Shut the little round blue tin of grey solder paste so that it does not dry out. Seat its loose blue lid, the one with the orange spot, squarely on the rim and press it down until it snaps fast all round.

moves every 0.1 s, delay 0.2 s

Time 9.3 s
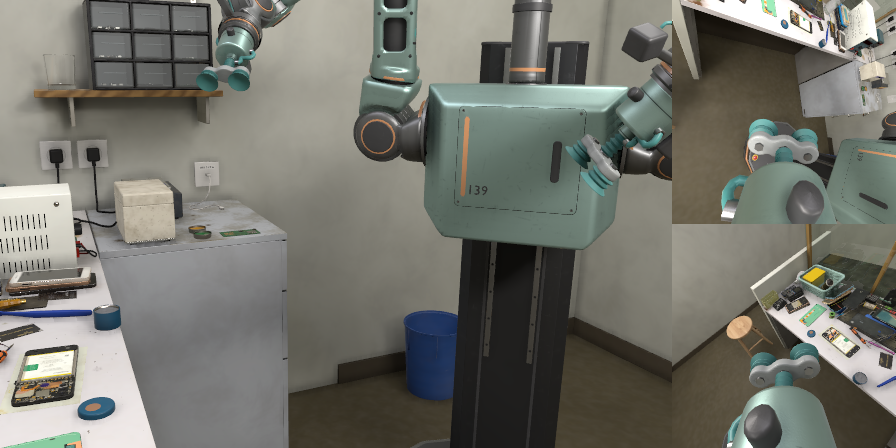C514 R459505482490559420401502514040e526440524 L565525405440573533497457590040e660469435

hold
R498503496500499502500
R495509489501499506500
R491516482502498509500
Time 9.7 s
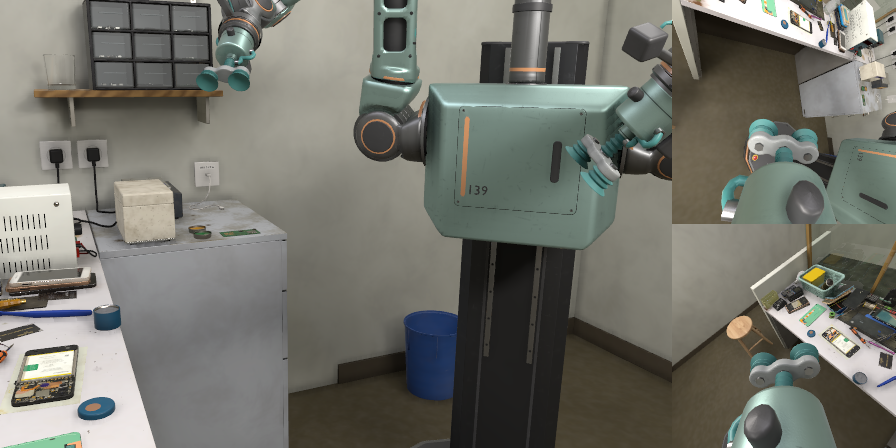C514 R459505482490559420401502514040e526440524 L565525405440573533497457590040e660469435

R488522476503497511500
R486525472506497509500
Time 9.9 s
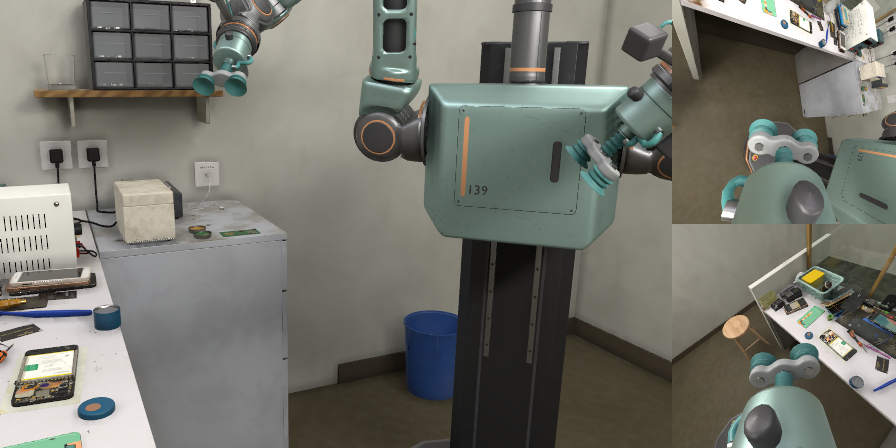C514 R457507479487559420401497513040e525440522 L565525406440573533497457590040e660469435

R485527471509497506500
R485529471511497504500
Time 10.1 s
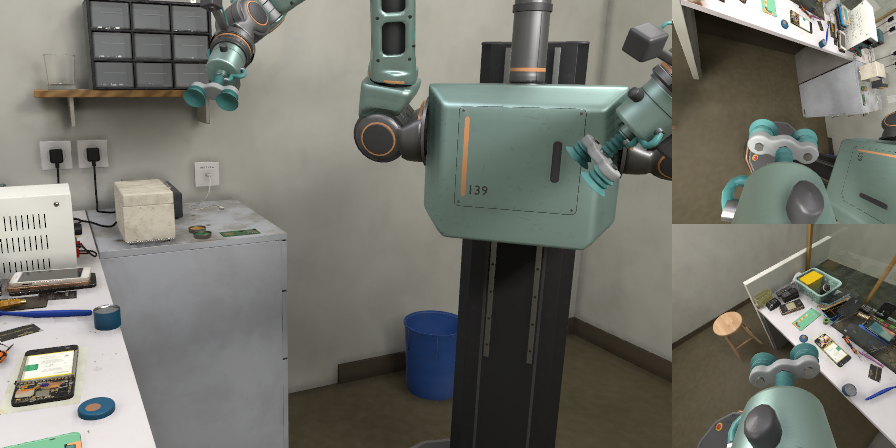C514 R453514472484561422401487510040e521443513 L565525405440573533497457590040e660469435

R486530472511497504500e490520461
R486530472511496504500
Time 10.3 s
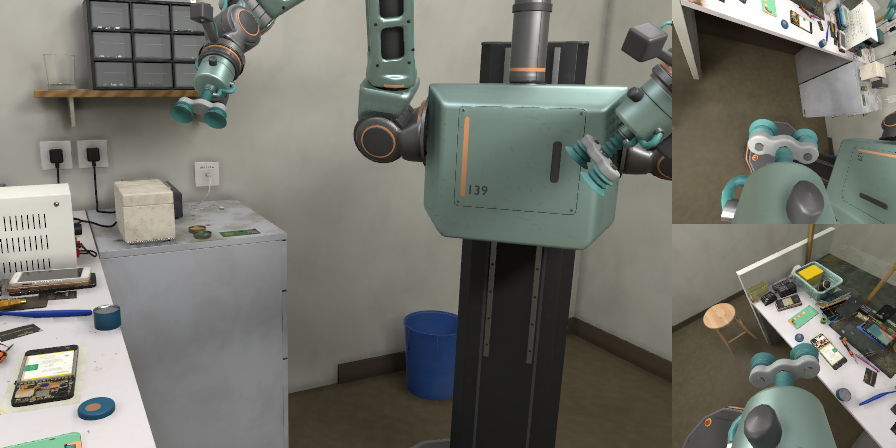C514 R451518467484565426401484507040e520445509 L565525405440573533497457590040e660469435

R486530472511496503500
R486531473511496503500
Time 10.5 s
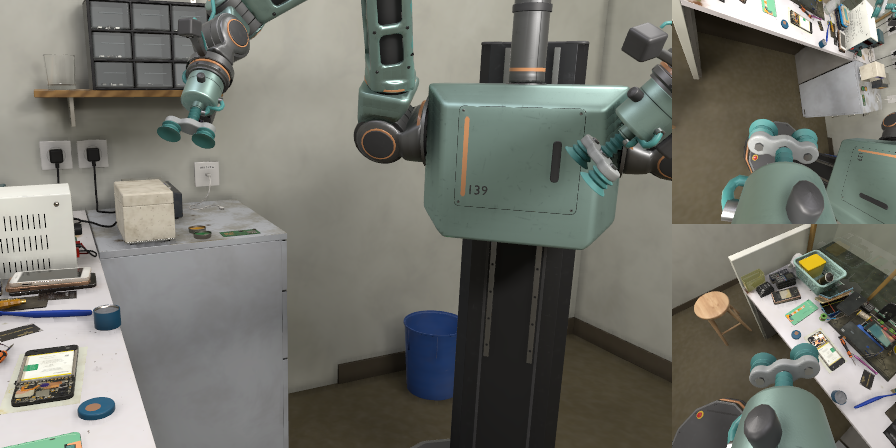C514 R447526459485572433402481502040e516451497 L565525405440573533497457590040e660469435

R487531475511496503500
R487532475511496503500
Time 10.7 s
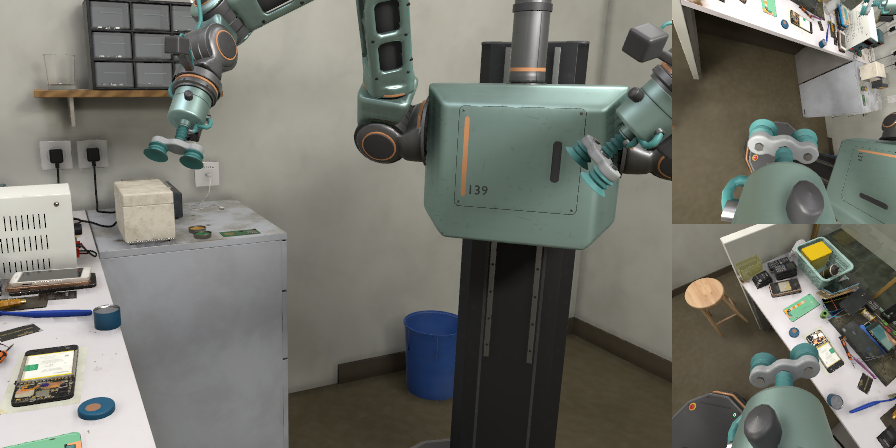C514 R444533453485577438402479497040e514456490 L565525405440573533497457590040e660469435

R487532475511496503500e491527472
R487533476511496502500e490529474
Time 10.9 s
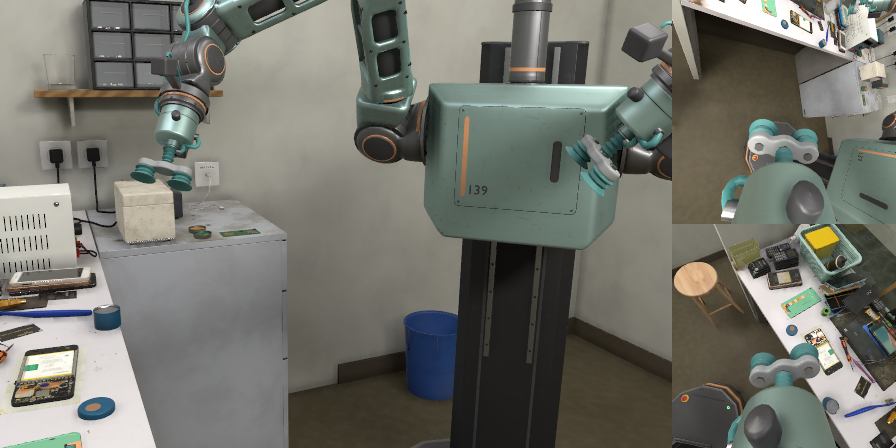C514 R442538449486581443403478493040e513458488 L565525405440573533497457590040e660469435

R488534477511495502500e489528477
R488534477511495502500e487528479
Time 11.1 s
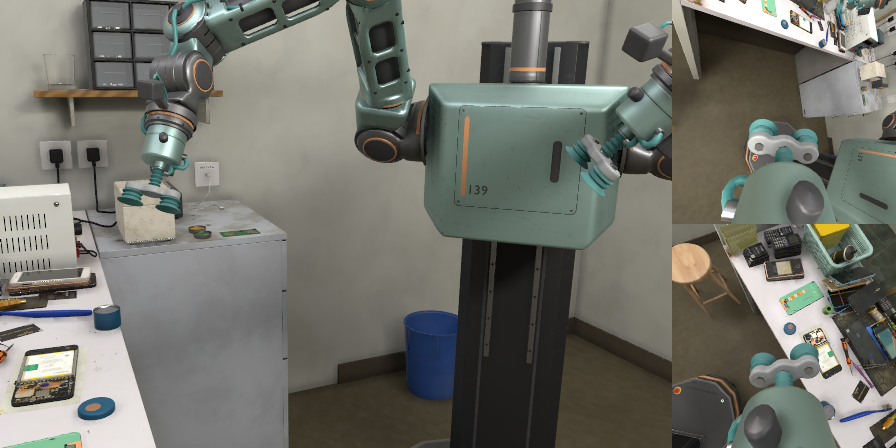C514 R438547443486586451404477487040e509467479 L565525405440573533497457590040e660469435

R489534478511495502500e487529481
R489535479511495501500e485531483
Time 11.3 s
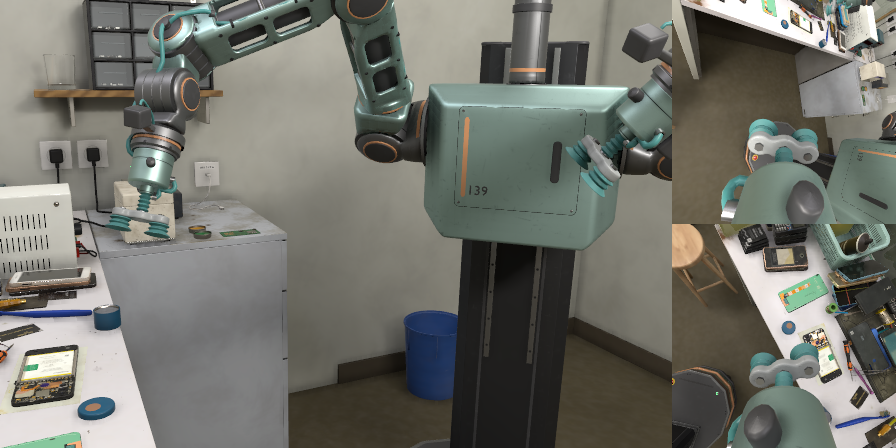C514 R436554438487590458405477481040e506473475 L565525405440573533497457590040e660469435

R489536480511495501500
R490536482511495501500
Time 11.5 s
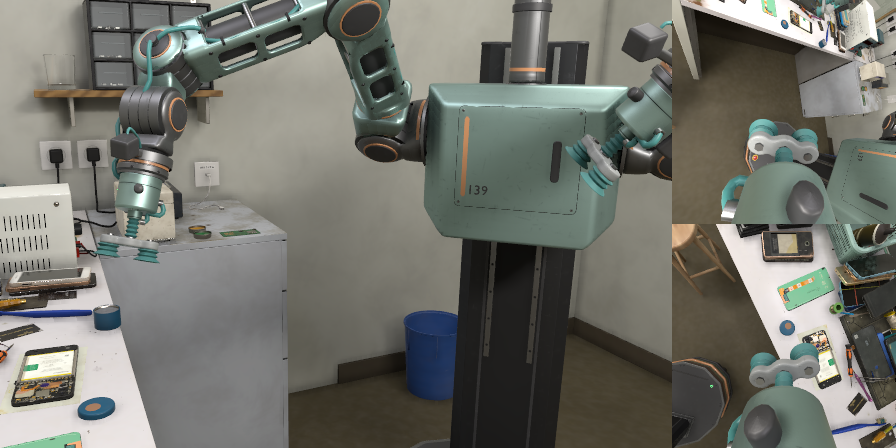C514 R433562433488593466406478475040e503479471 L565525405440573533497457590040e660469435

R491536484511495501500
R494532486512495498500
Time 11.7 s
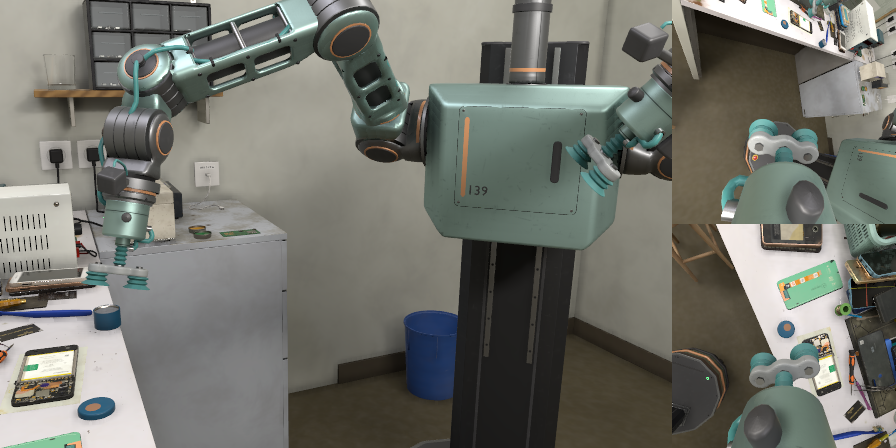C514 R432568430488595472406480471040e501483469 L565525405440573533497457590040e660469435

R495528489514495495500
R496521493514496494500
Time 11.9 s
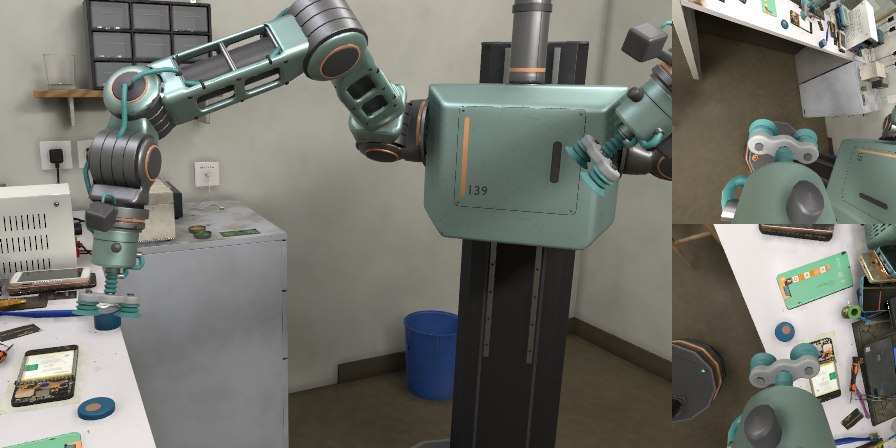C514 R430575427489597480408483466040e497490467 L565525405440573533497457590040e660469435

R497515495512497493500e465521510
R498509497508498495500e473513510
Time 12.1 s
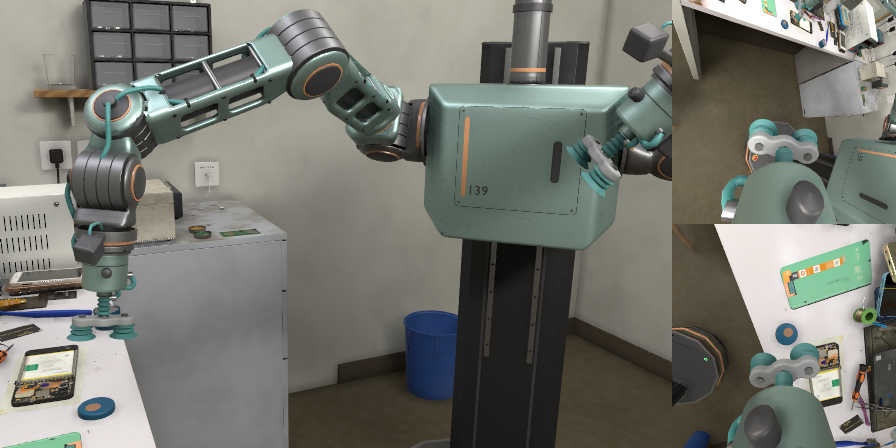C514 R429581425494599490408491461040e490496467 L565525405440573533497457590040e660469435

R499505499e487504506
hold
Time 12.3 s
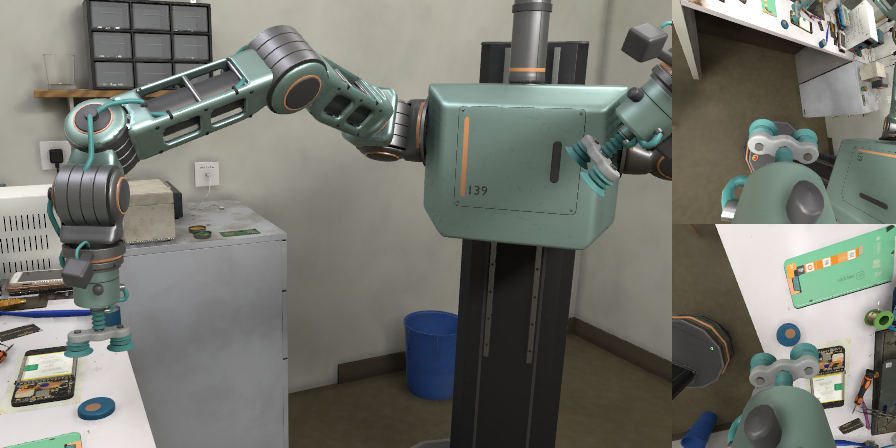C514 R428584424499600500409499459040e480502470 L565525405440573533497457590040e660469435

R501500500
R500500500500500500500
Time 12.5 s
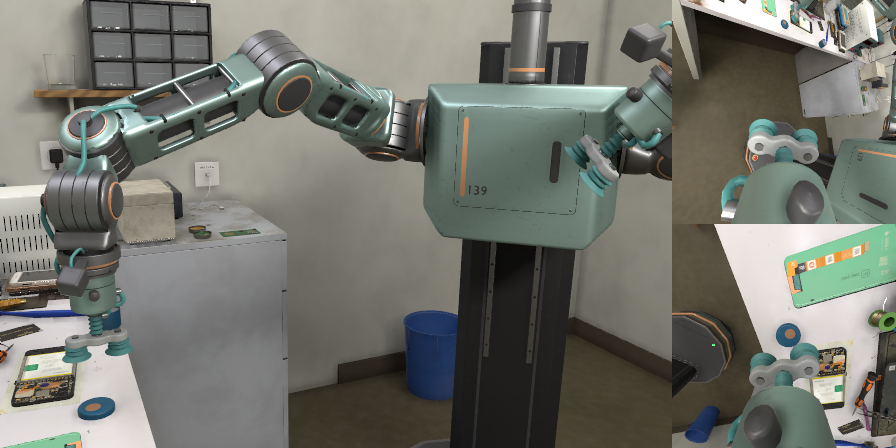C514 R428585424500600500409500459040e480502470 L565525405440573533497457590040e660469435

hold
R500500501500500500460
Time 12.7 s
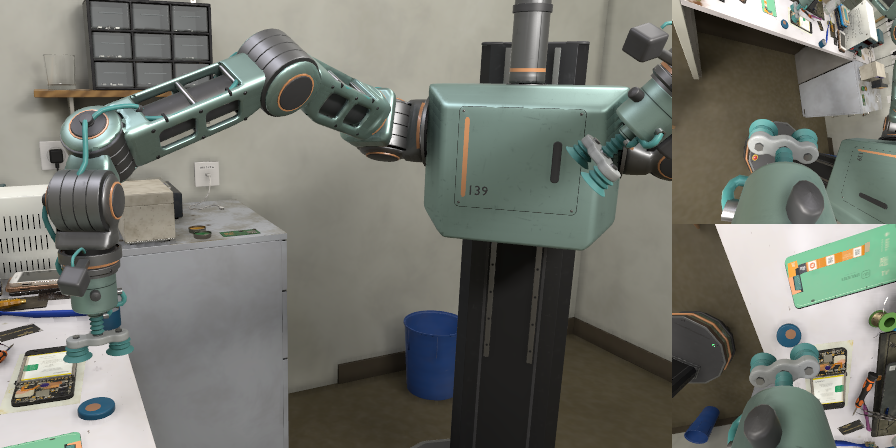C514 R428585424500600500409500459040e480502470 L565525405440573533498457590040e660469435

R502504501
R504511502e502500498
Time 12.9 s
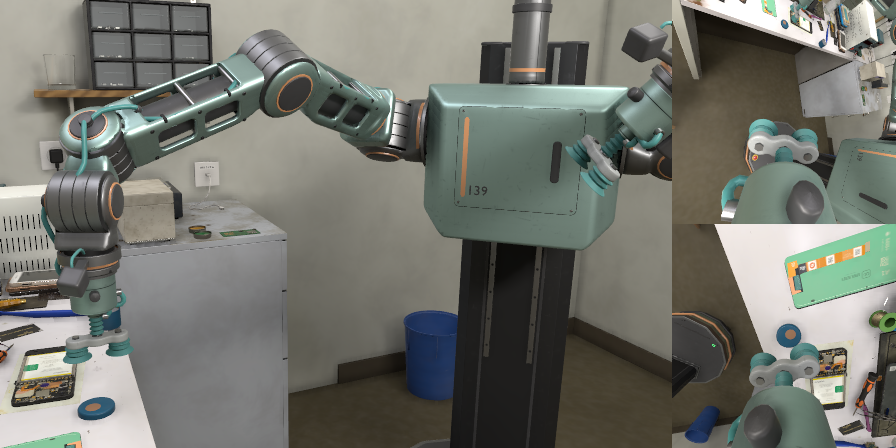C514 R428585424500600500409500459040e480502470 L565525405440573533497457590040e660469435

R505520503
R505526504
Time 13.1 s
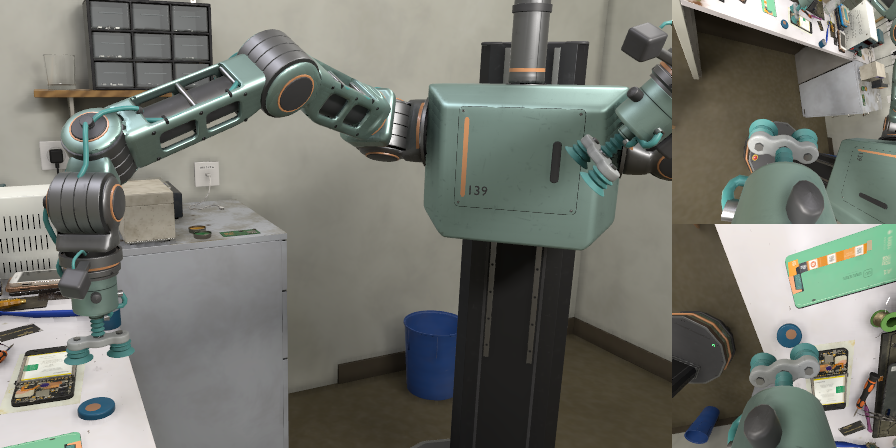C514 R429587424500600500409500459000e480502470 L565525405440573533498457590040e660469435

R505527503
R503523502
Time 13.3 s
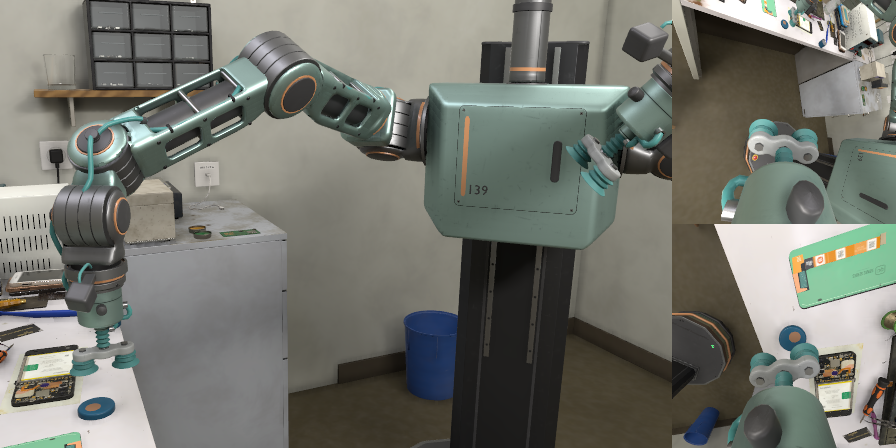C514 R430593425500600500409500459000e481504469 L565525405440573533497457590040e660469435

R502517502
R500512501
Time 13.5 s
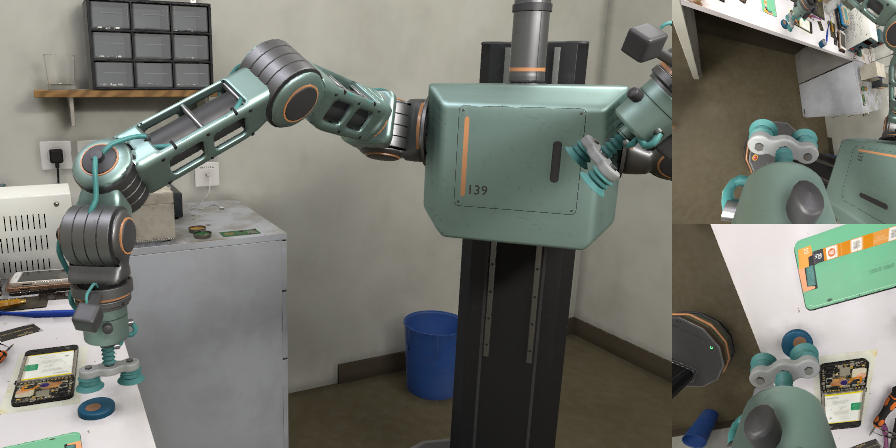C514 R430598425500600500409500459000e482507468 L565525405440573533497457590040e660469435

R500509500
R500507500
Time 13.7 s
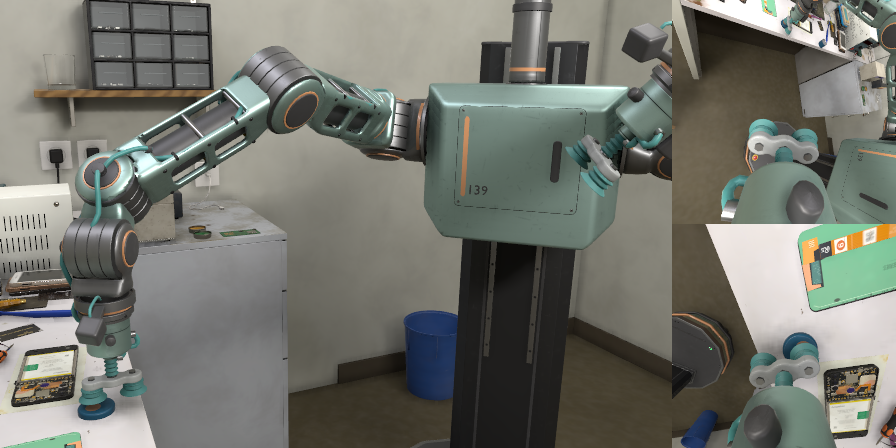C514 R431600425500600500409500459000e481508467 L565525405440573533497457590040e660469435

hold
hold
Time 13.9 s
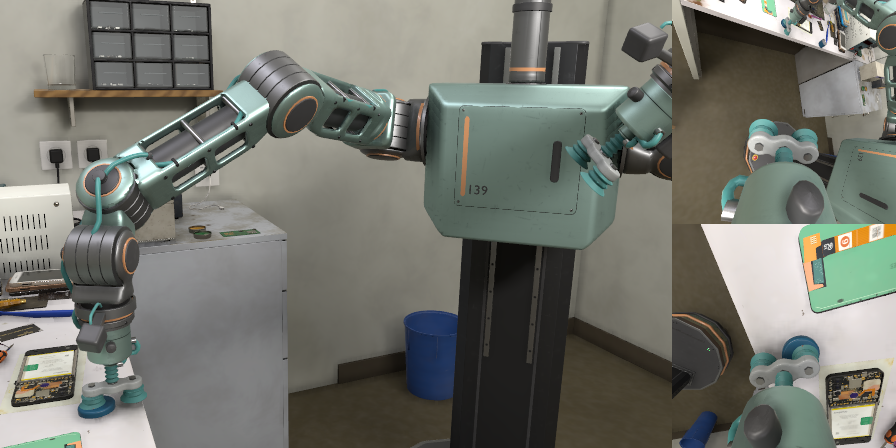C514 R430602425499600500409499459000e482509467 L565525405440573533497457590040e660469435

hold
hold
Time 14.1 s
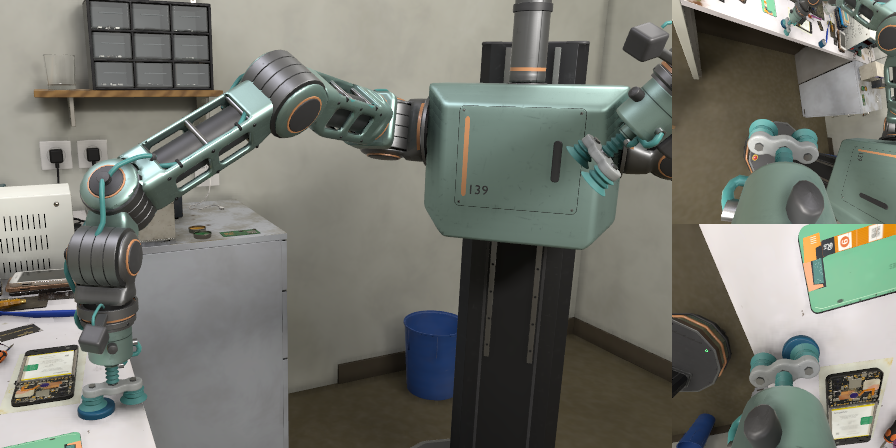C514 R430602425498600499409497459000e482509467 L565525405440573533498457590040e660469435

R500498501
R500493501
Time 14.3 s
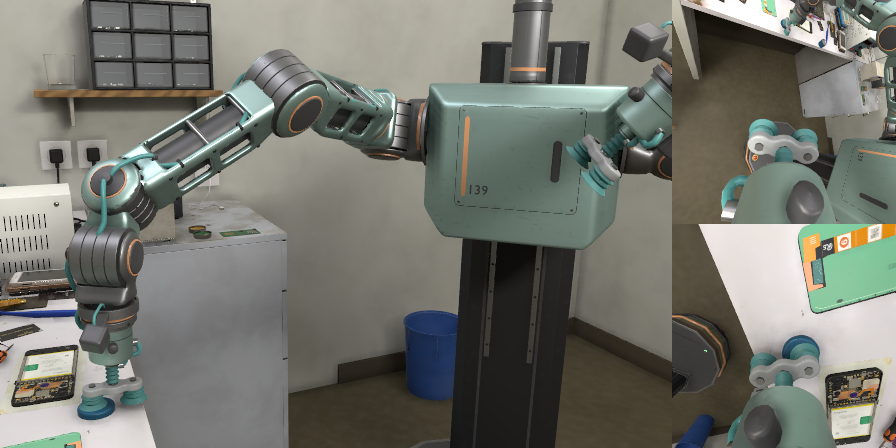C514 R430602425497600499409497459000e483509466 L565525405440573533498457590040e660469435

R501484501
R501477502
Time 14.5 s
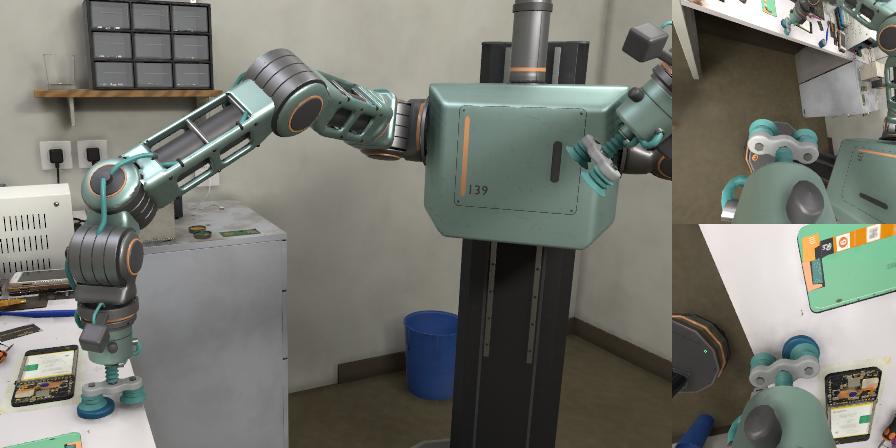C514 R430601425497600499409497459000e483509466 L565525405440573533497457590040e660469435

R500476505502500496500
R499481507
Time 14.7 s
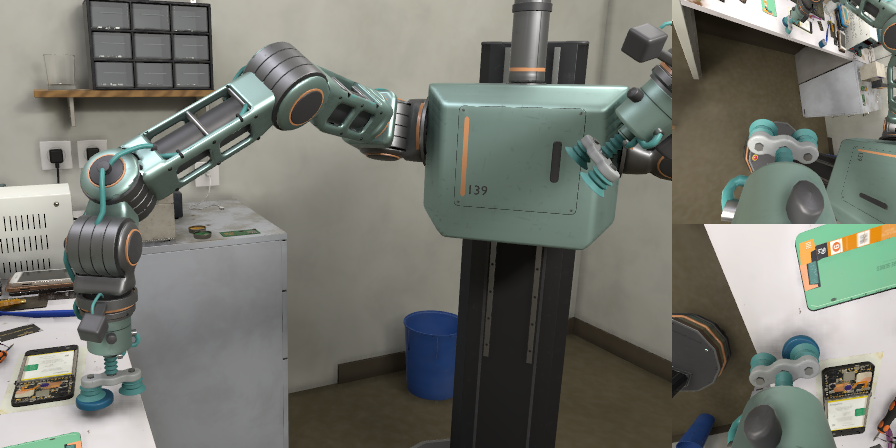C514 R430596426497600499409497459000e484504467 L565525405440573533498457590040e660469435

R499490505
R500497502
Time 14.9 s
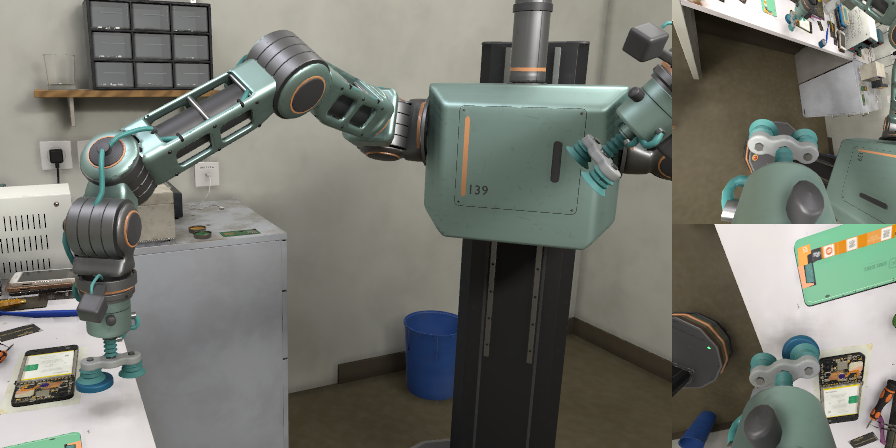C514 R430592427498600499409498459000e484501468 L565525405440573533498457590040e660469435

hold
R501500500502500496500
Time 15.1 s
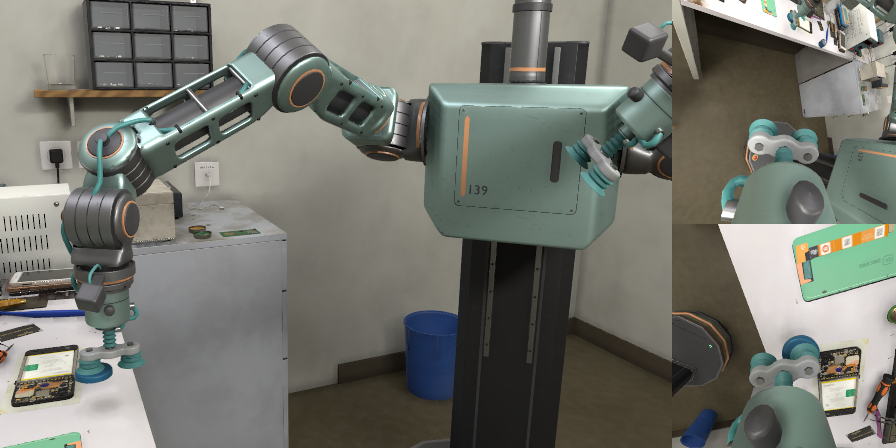C514 R430591427498600499409498459000e484500468 L565525405440573533498457590040e660469435

hold
hold
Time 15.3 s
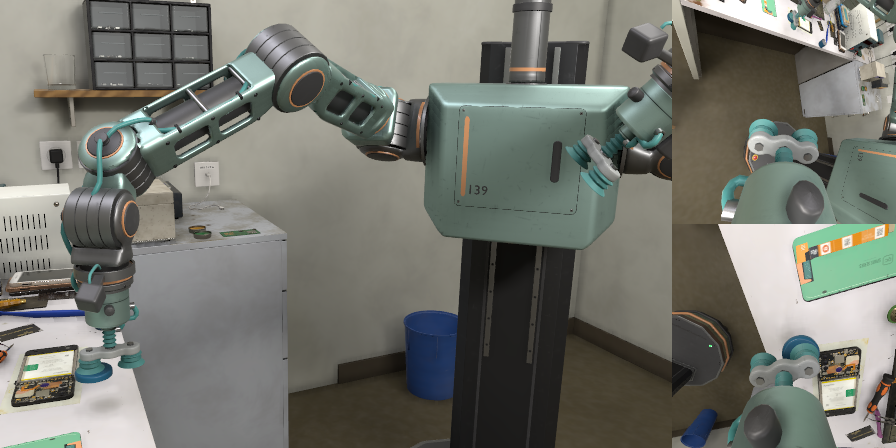C514 R430591427498600500409498459000e484500468 L565525405440573533498457590040e660469435

hold
R501500501
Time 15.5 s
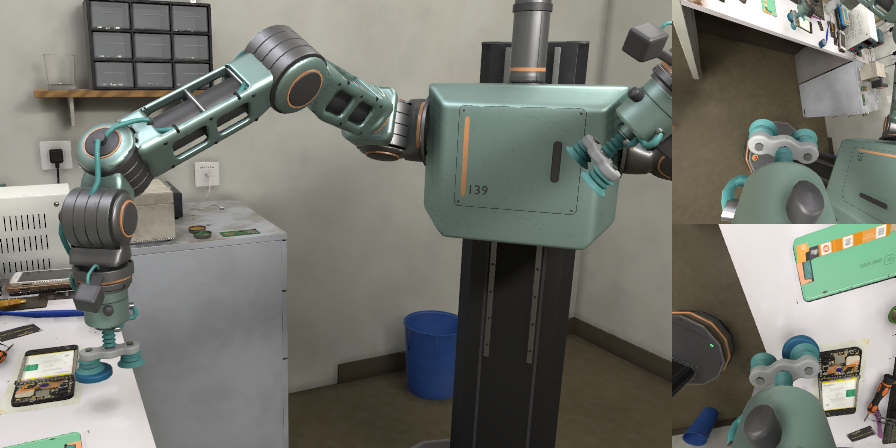C514 R430591427499600500409499459000e483501469 L565525405440573533497457590040e660469435

R501500502501500496500
hold
hold
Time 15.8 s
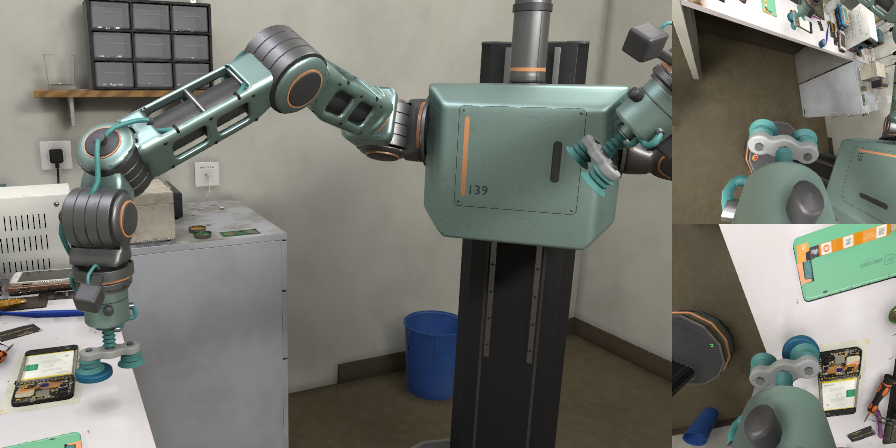C514 R430591427500600500409500459000e483501469 L565525405440573533498457590040e660469435

hold
hold
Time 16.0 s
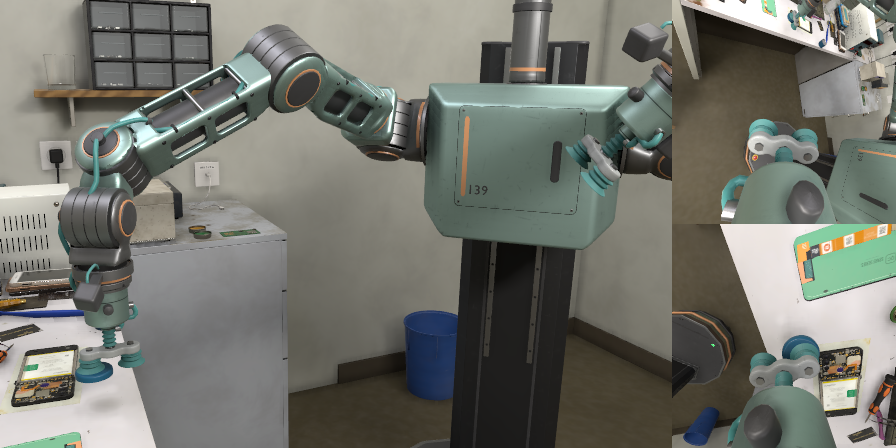C514 R430591428500600500409500459000e482501469 L565525405440573533497457590040e660469435

R500497507498500501500
R497494515493500504500
R494490523490500508500e531481494
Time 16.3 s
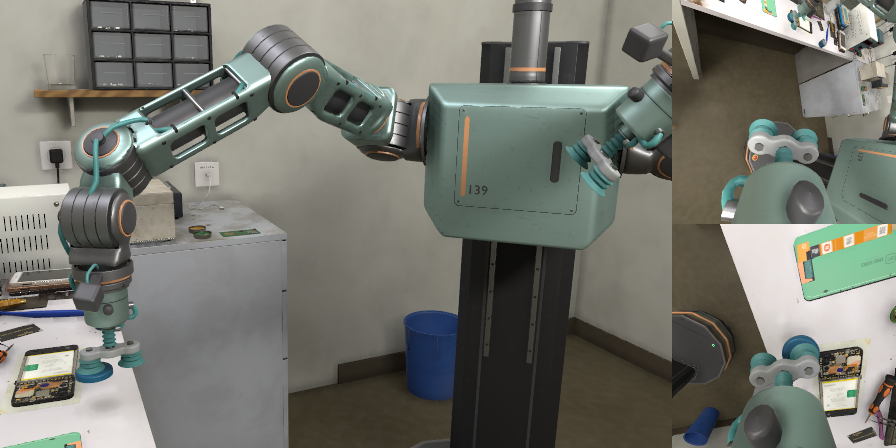C514 R430591428500600499409499459000e484499469 L565525405440573533497457590040e660469435

R491488529489500510500e531482495
R489488533489500511500e525483498
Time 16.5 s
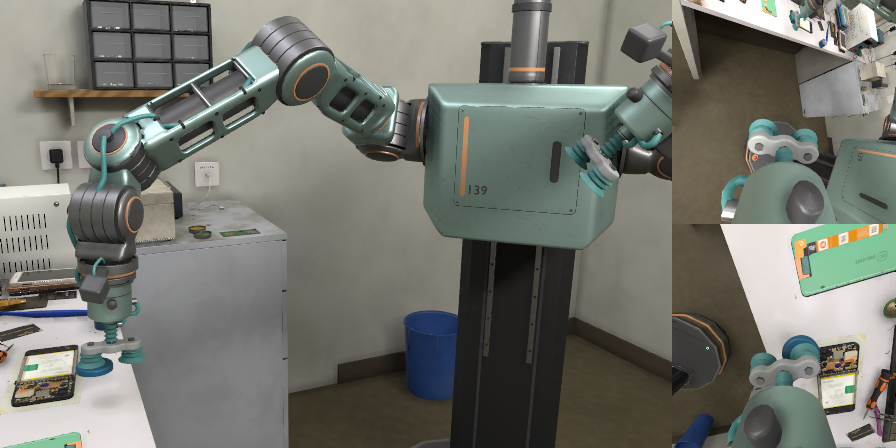C514 R429590430495600494409493459000e487497468 L565525405440573533497457590040e660469435

R488490535490500511500e517483502
R487491536491500512500e512487502
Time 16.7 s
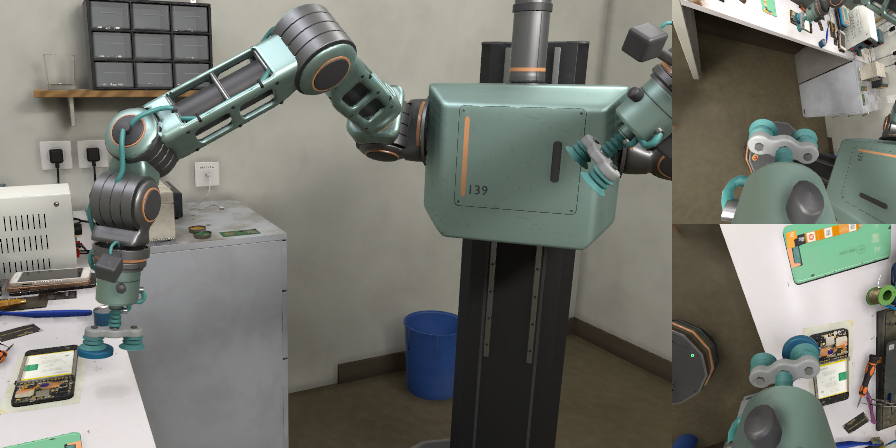C514 R428587436486598485410481460000e494493466 L565525405440573533498457590040e660469435

R487493537491500513500e507491502
R487494536493501512500e501493503
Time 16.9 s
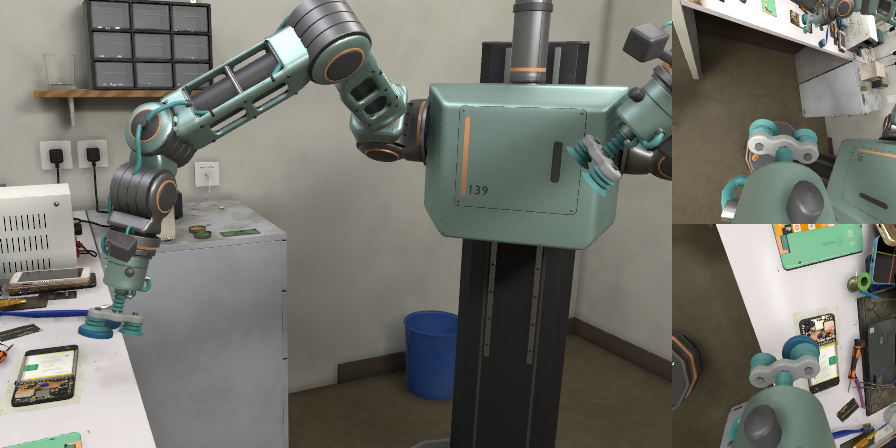C514 R425584445473593474414465464000e500489466 L565525405440573533498457590040e660469435

R487495537497501509500e493495505
R487496538504501501500e486493508
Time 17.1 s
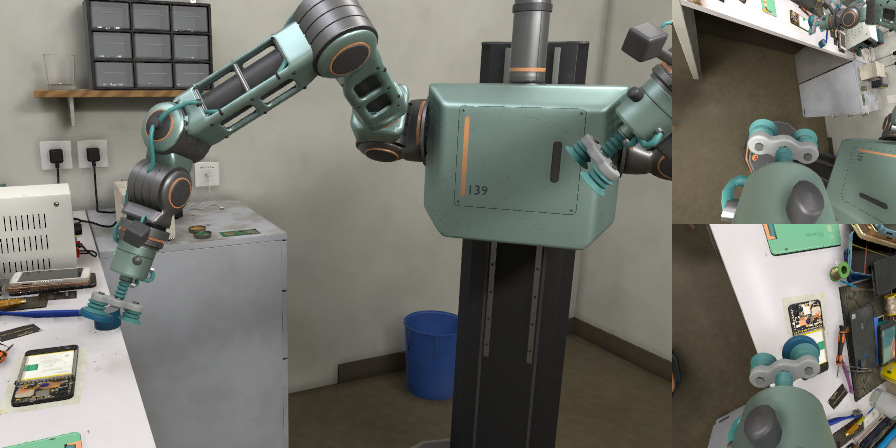C514 R422582453462587468418453467000e500488467 L565525405440573533498457590040e660469435

R488496539509501493500
R489497539513500487500
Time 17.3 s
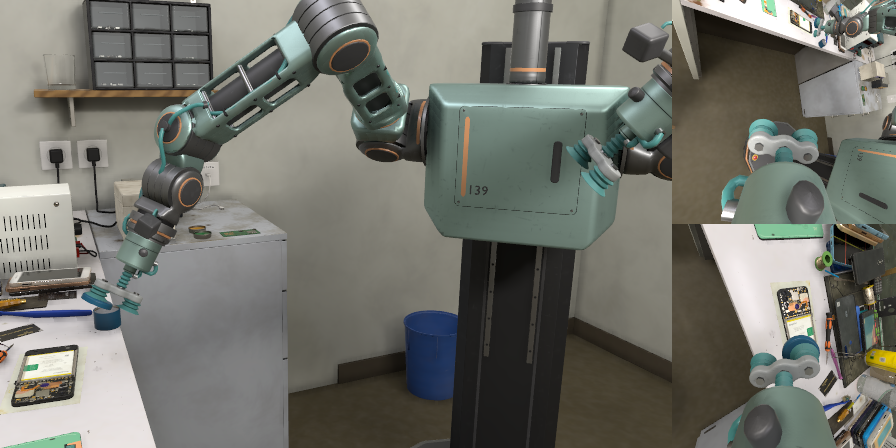C514 R420581459457584466421447469000e500487467 L565525405440573533498457590040e660469435

R489498538514500484500
R489500537514500482500
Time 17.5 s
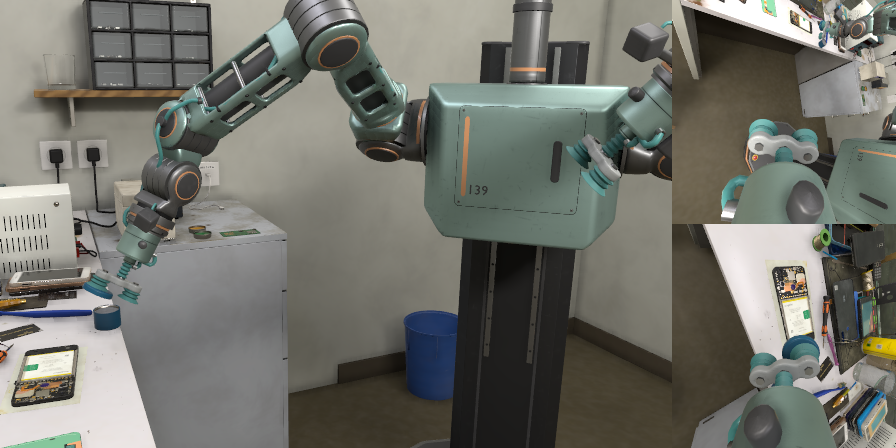C514 R417581467458586471420450467000e496486469 L565525405440573533498457590040e660469435

R490502535513500481500
R491505530512500481500
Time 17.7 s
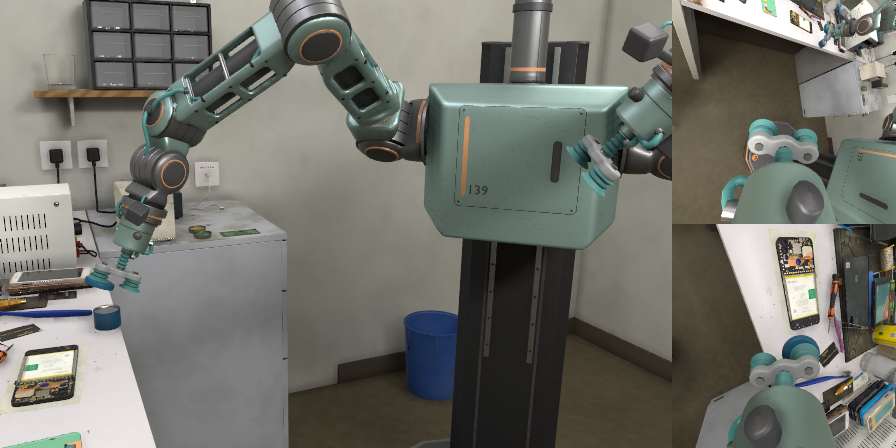C514 R415580478469593481415464462000e487484475 L565525405440573533498457590040e660469435

R492507524511501482500
R495507517509500483500
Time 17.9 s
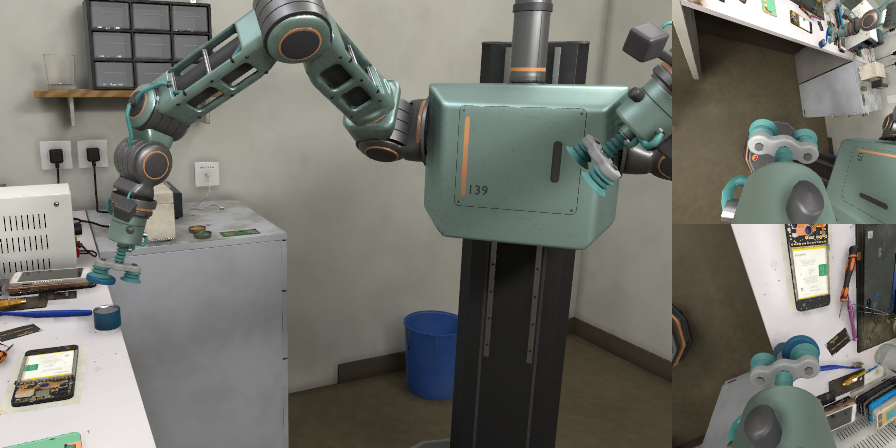C514 R413581483478597488412475460000e483484477 L565525405440573533498457590040e660469435

R497506511507500486500
R499507506504500491500
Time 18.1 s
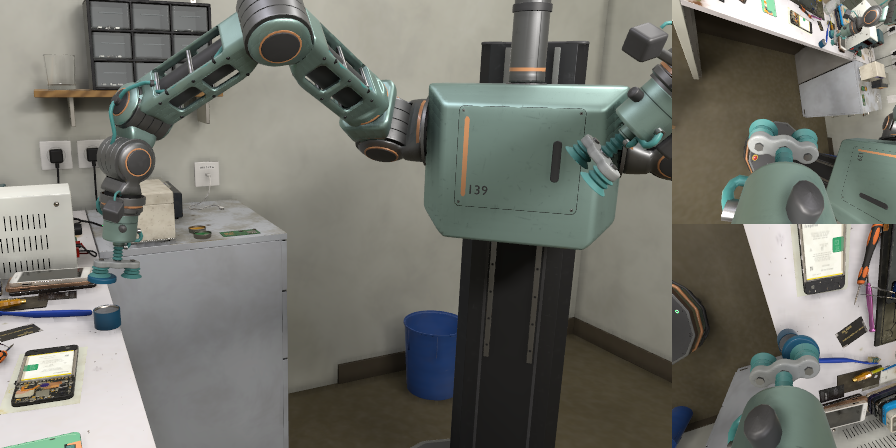C514 R411582489489599495410488459000e477485480 L565525405440573533498457590040e660469435

R500508502
R501506500e499507497
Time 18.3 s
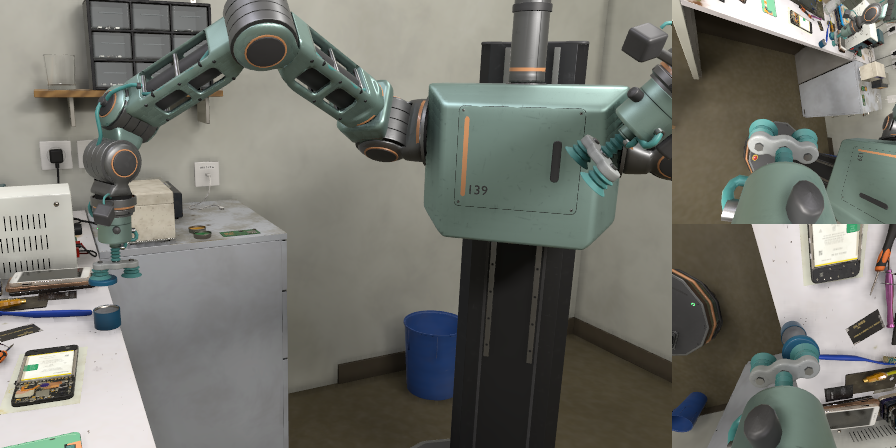C514 R411583492498600499409498459000e473487483 L565525405440573533497457590040e660469435

R501503500e500505497
R500502500e499502500
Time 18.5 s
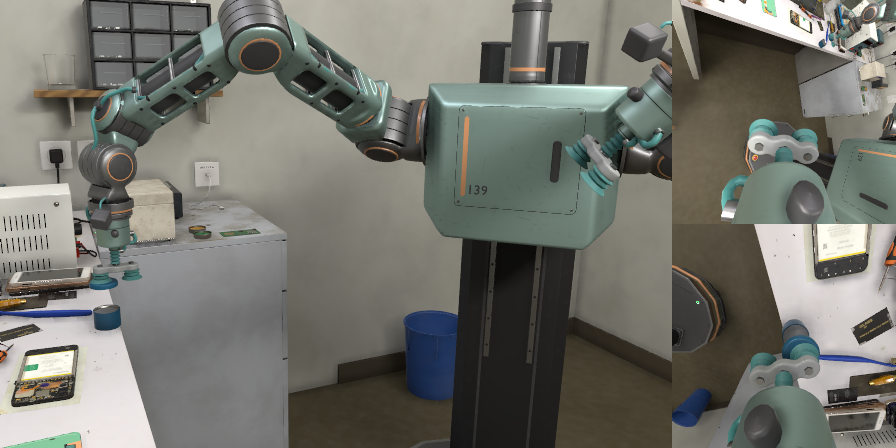C514 R411585492500600500409500459000e471488483 L565525405440573533497457590040e660469435

hold
hold
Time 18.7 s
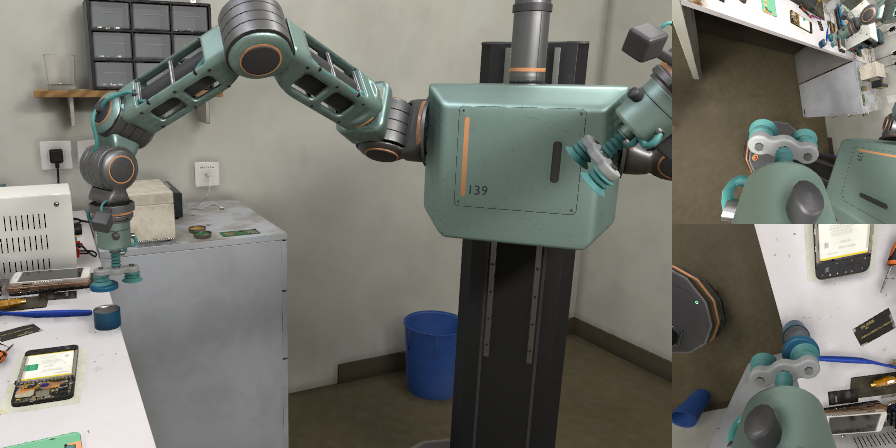C514 R411586492499600500409499459000e471489482 L565525405440573533497457590040e660469435

hold
hold
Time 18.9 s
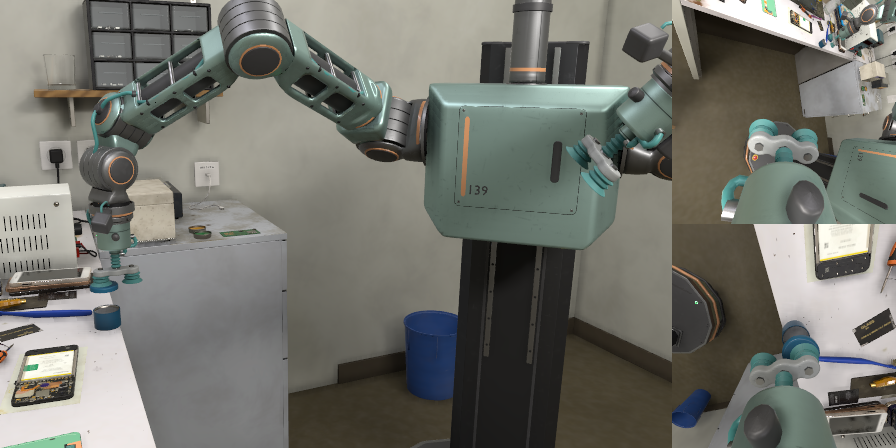C514 R411586492499600500409499459000e471489482 L565525405440573533498457590040e660469435

hold
R500500500
R499500499
hold
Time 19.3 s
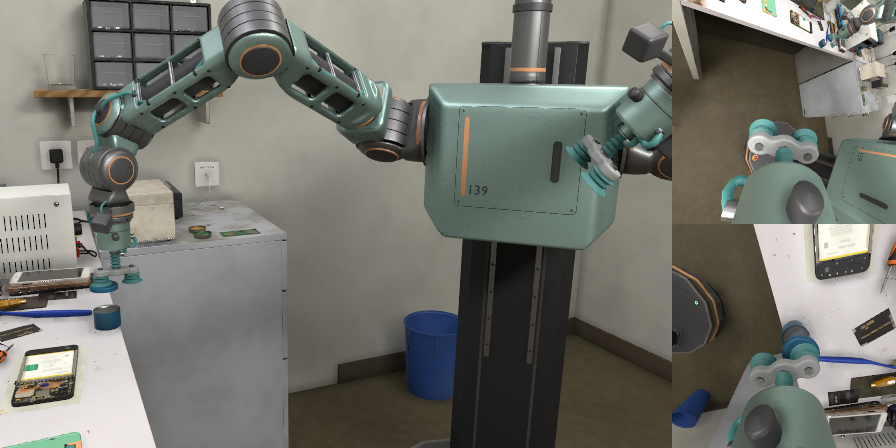C514 R411586492499600500409499459000e471489482 L565525405440573533498457590040e660469435

hold
hold
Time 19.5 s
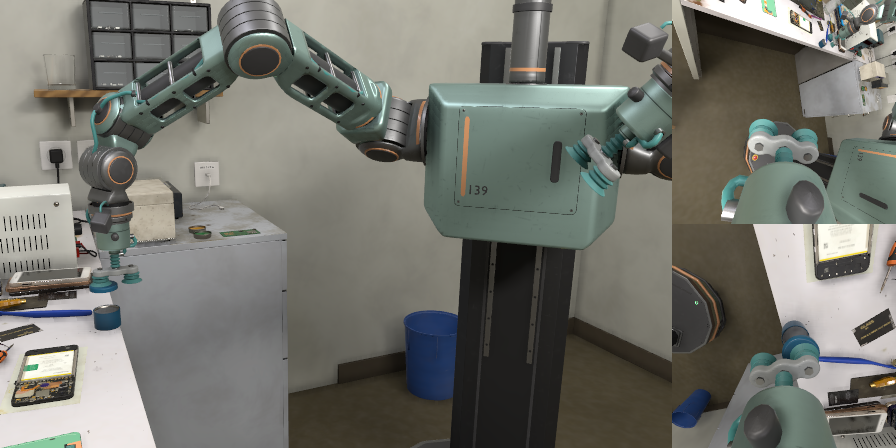C514 R410586492499600500409499459000e471489483 L565525405440573533498457590040e660469435

R502505500
R502510499
R502513499502500496500
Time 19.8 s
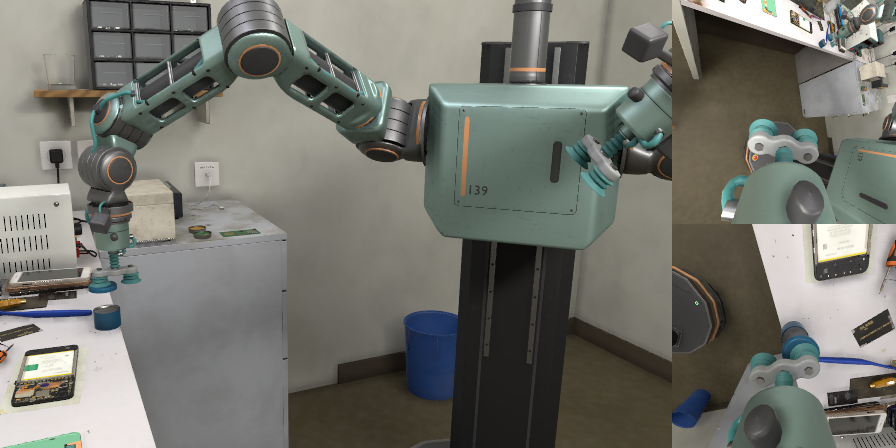C514 R410586492499600500409499459000e471489483 L565525405440573533498457590040e660469435

R501513499
R501512500502500496500
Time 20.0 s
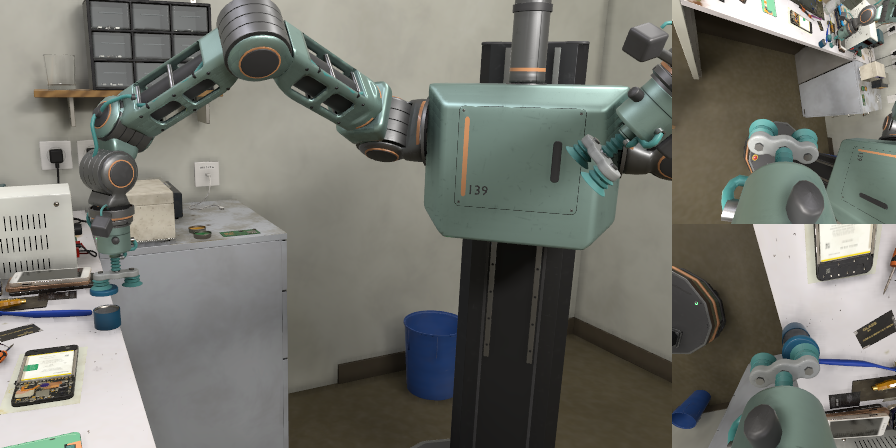C514 R411588492499600500409499459000e471491482 L565525405440573533498457590040e660469435

R500510500502500496500
R500507500500500499500
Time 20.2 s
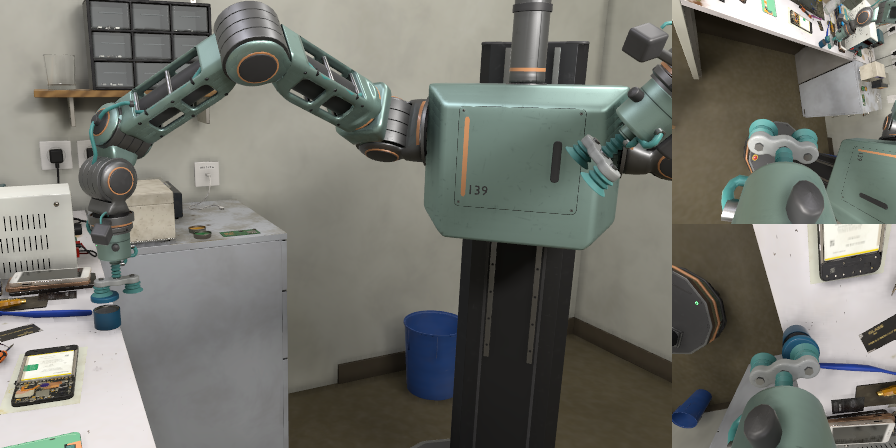C514 R411591491501600501409501459000e469493482 L565525405440573533497457590040e660469435

R501506500500500499500
R501508500
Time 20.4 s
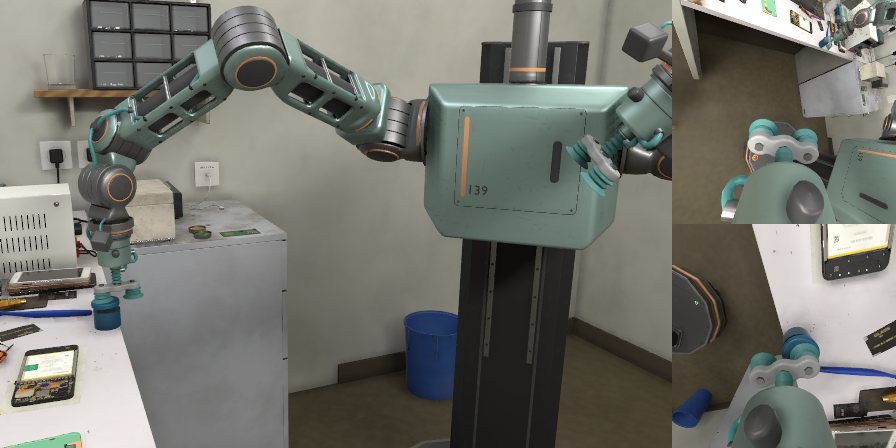C514 R411593491501600501409501459000e469494482 L565525405440573533497457590040e660469435

R501511500
R500515501502500496500
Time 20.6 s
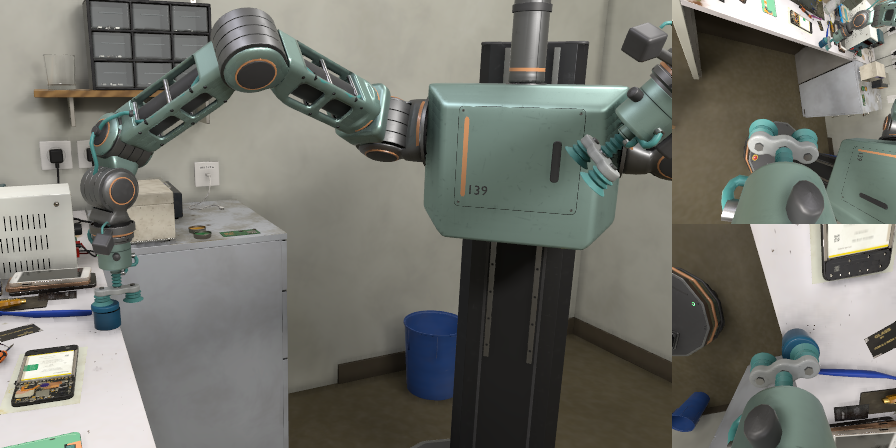C514 R411594491500600500409500459000e469495481 L565525405440573533498457590040e660469435

R500519500
R500523500
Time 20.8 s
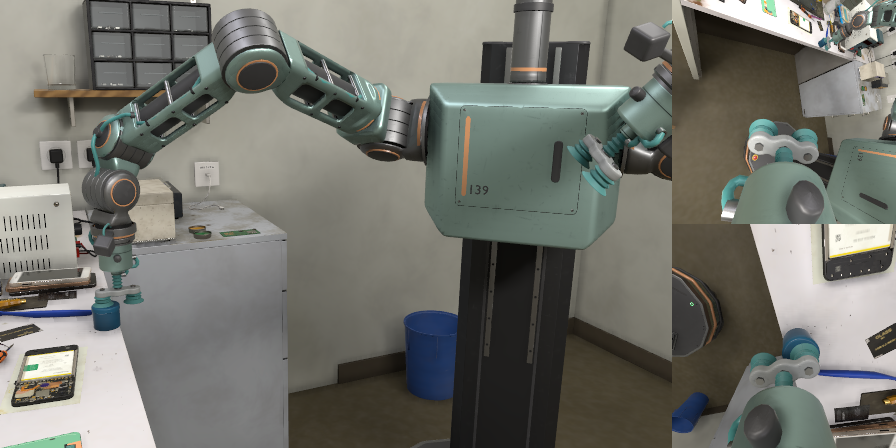C514 R411595491498600500409498459000e469495481 L566525406440573533498457590040e660469435

R500523500
R500520500
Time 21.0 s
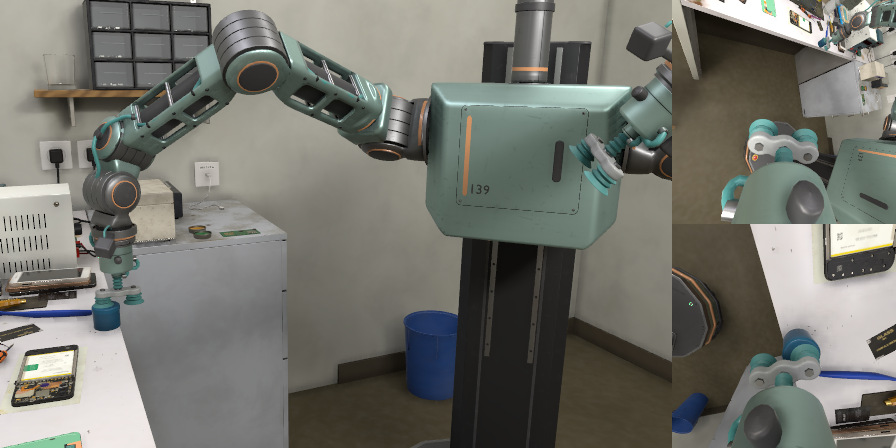C514 R411596491498600500409499459000e468497481 L566525406440573533498457590040e660469435

R500518500
R500517500
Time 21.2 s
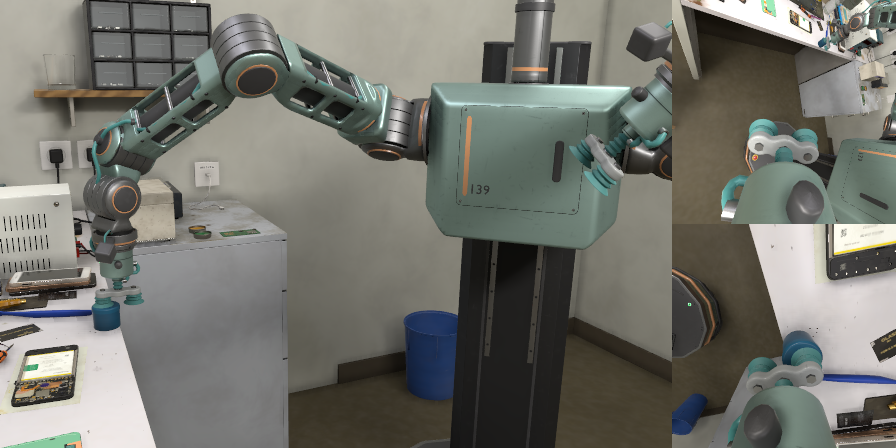C514 R411597491498600500409498459000e468497481 L566525406440573533498457590040e660469435

R500514500
R500508500502500494500
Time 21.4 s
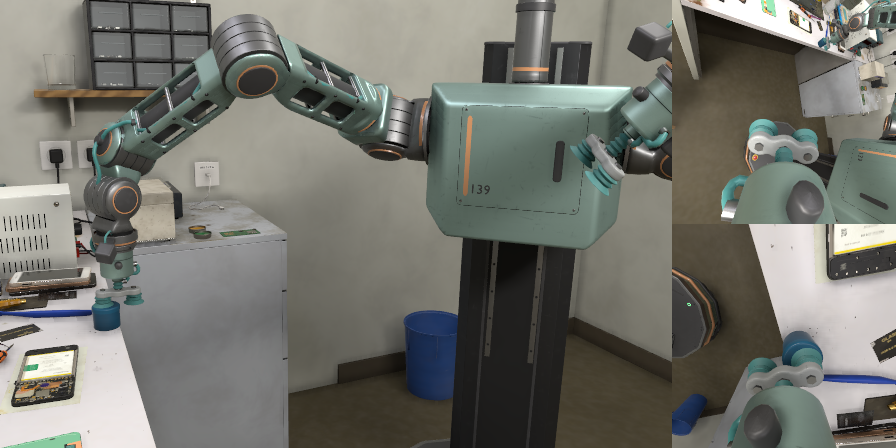C514 R411597491498600500409498459000e468497481 L566525406440573533498457590040e660469435

R500501500
R500496500502500495500
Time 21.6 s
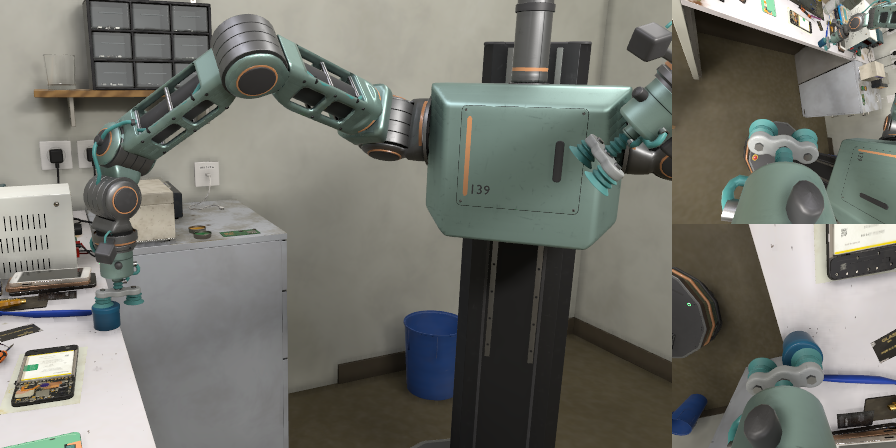C514 R411597491498600500409498459000e468497481 L566525406440573533498457590040e660469435

R500493500
R501493501
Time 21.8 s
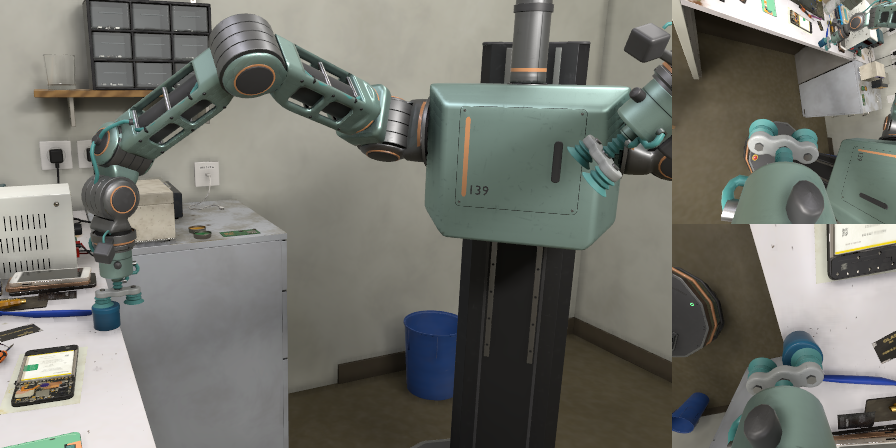C514 R411597491500600500409500459000e468496482 L565525405440573533498457590040e660469435

hold
hold
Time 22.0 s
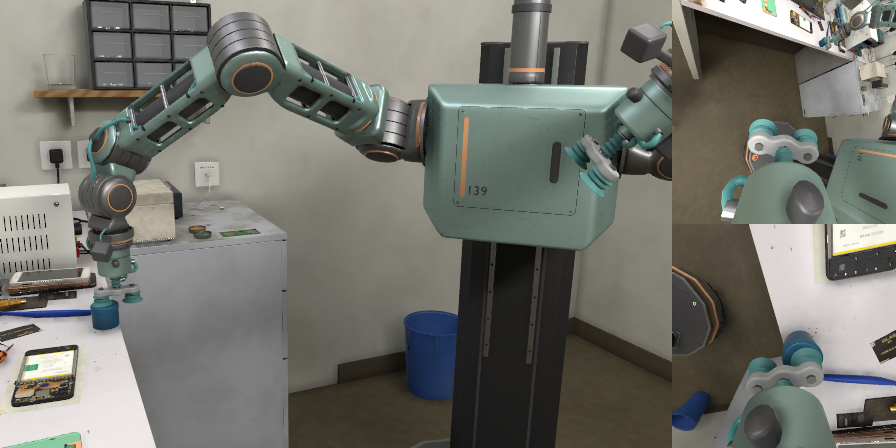C514 R411595491501600500409501459000e468495482 L565525405440573533497457590040e660469435

hold
hold
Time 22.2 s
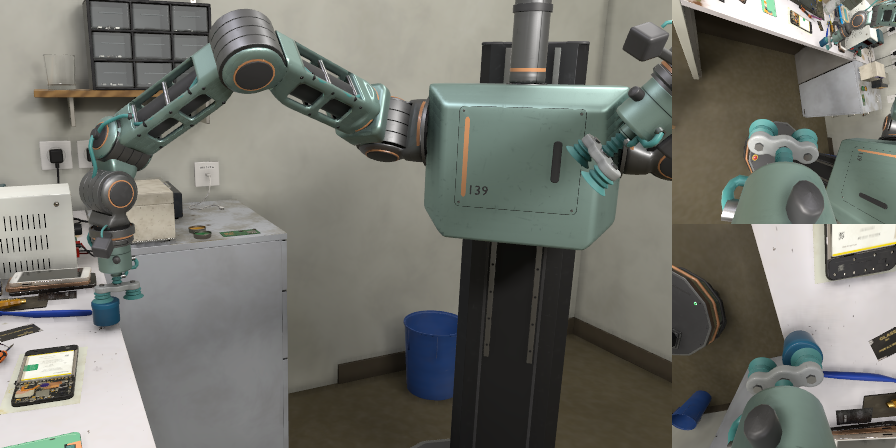C514 R411595491501600500409501459000e468495482 L565525405440573533498457590040e660469435

hold
R501503500e496507500
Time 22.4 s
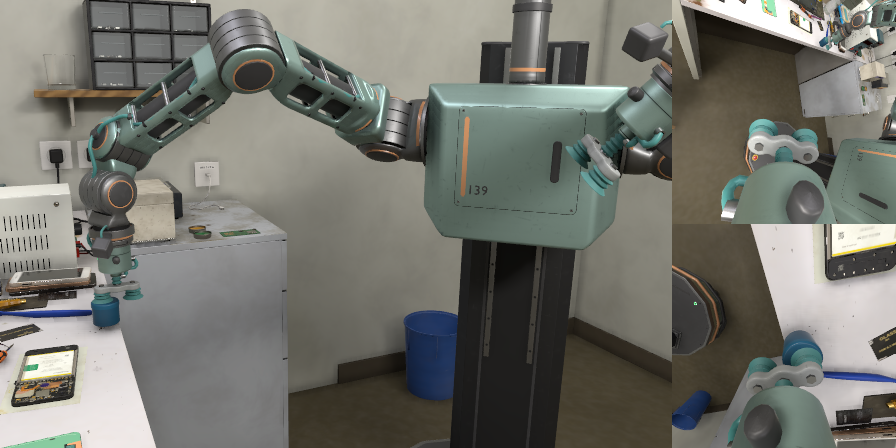C514 R411595491501600500409501459000e468495482 L565525405440573533497457590040e660469435

R500506500
R500506500
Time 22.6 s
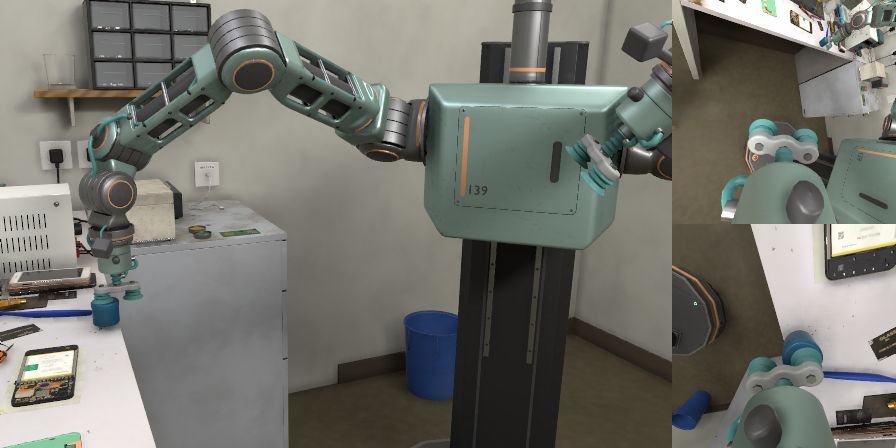C514 R411595491501600500409501459000e468495482 L565525405440573533498457590040e660469435

R500504500
hold
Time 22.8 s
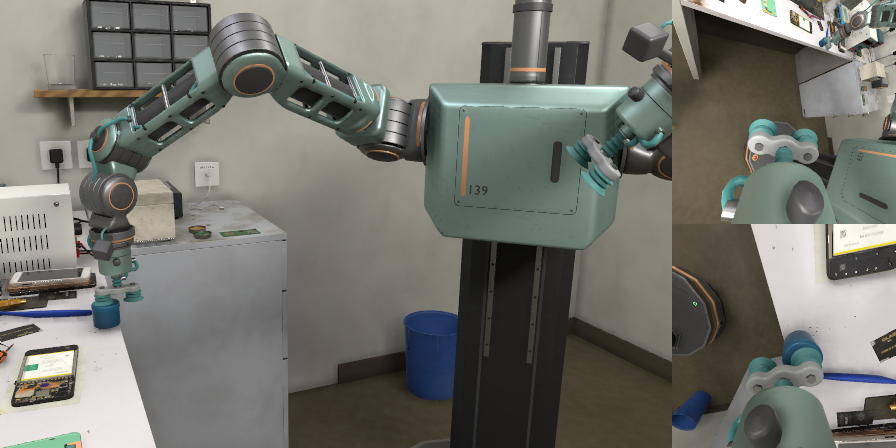C514 R411596491501600501409501459000e468496481 L565525405440573533498457590040e660469435

hold
hold
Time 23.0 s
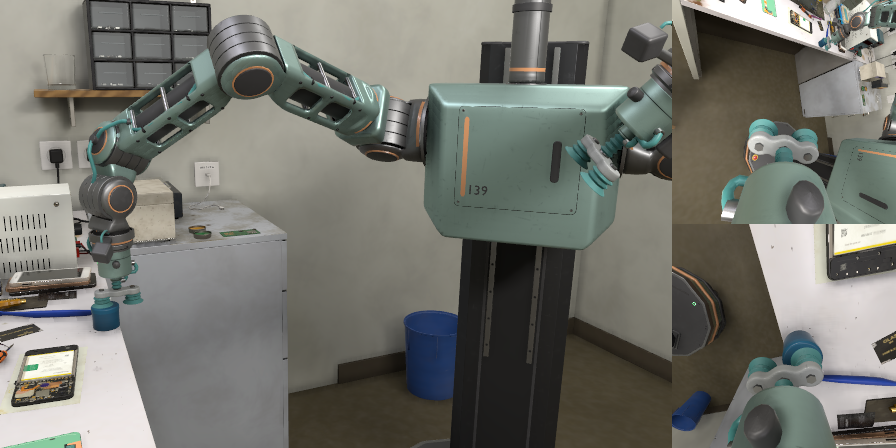C514 R411597491501600500409501459000e468497481 L565525405440573533498457590040e660469435

R500501501502500496530
hold
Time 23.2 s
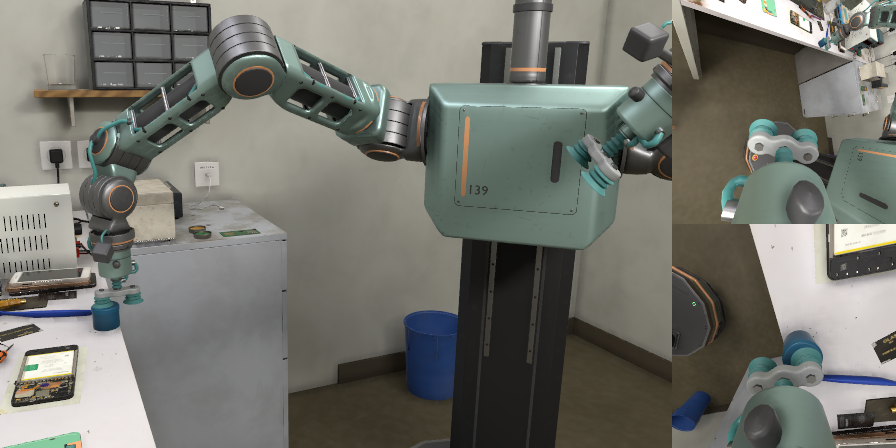C514 R411597491501600500409501459000e468497481 L565525405440573533498457590040e660469435

R500498500
R500493500501500498500
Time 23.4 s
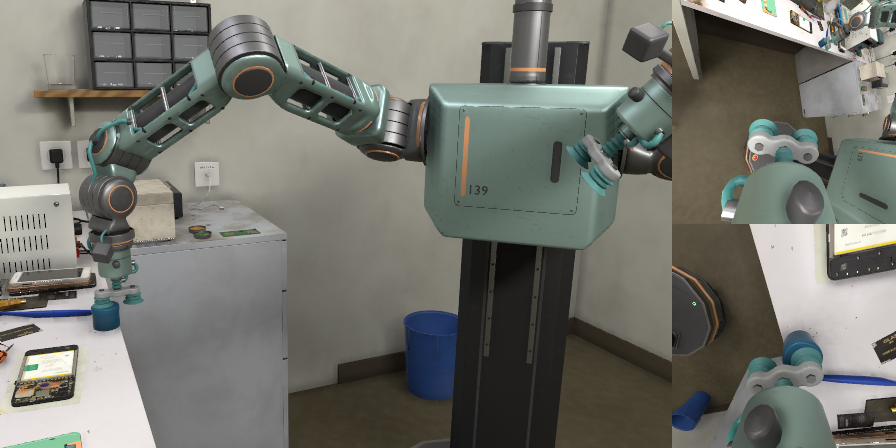C514 R411597491501600501409502459000e468497481 L565525405440573533498457590040e660469435

R500485500499500502500
R501476501497500507500
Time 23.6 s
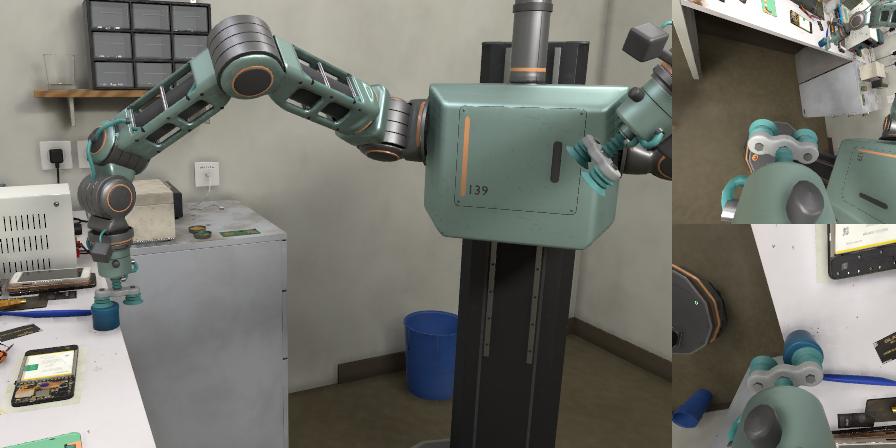C514 R411596491503600502409503458040e468496482 L565525405440573533498457590040e660469435

R503468502495500511500
R506463503493500514500
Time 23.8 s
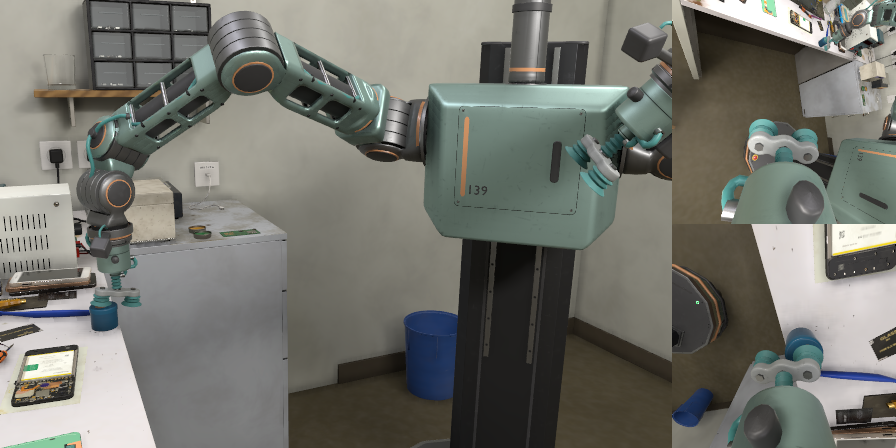C514 R411594491501600501409502459040e469494482 L565525405440573533497457590040e660469435

R509464504493500515500e533474492
R511468506493500516500e534478492
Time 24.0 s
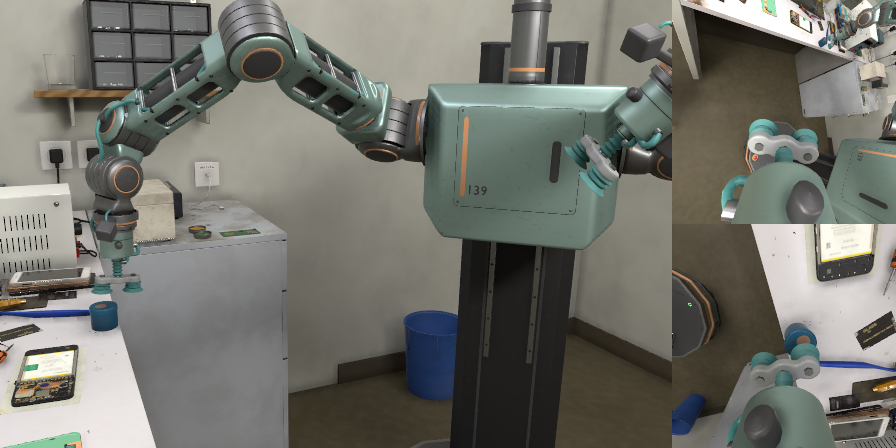C514 R411587492494600497409493459040e474489481 L565525405440573533498457590040e660469435

R512475506493500516500e531482494
R513480506493500515500e527485496
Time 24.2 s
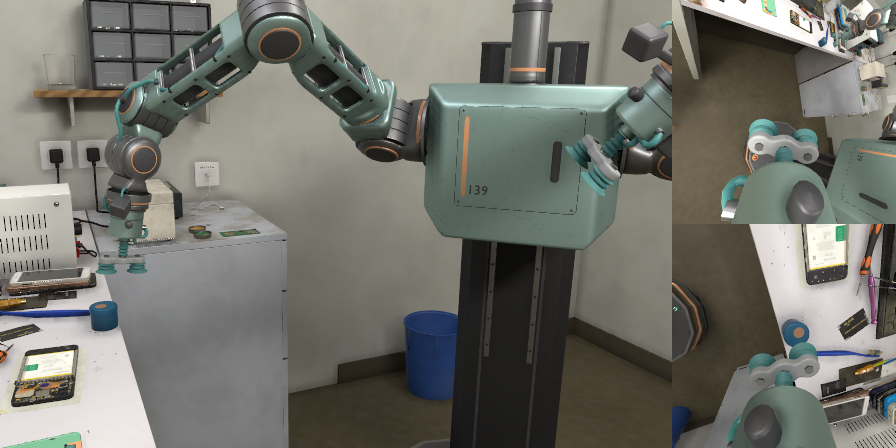C514 R414577493479597490411477460040e484481479 L565525405440573533498457590040e660469435

R511486506494500514500
R508492505495500512500
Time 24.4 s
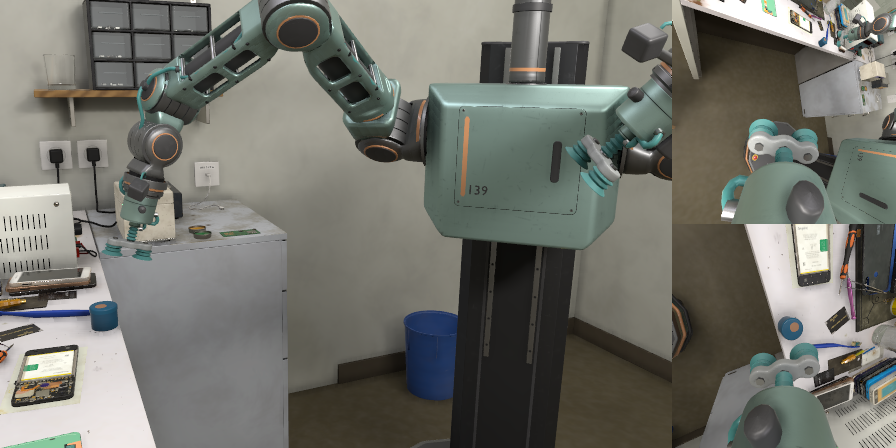C514 R416573493471595486414468461040e487479478 L565525405440573533498457590040e660469435

R504497503497500507500
hold
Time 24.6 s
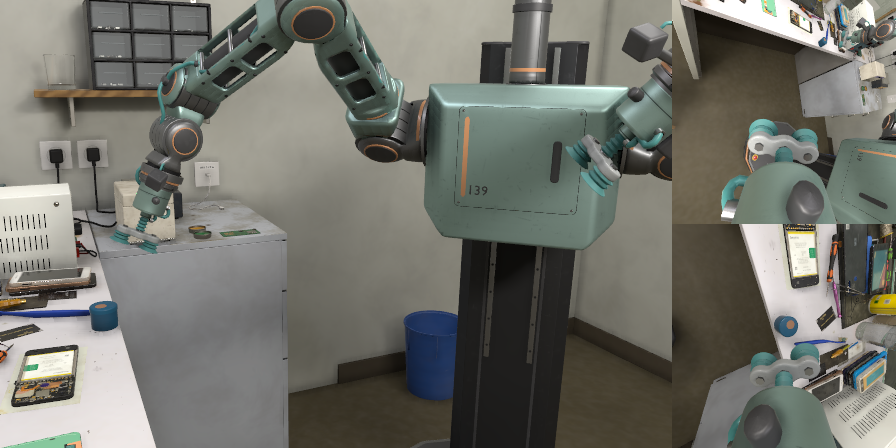C514 R418570495461590482418457463040e492476477 L565525405440573533498457590040e660469435

hold
hold
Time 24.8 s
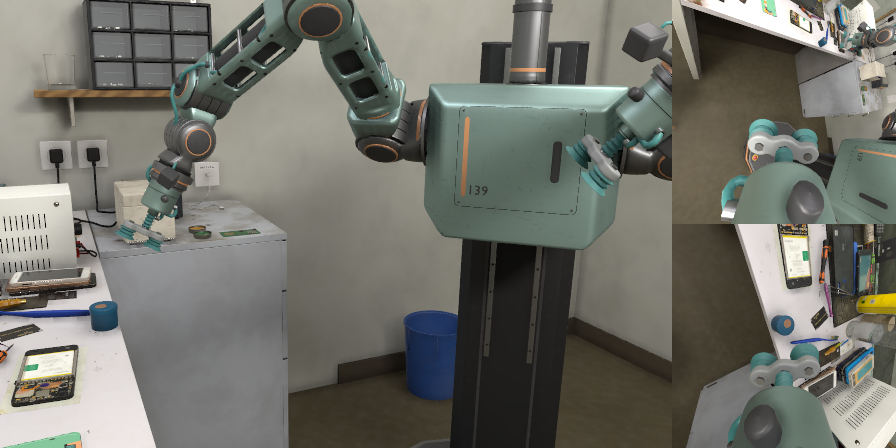C514 R419569495455587479421451464040e494476477 L565525405440573533498457590040e660469435

hold
hold
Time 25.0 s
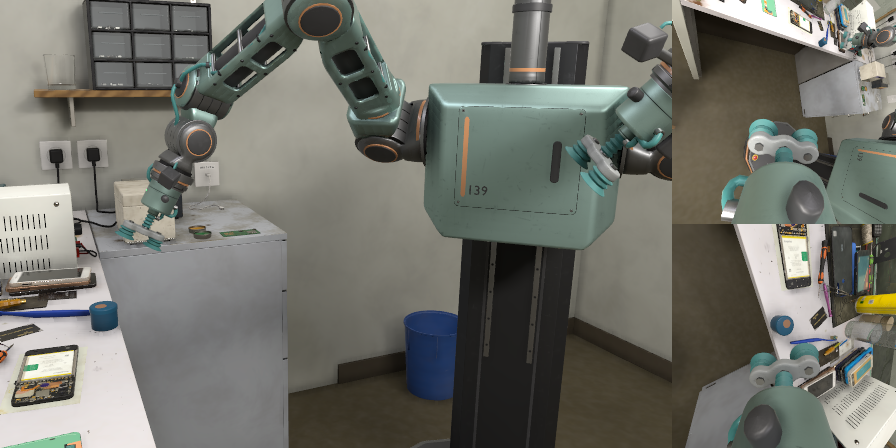C514 R419569495455587479421451464040e494476477 L565525405440573533497457590040e660469435

hold
hold
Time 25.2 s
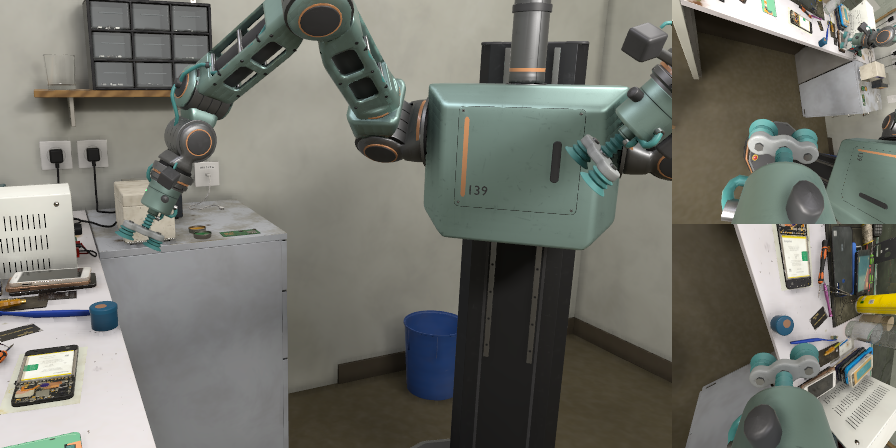C514 R419569495455587480421451464040e494476477 L565525405440573533498457590040e660469435

hold
hold
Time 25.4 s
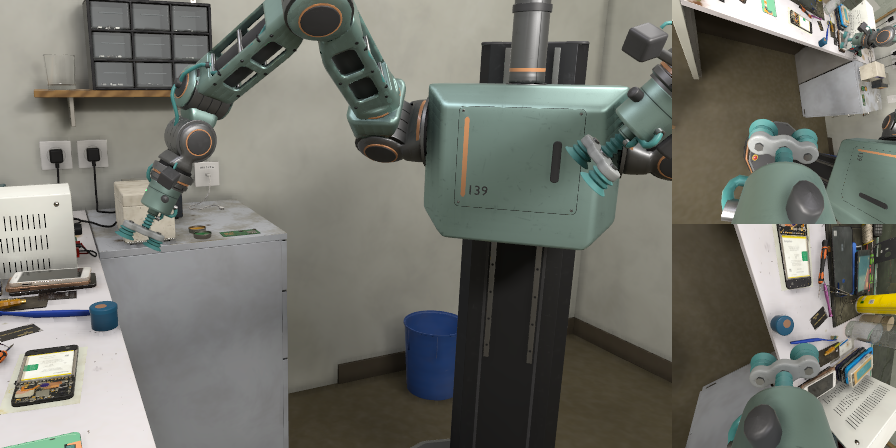C514 R419569495455587480421451464040e494476477 L565525405440573533497457590040e660469435

hold
hold
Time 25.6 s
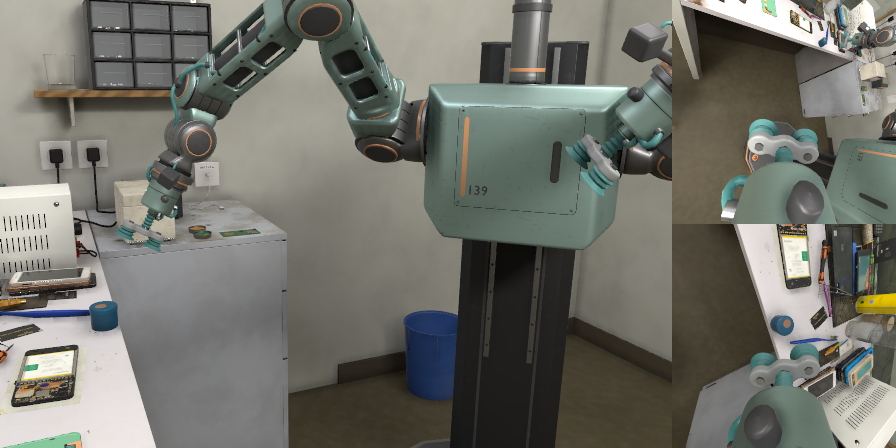C514 R419569495455587480421451464040e494476477 L565525405440573533497457590040e660469435

hold
hold
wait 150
done
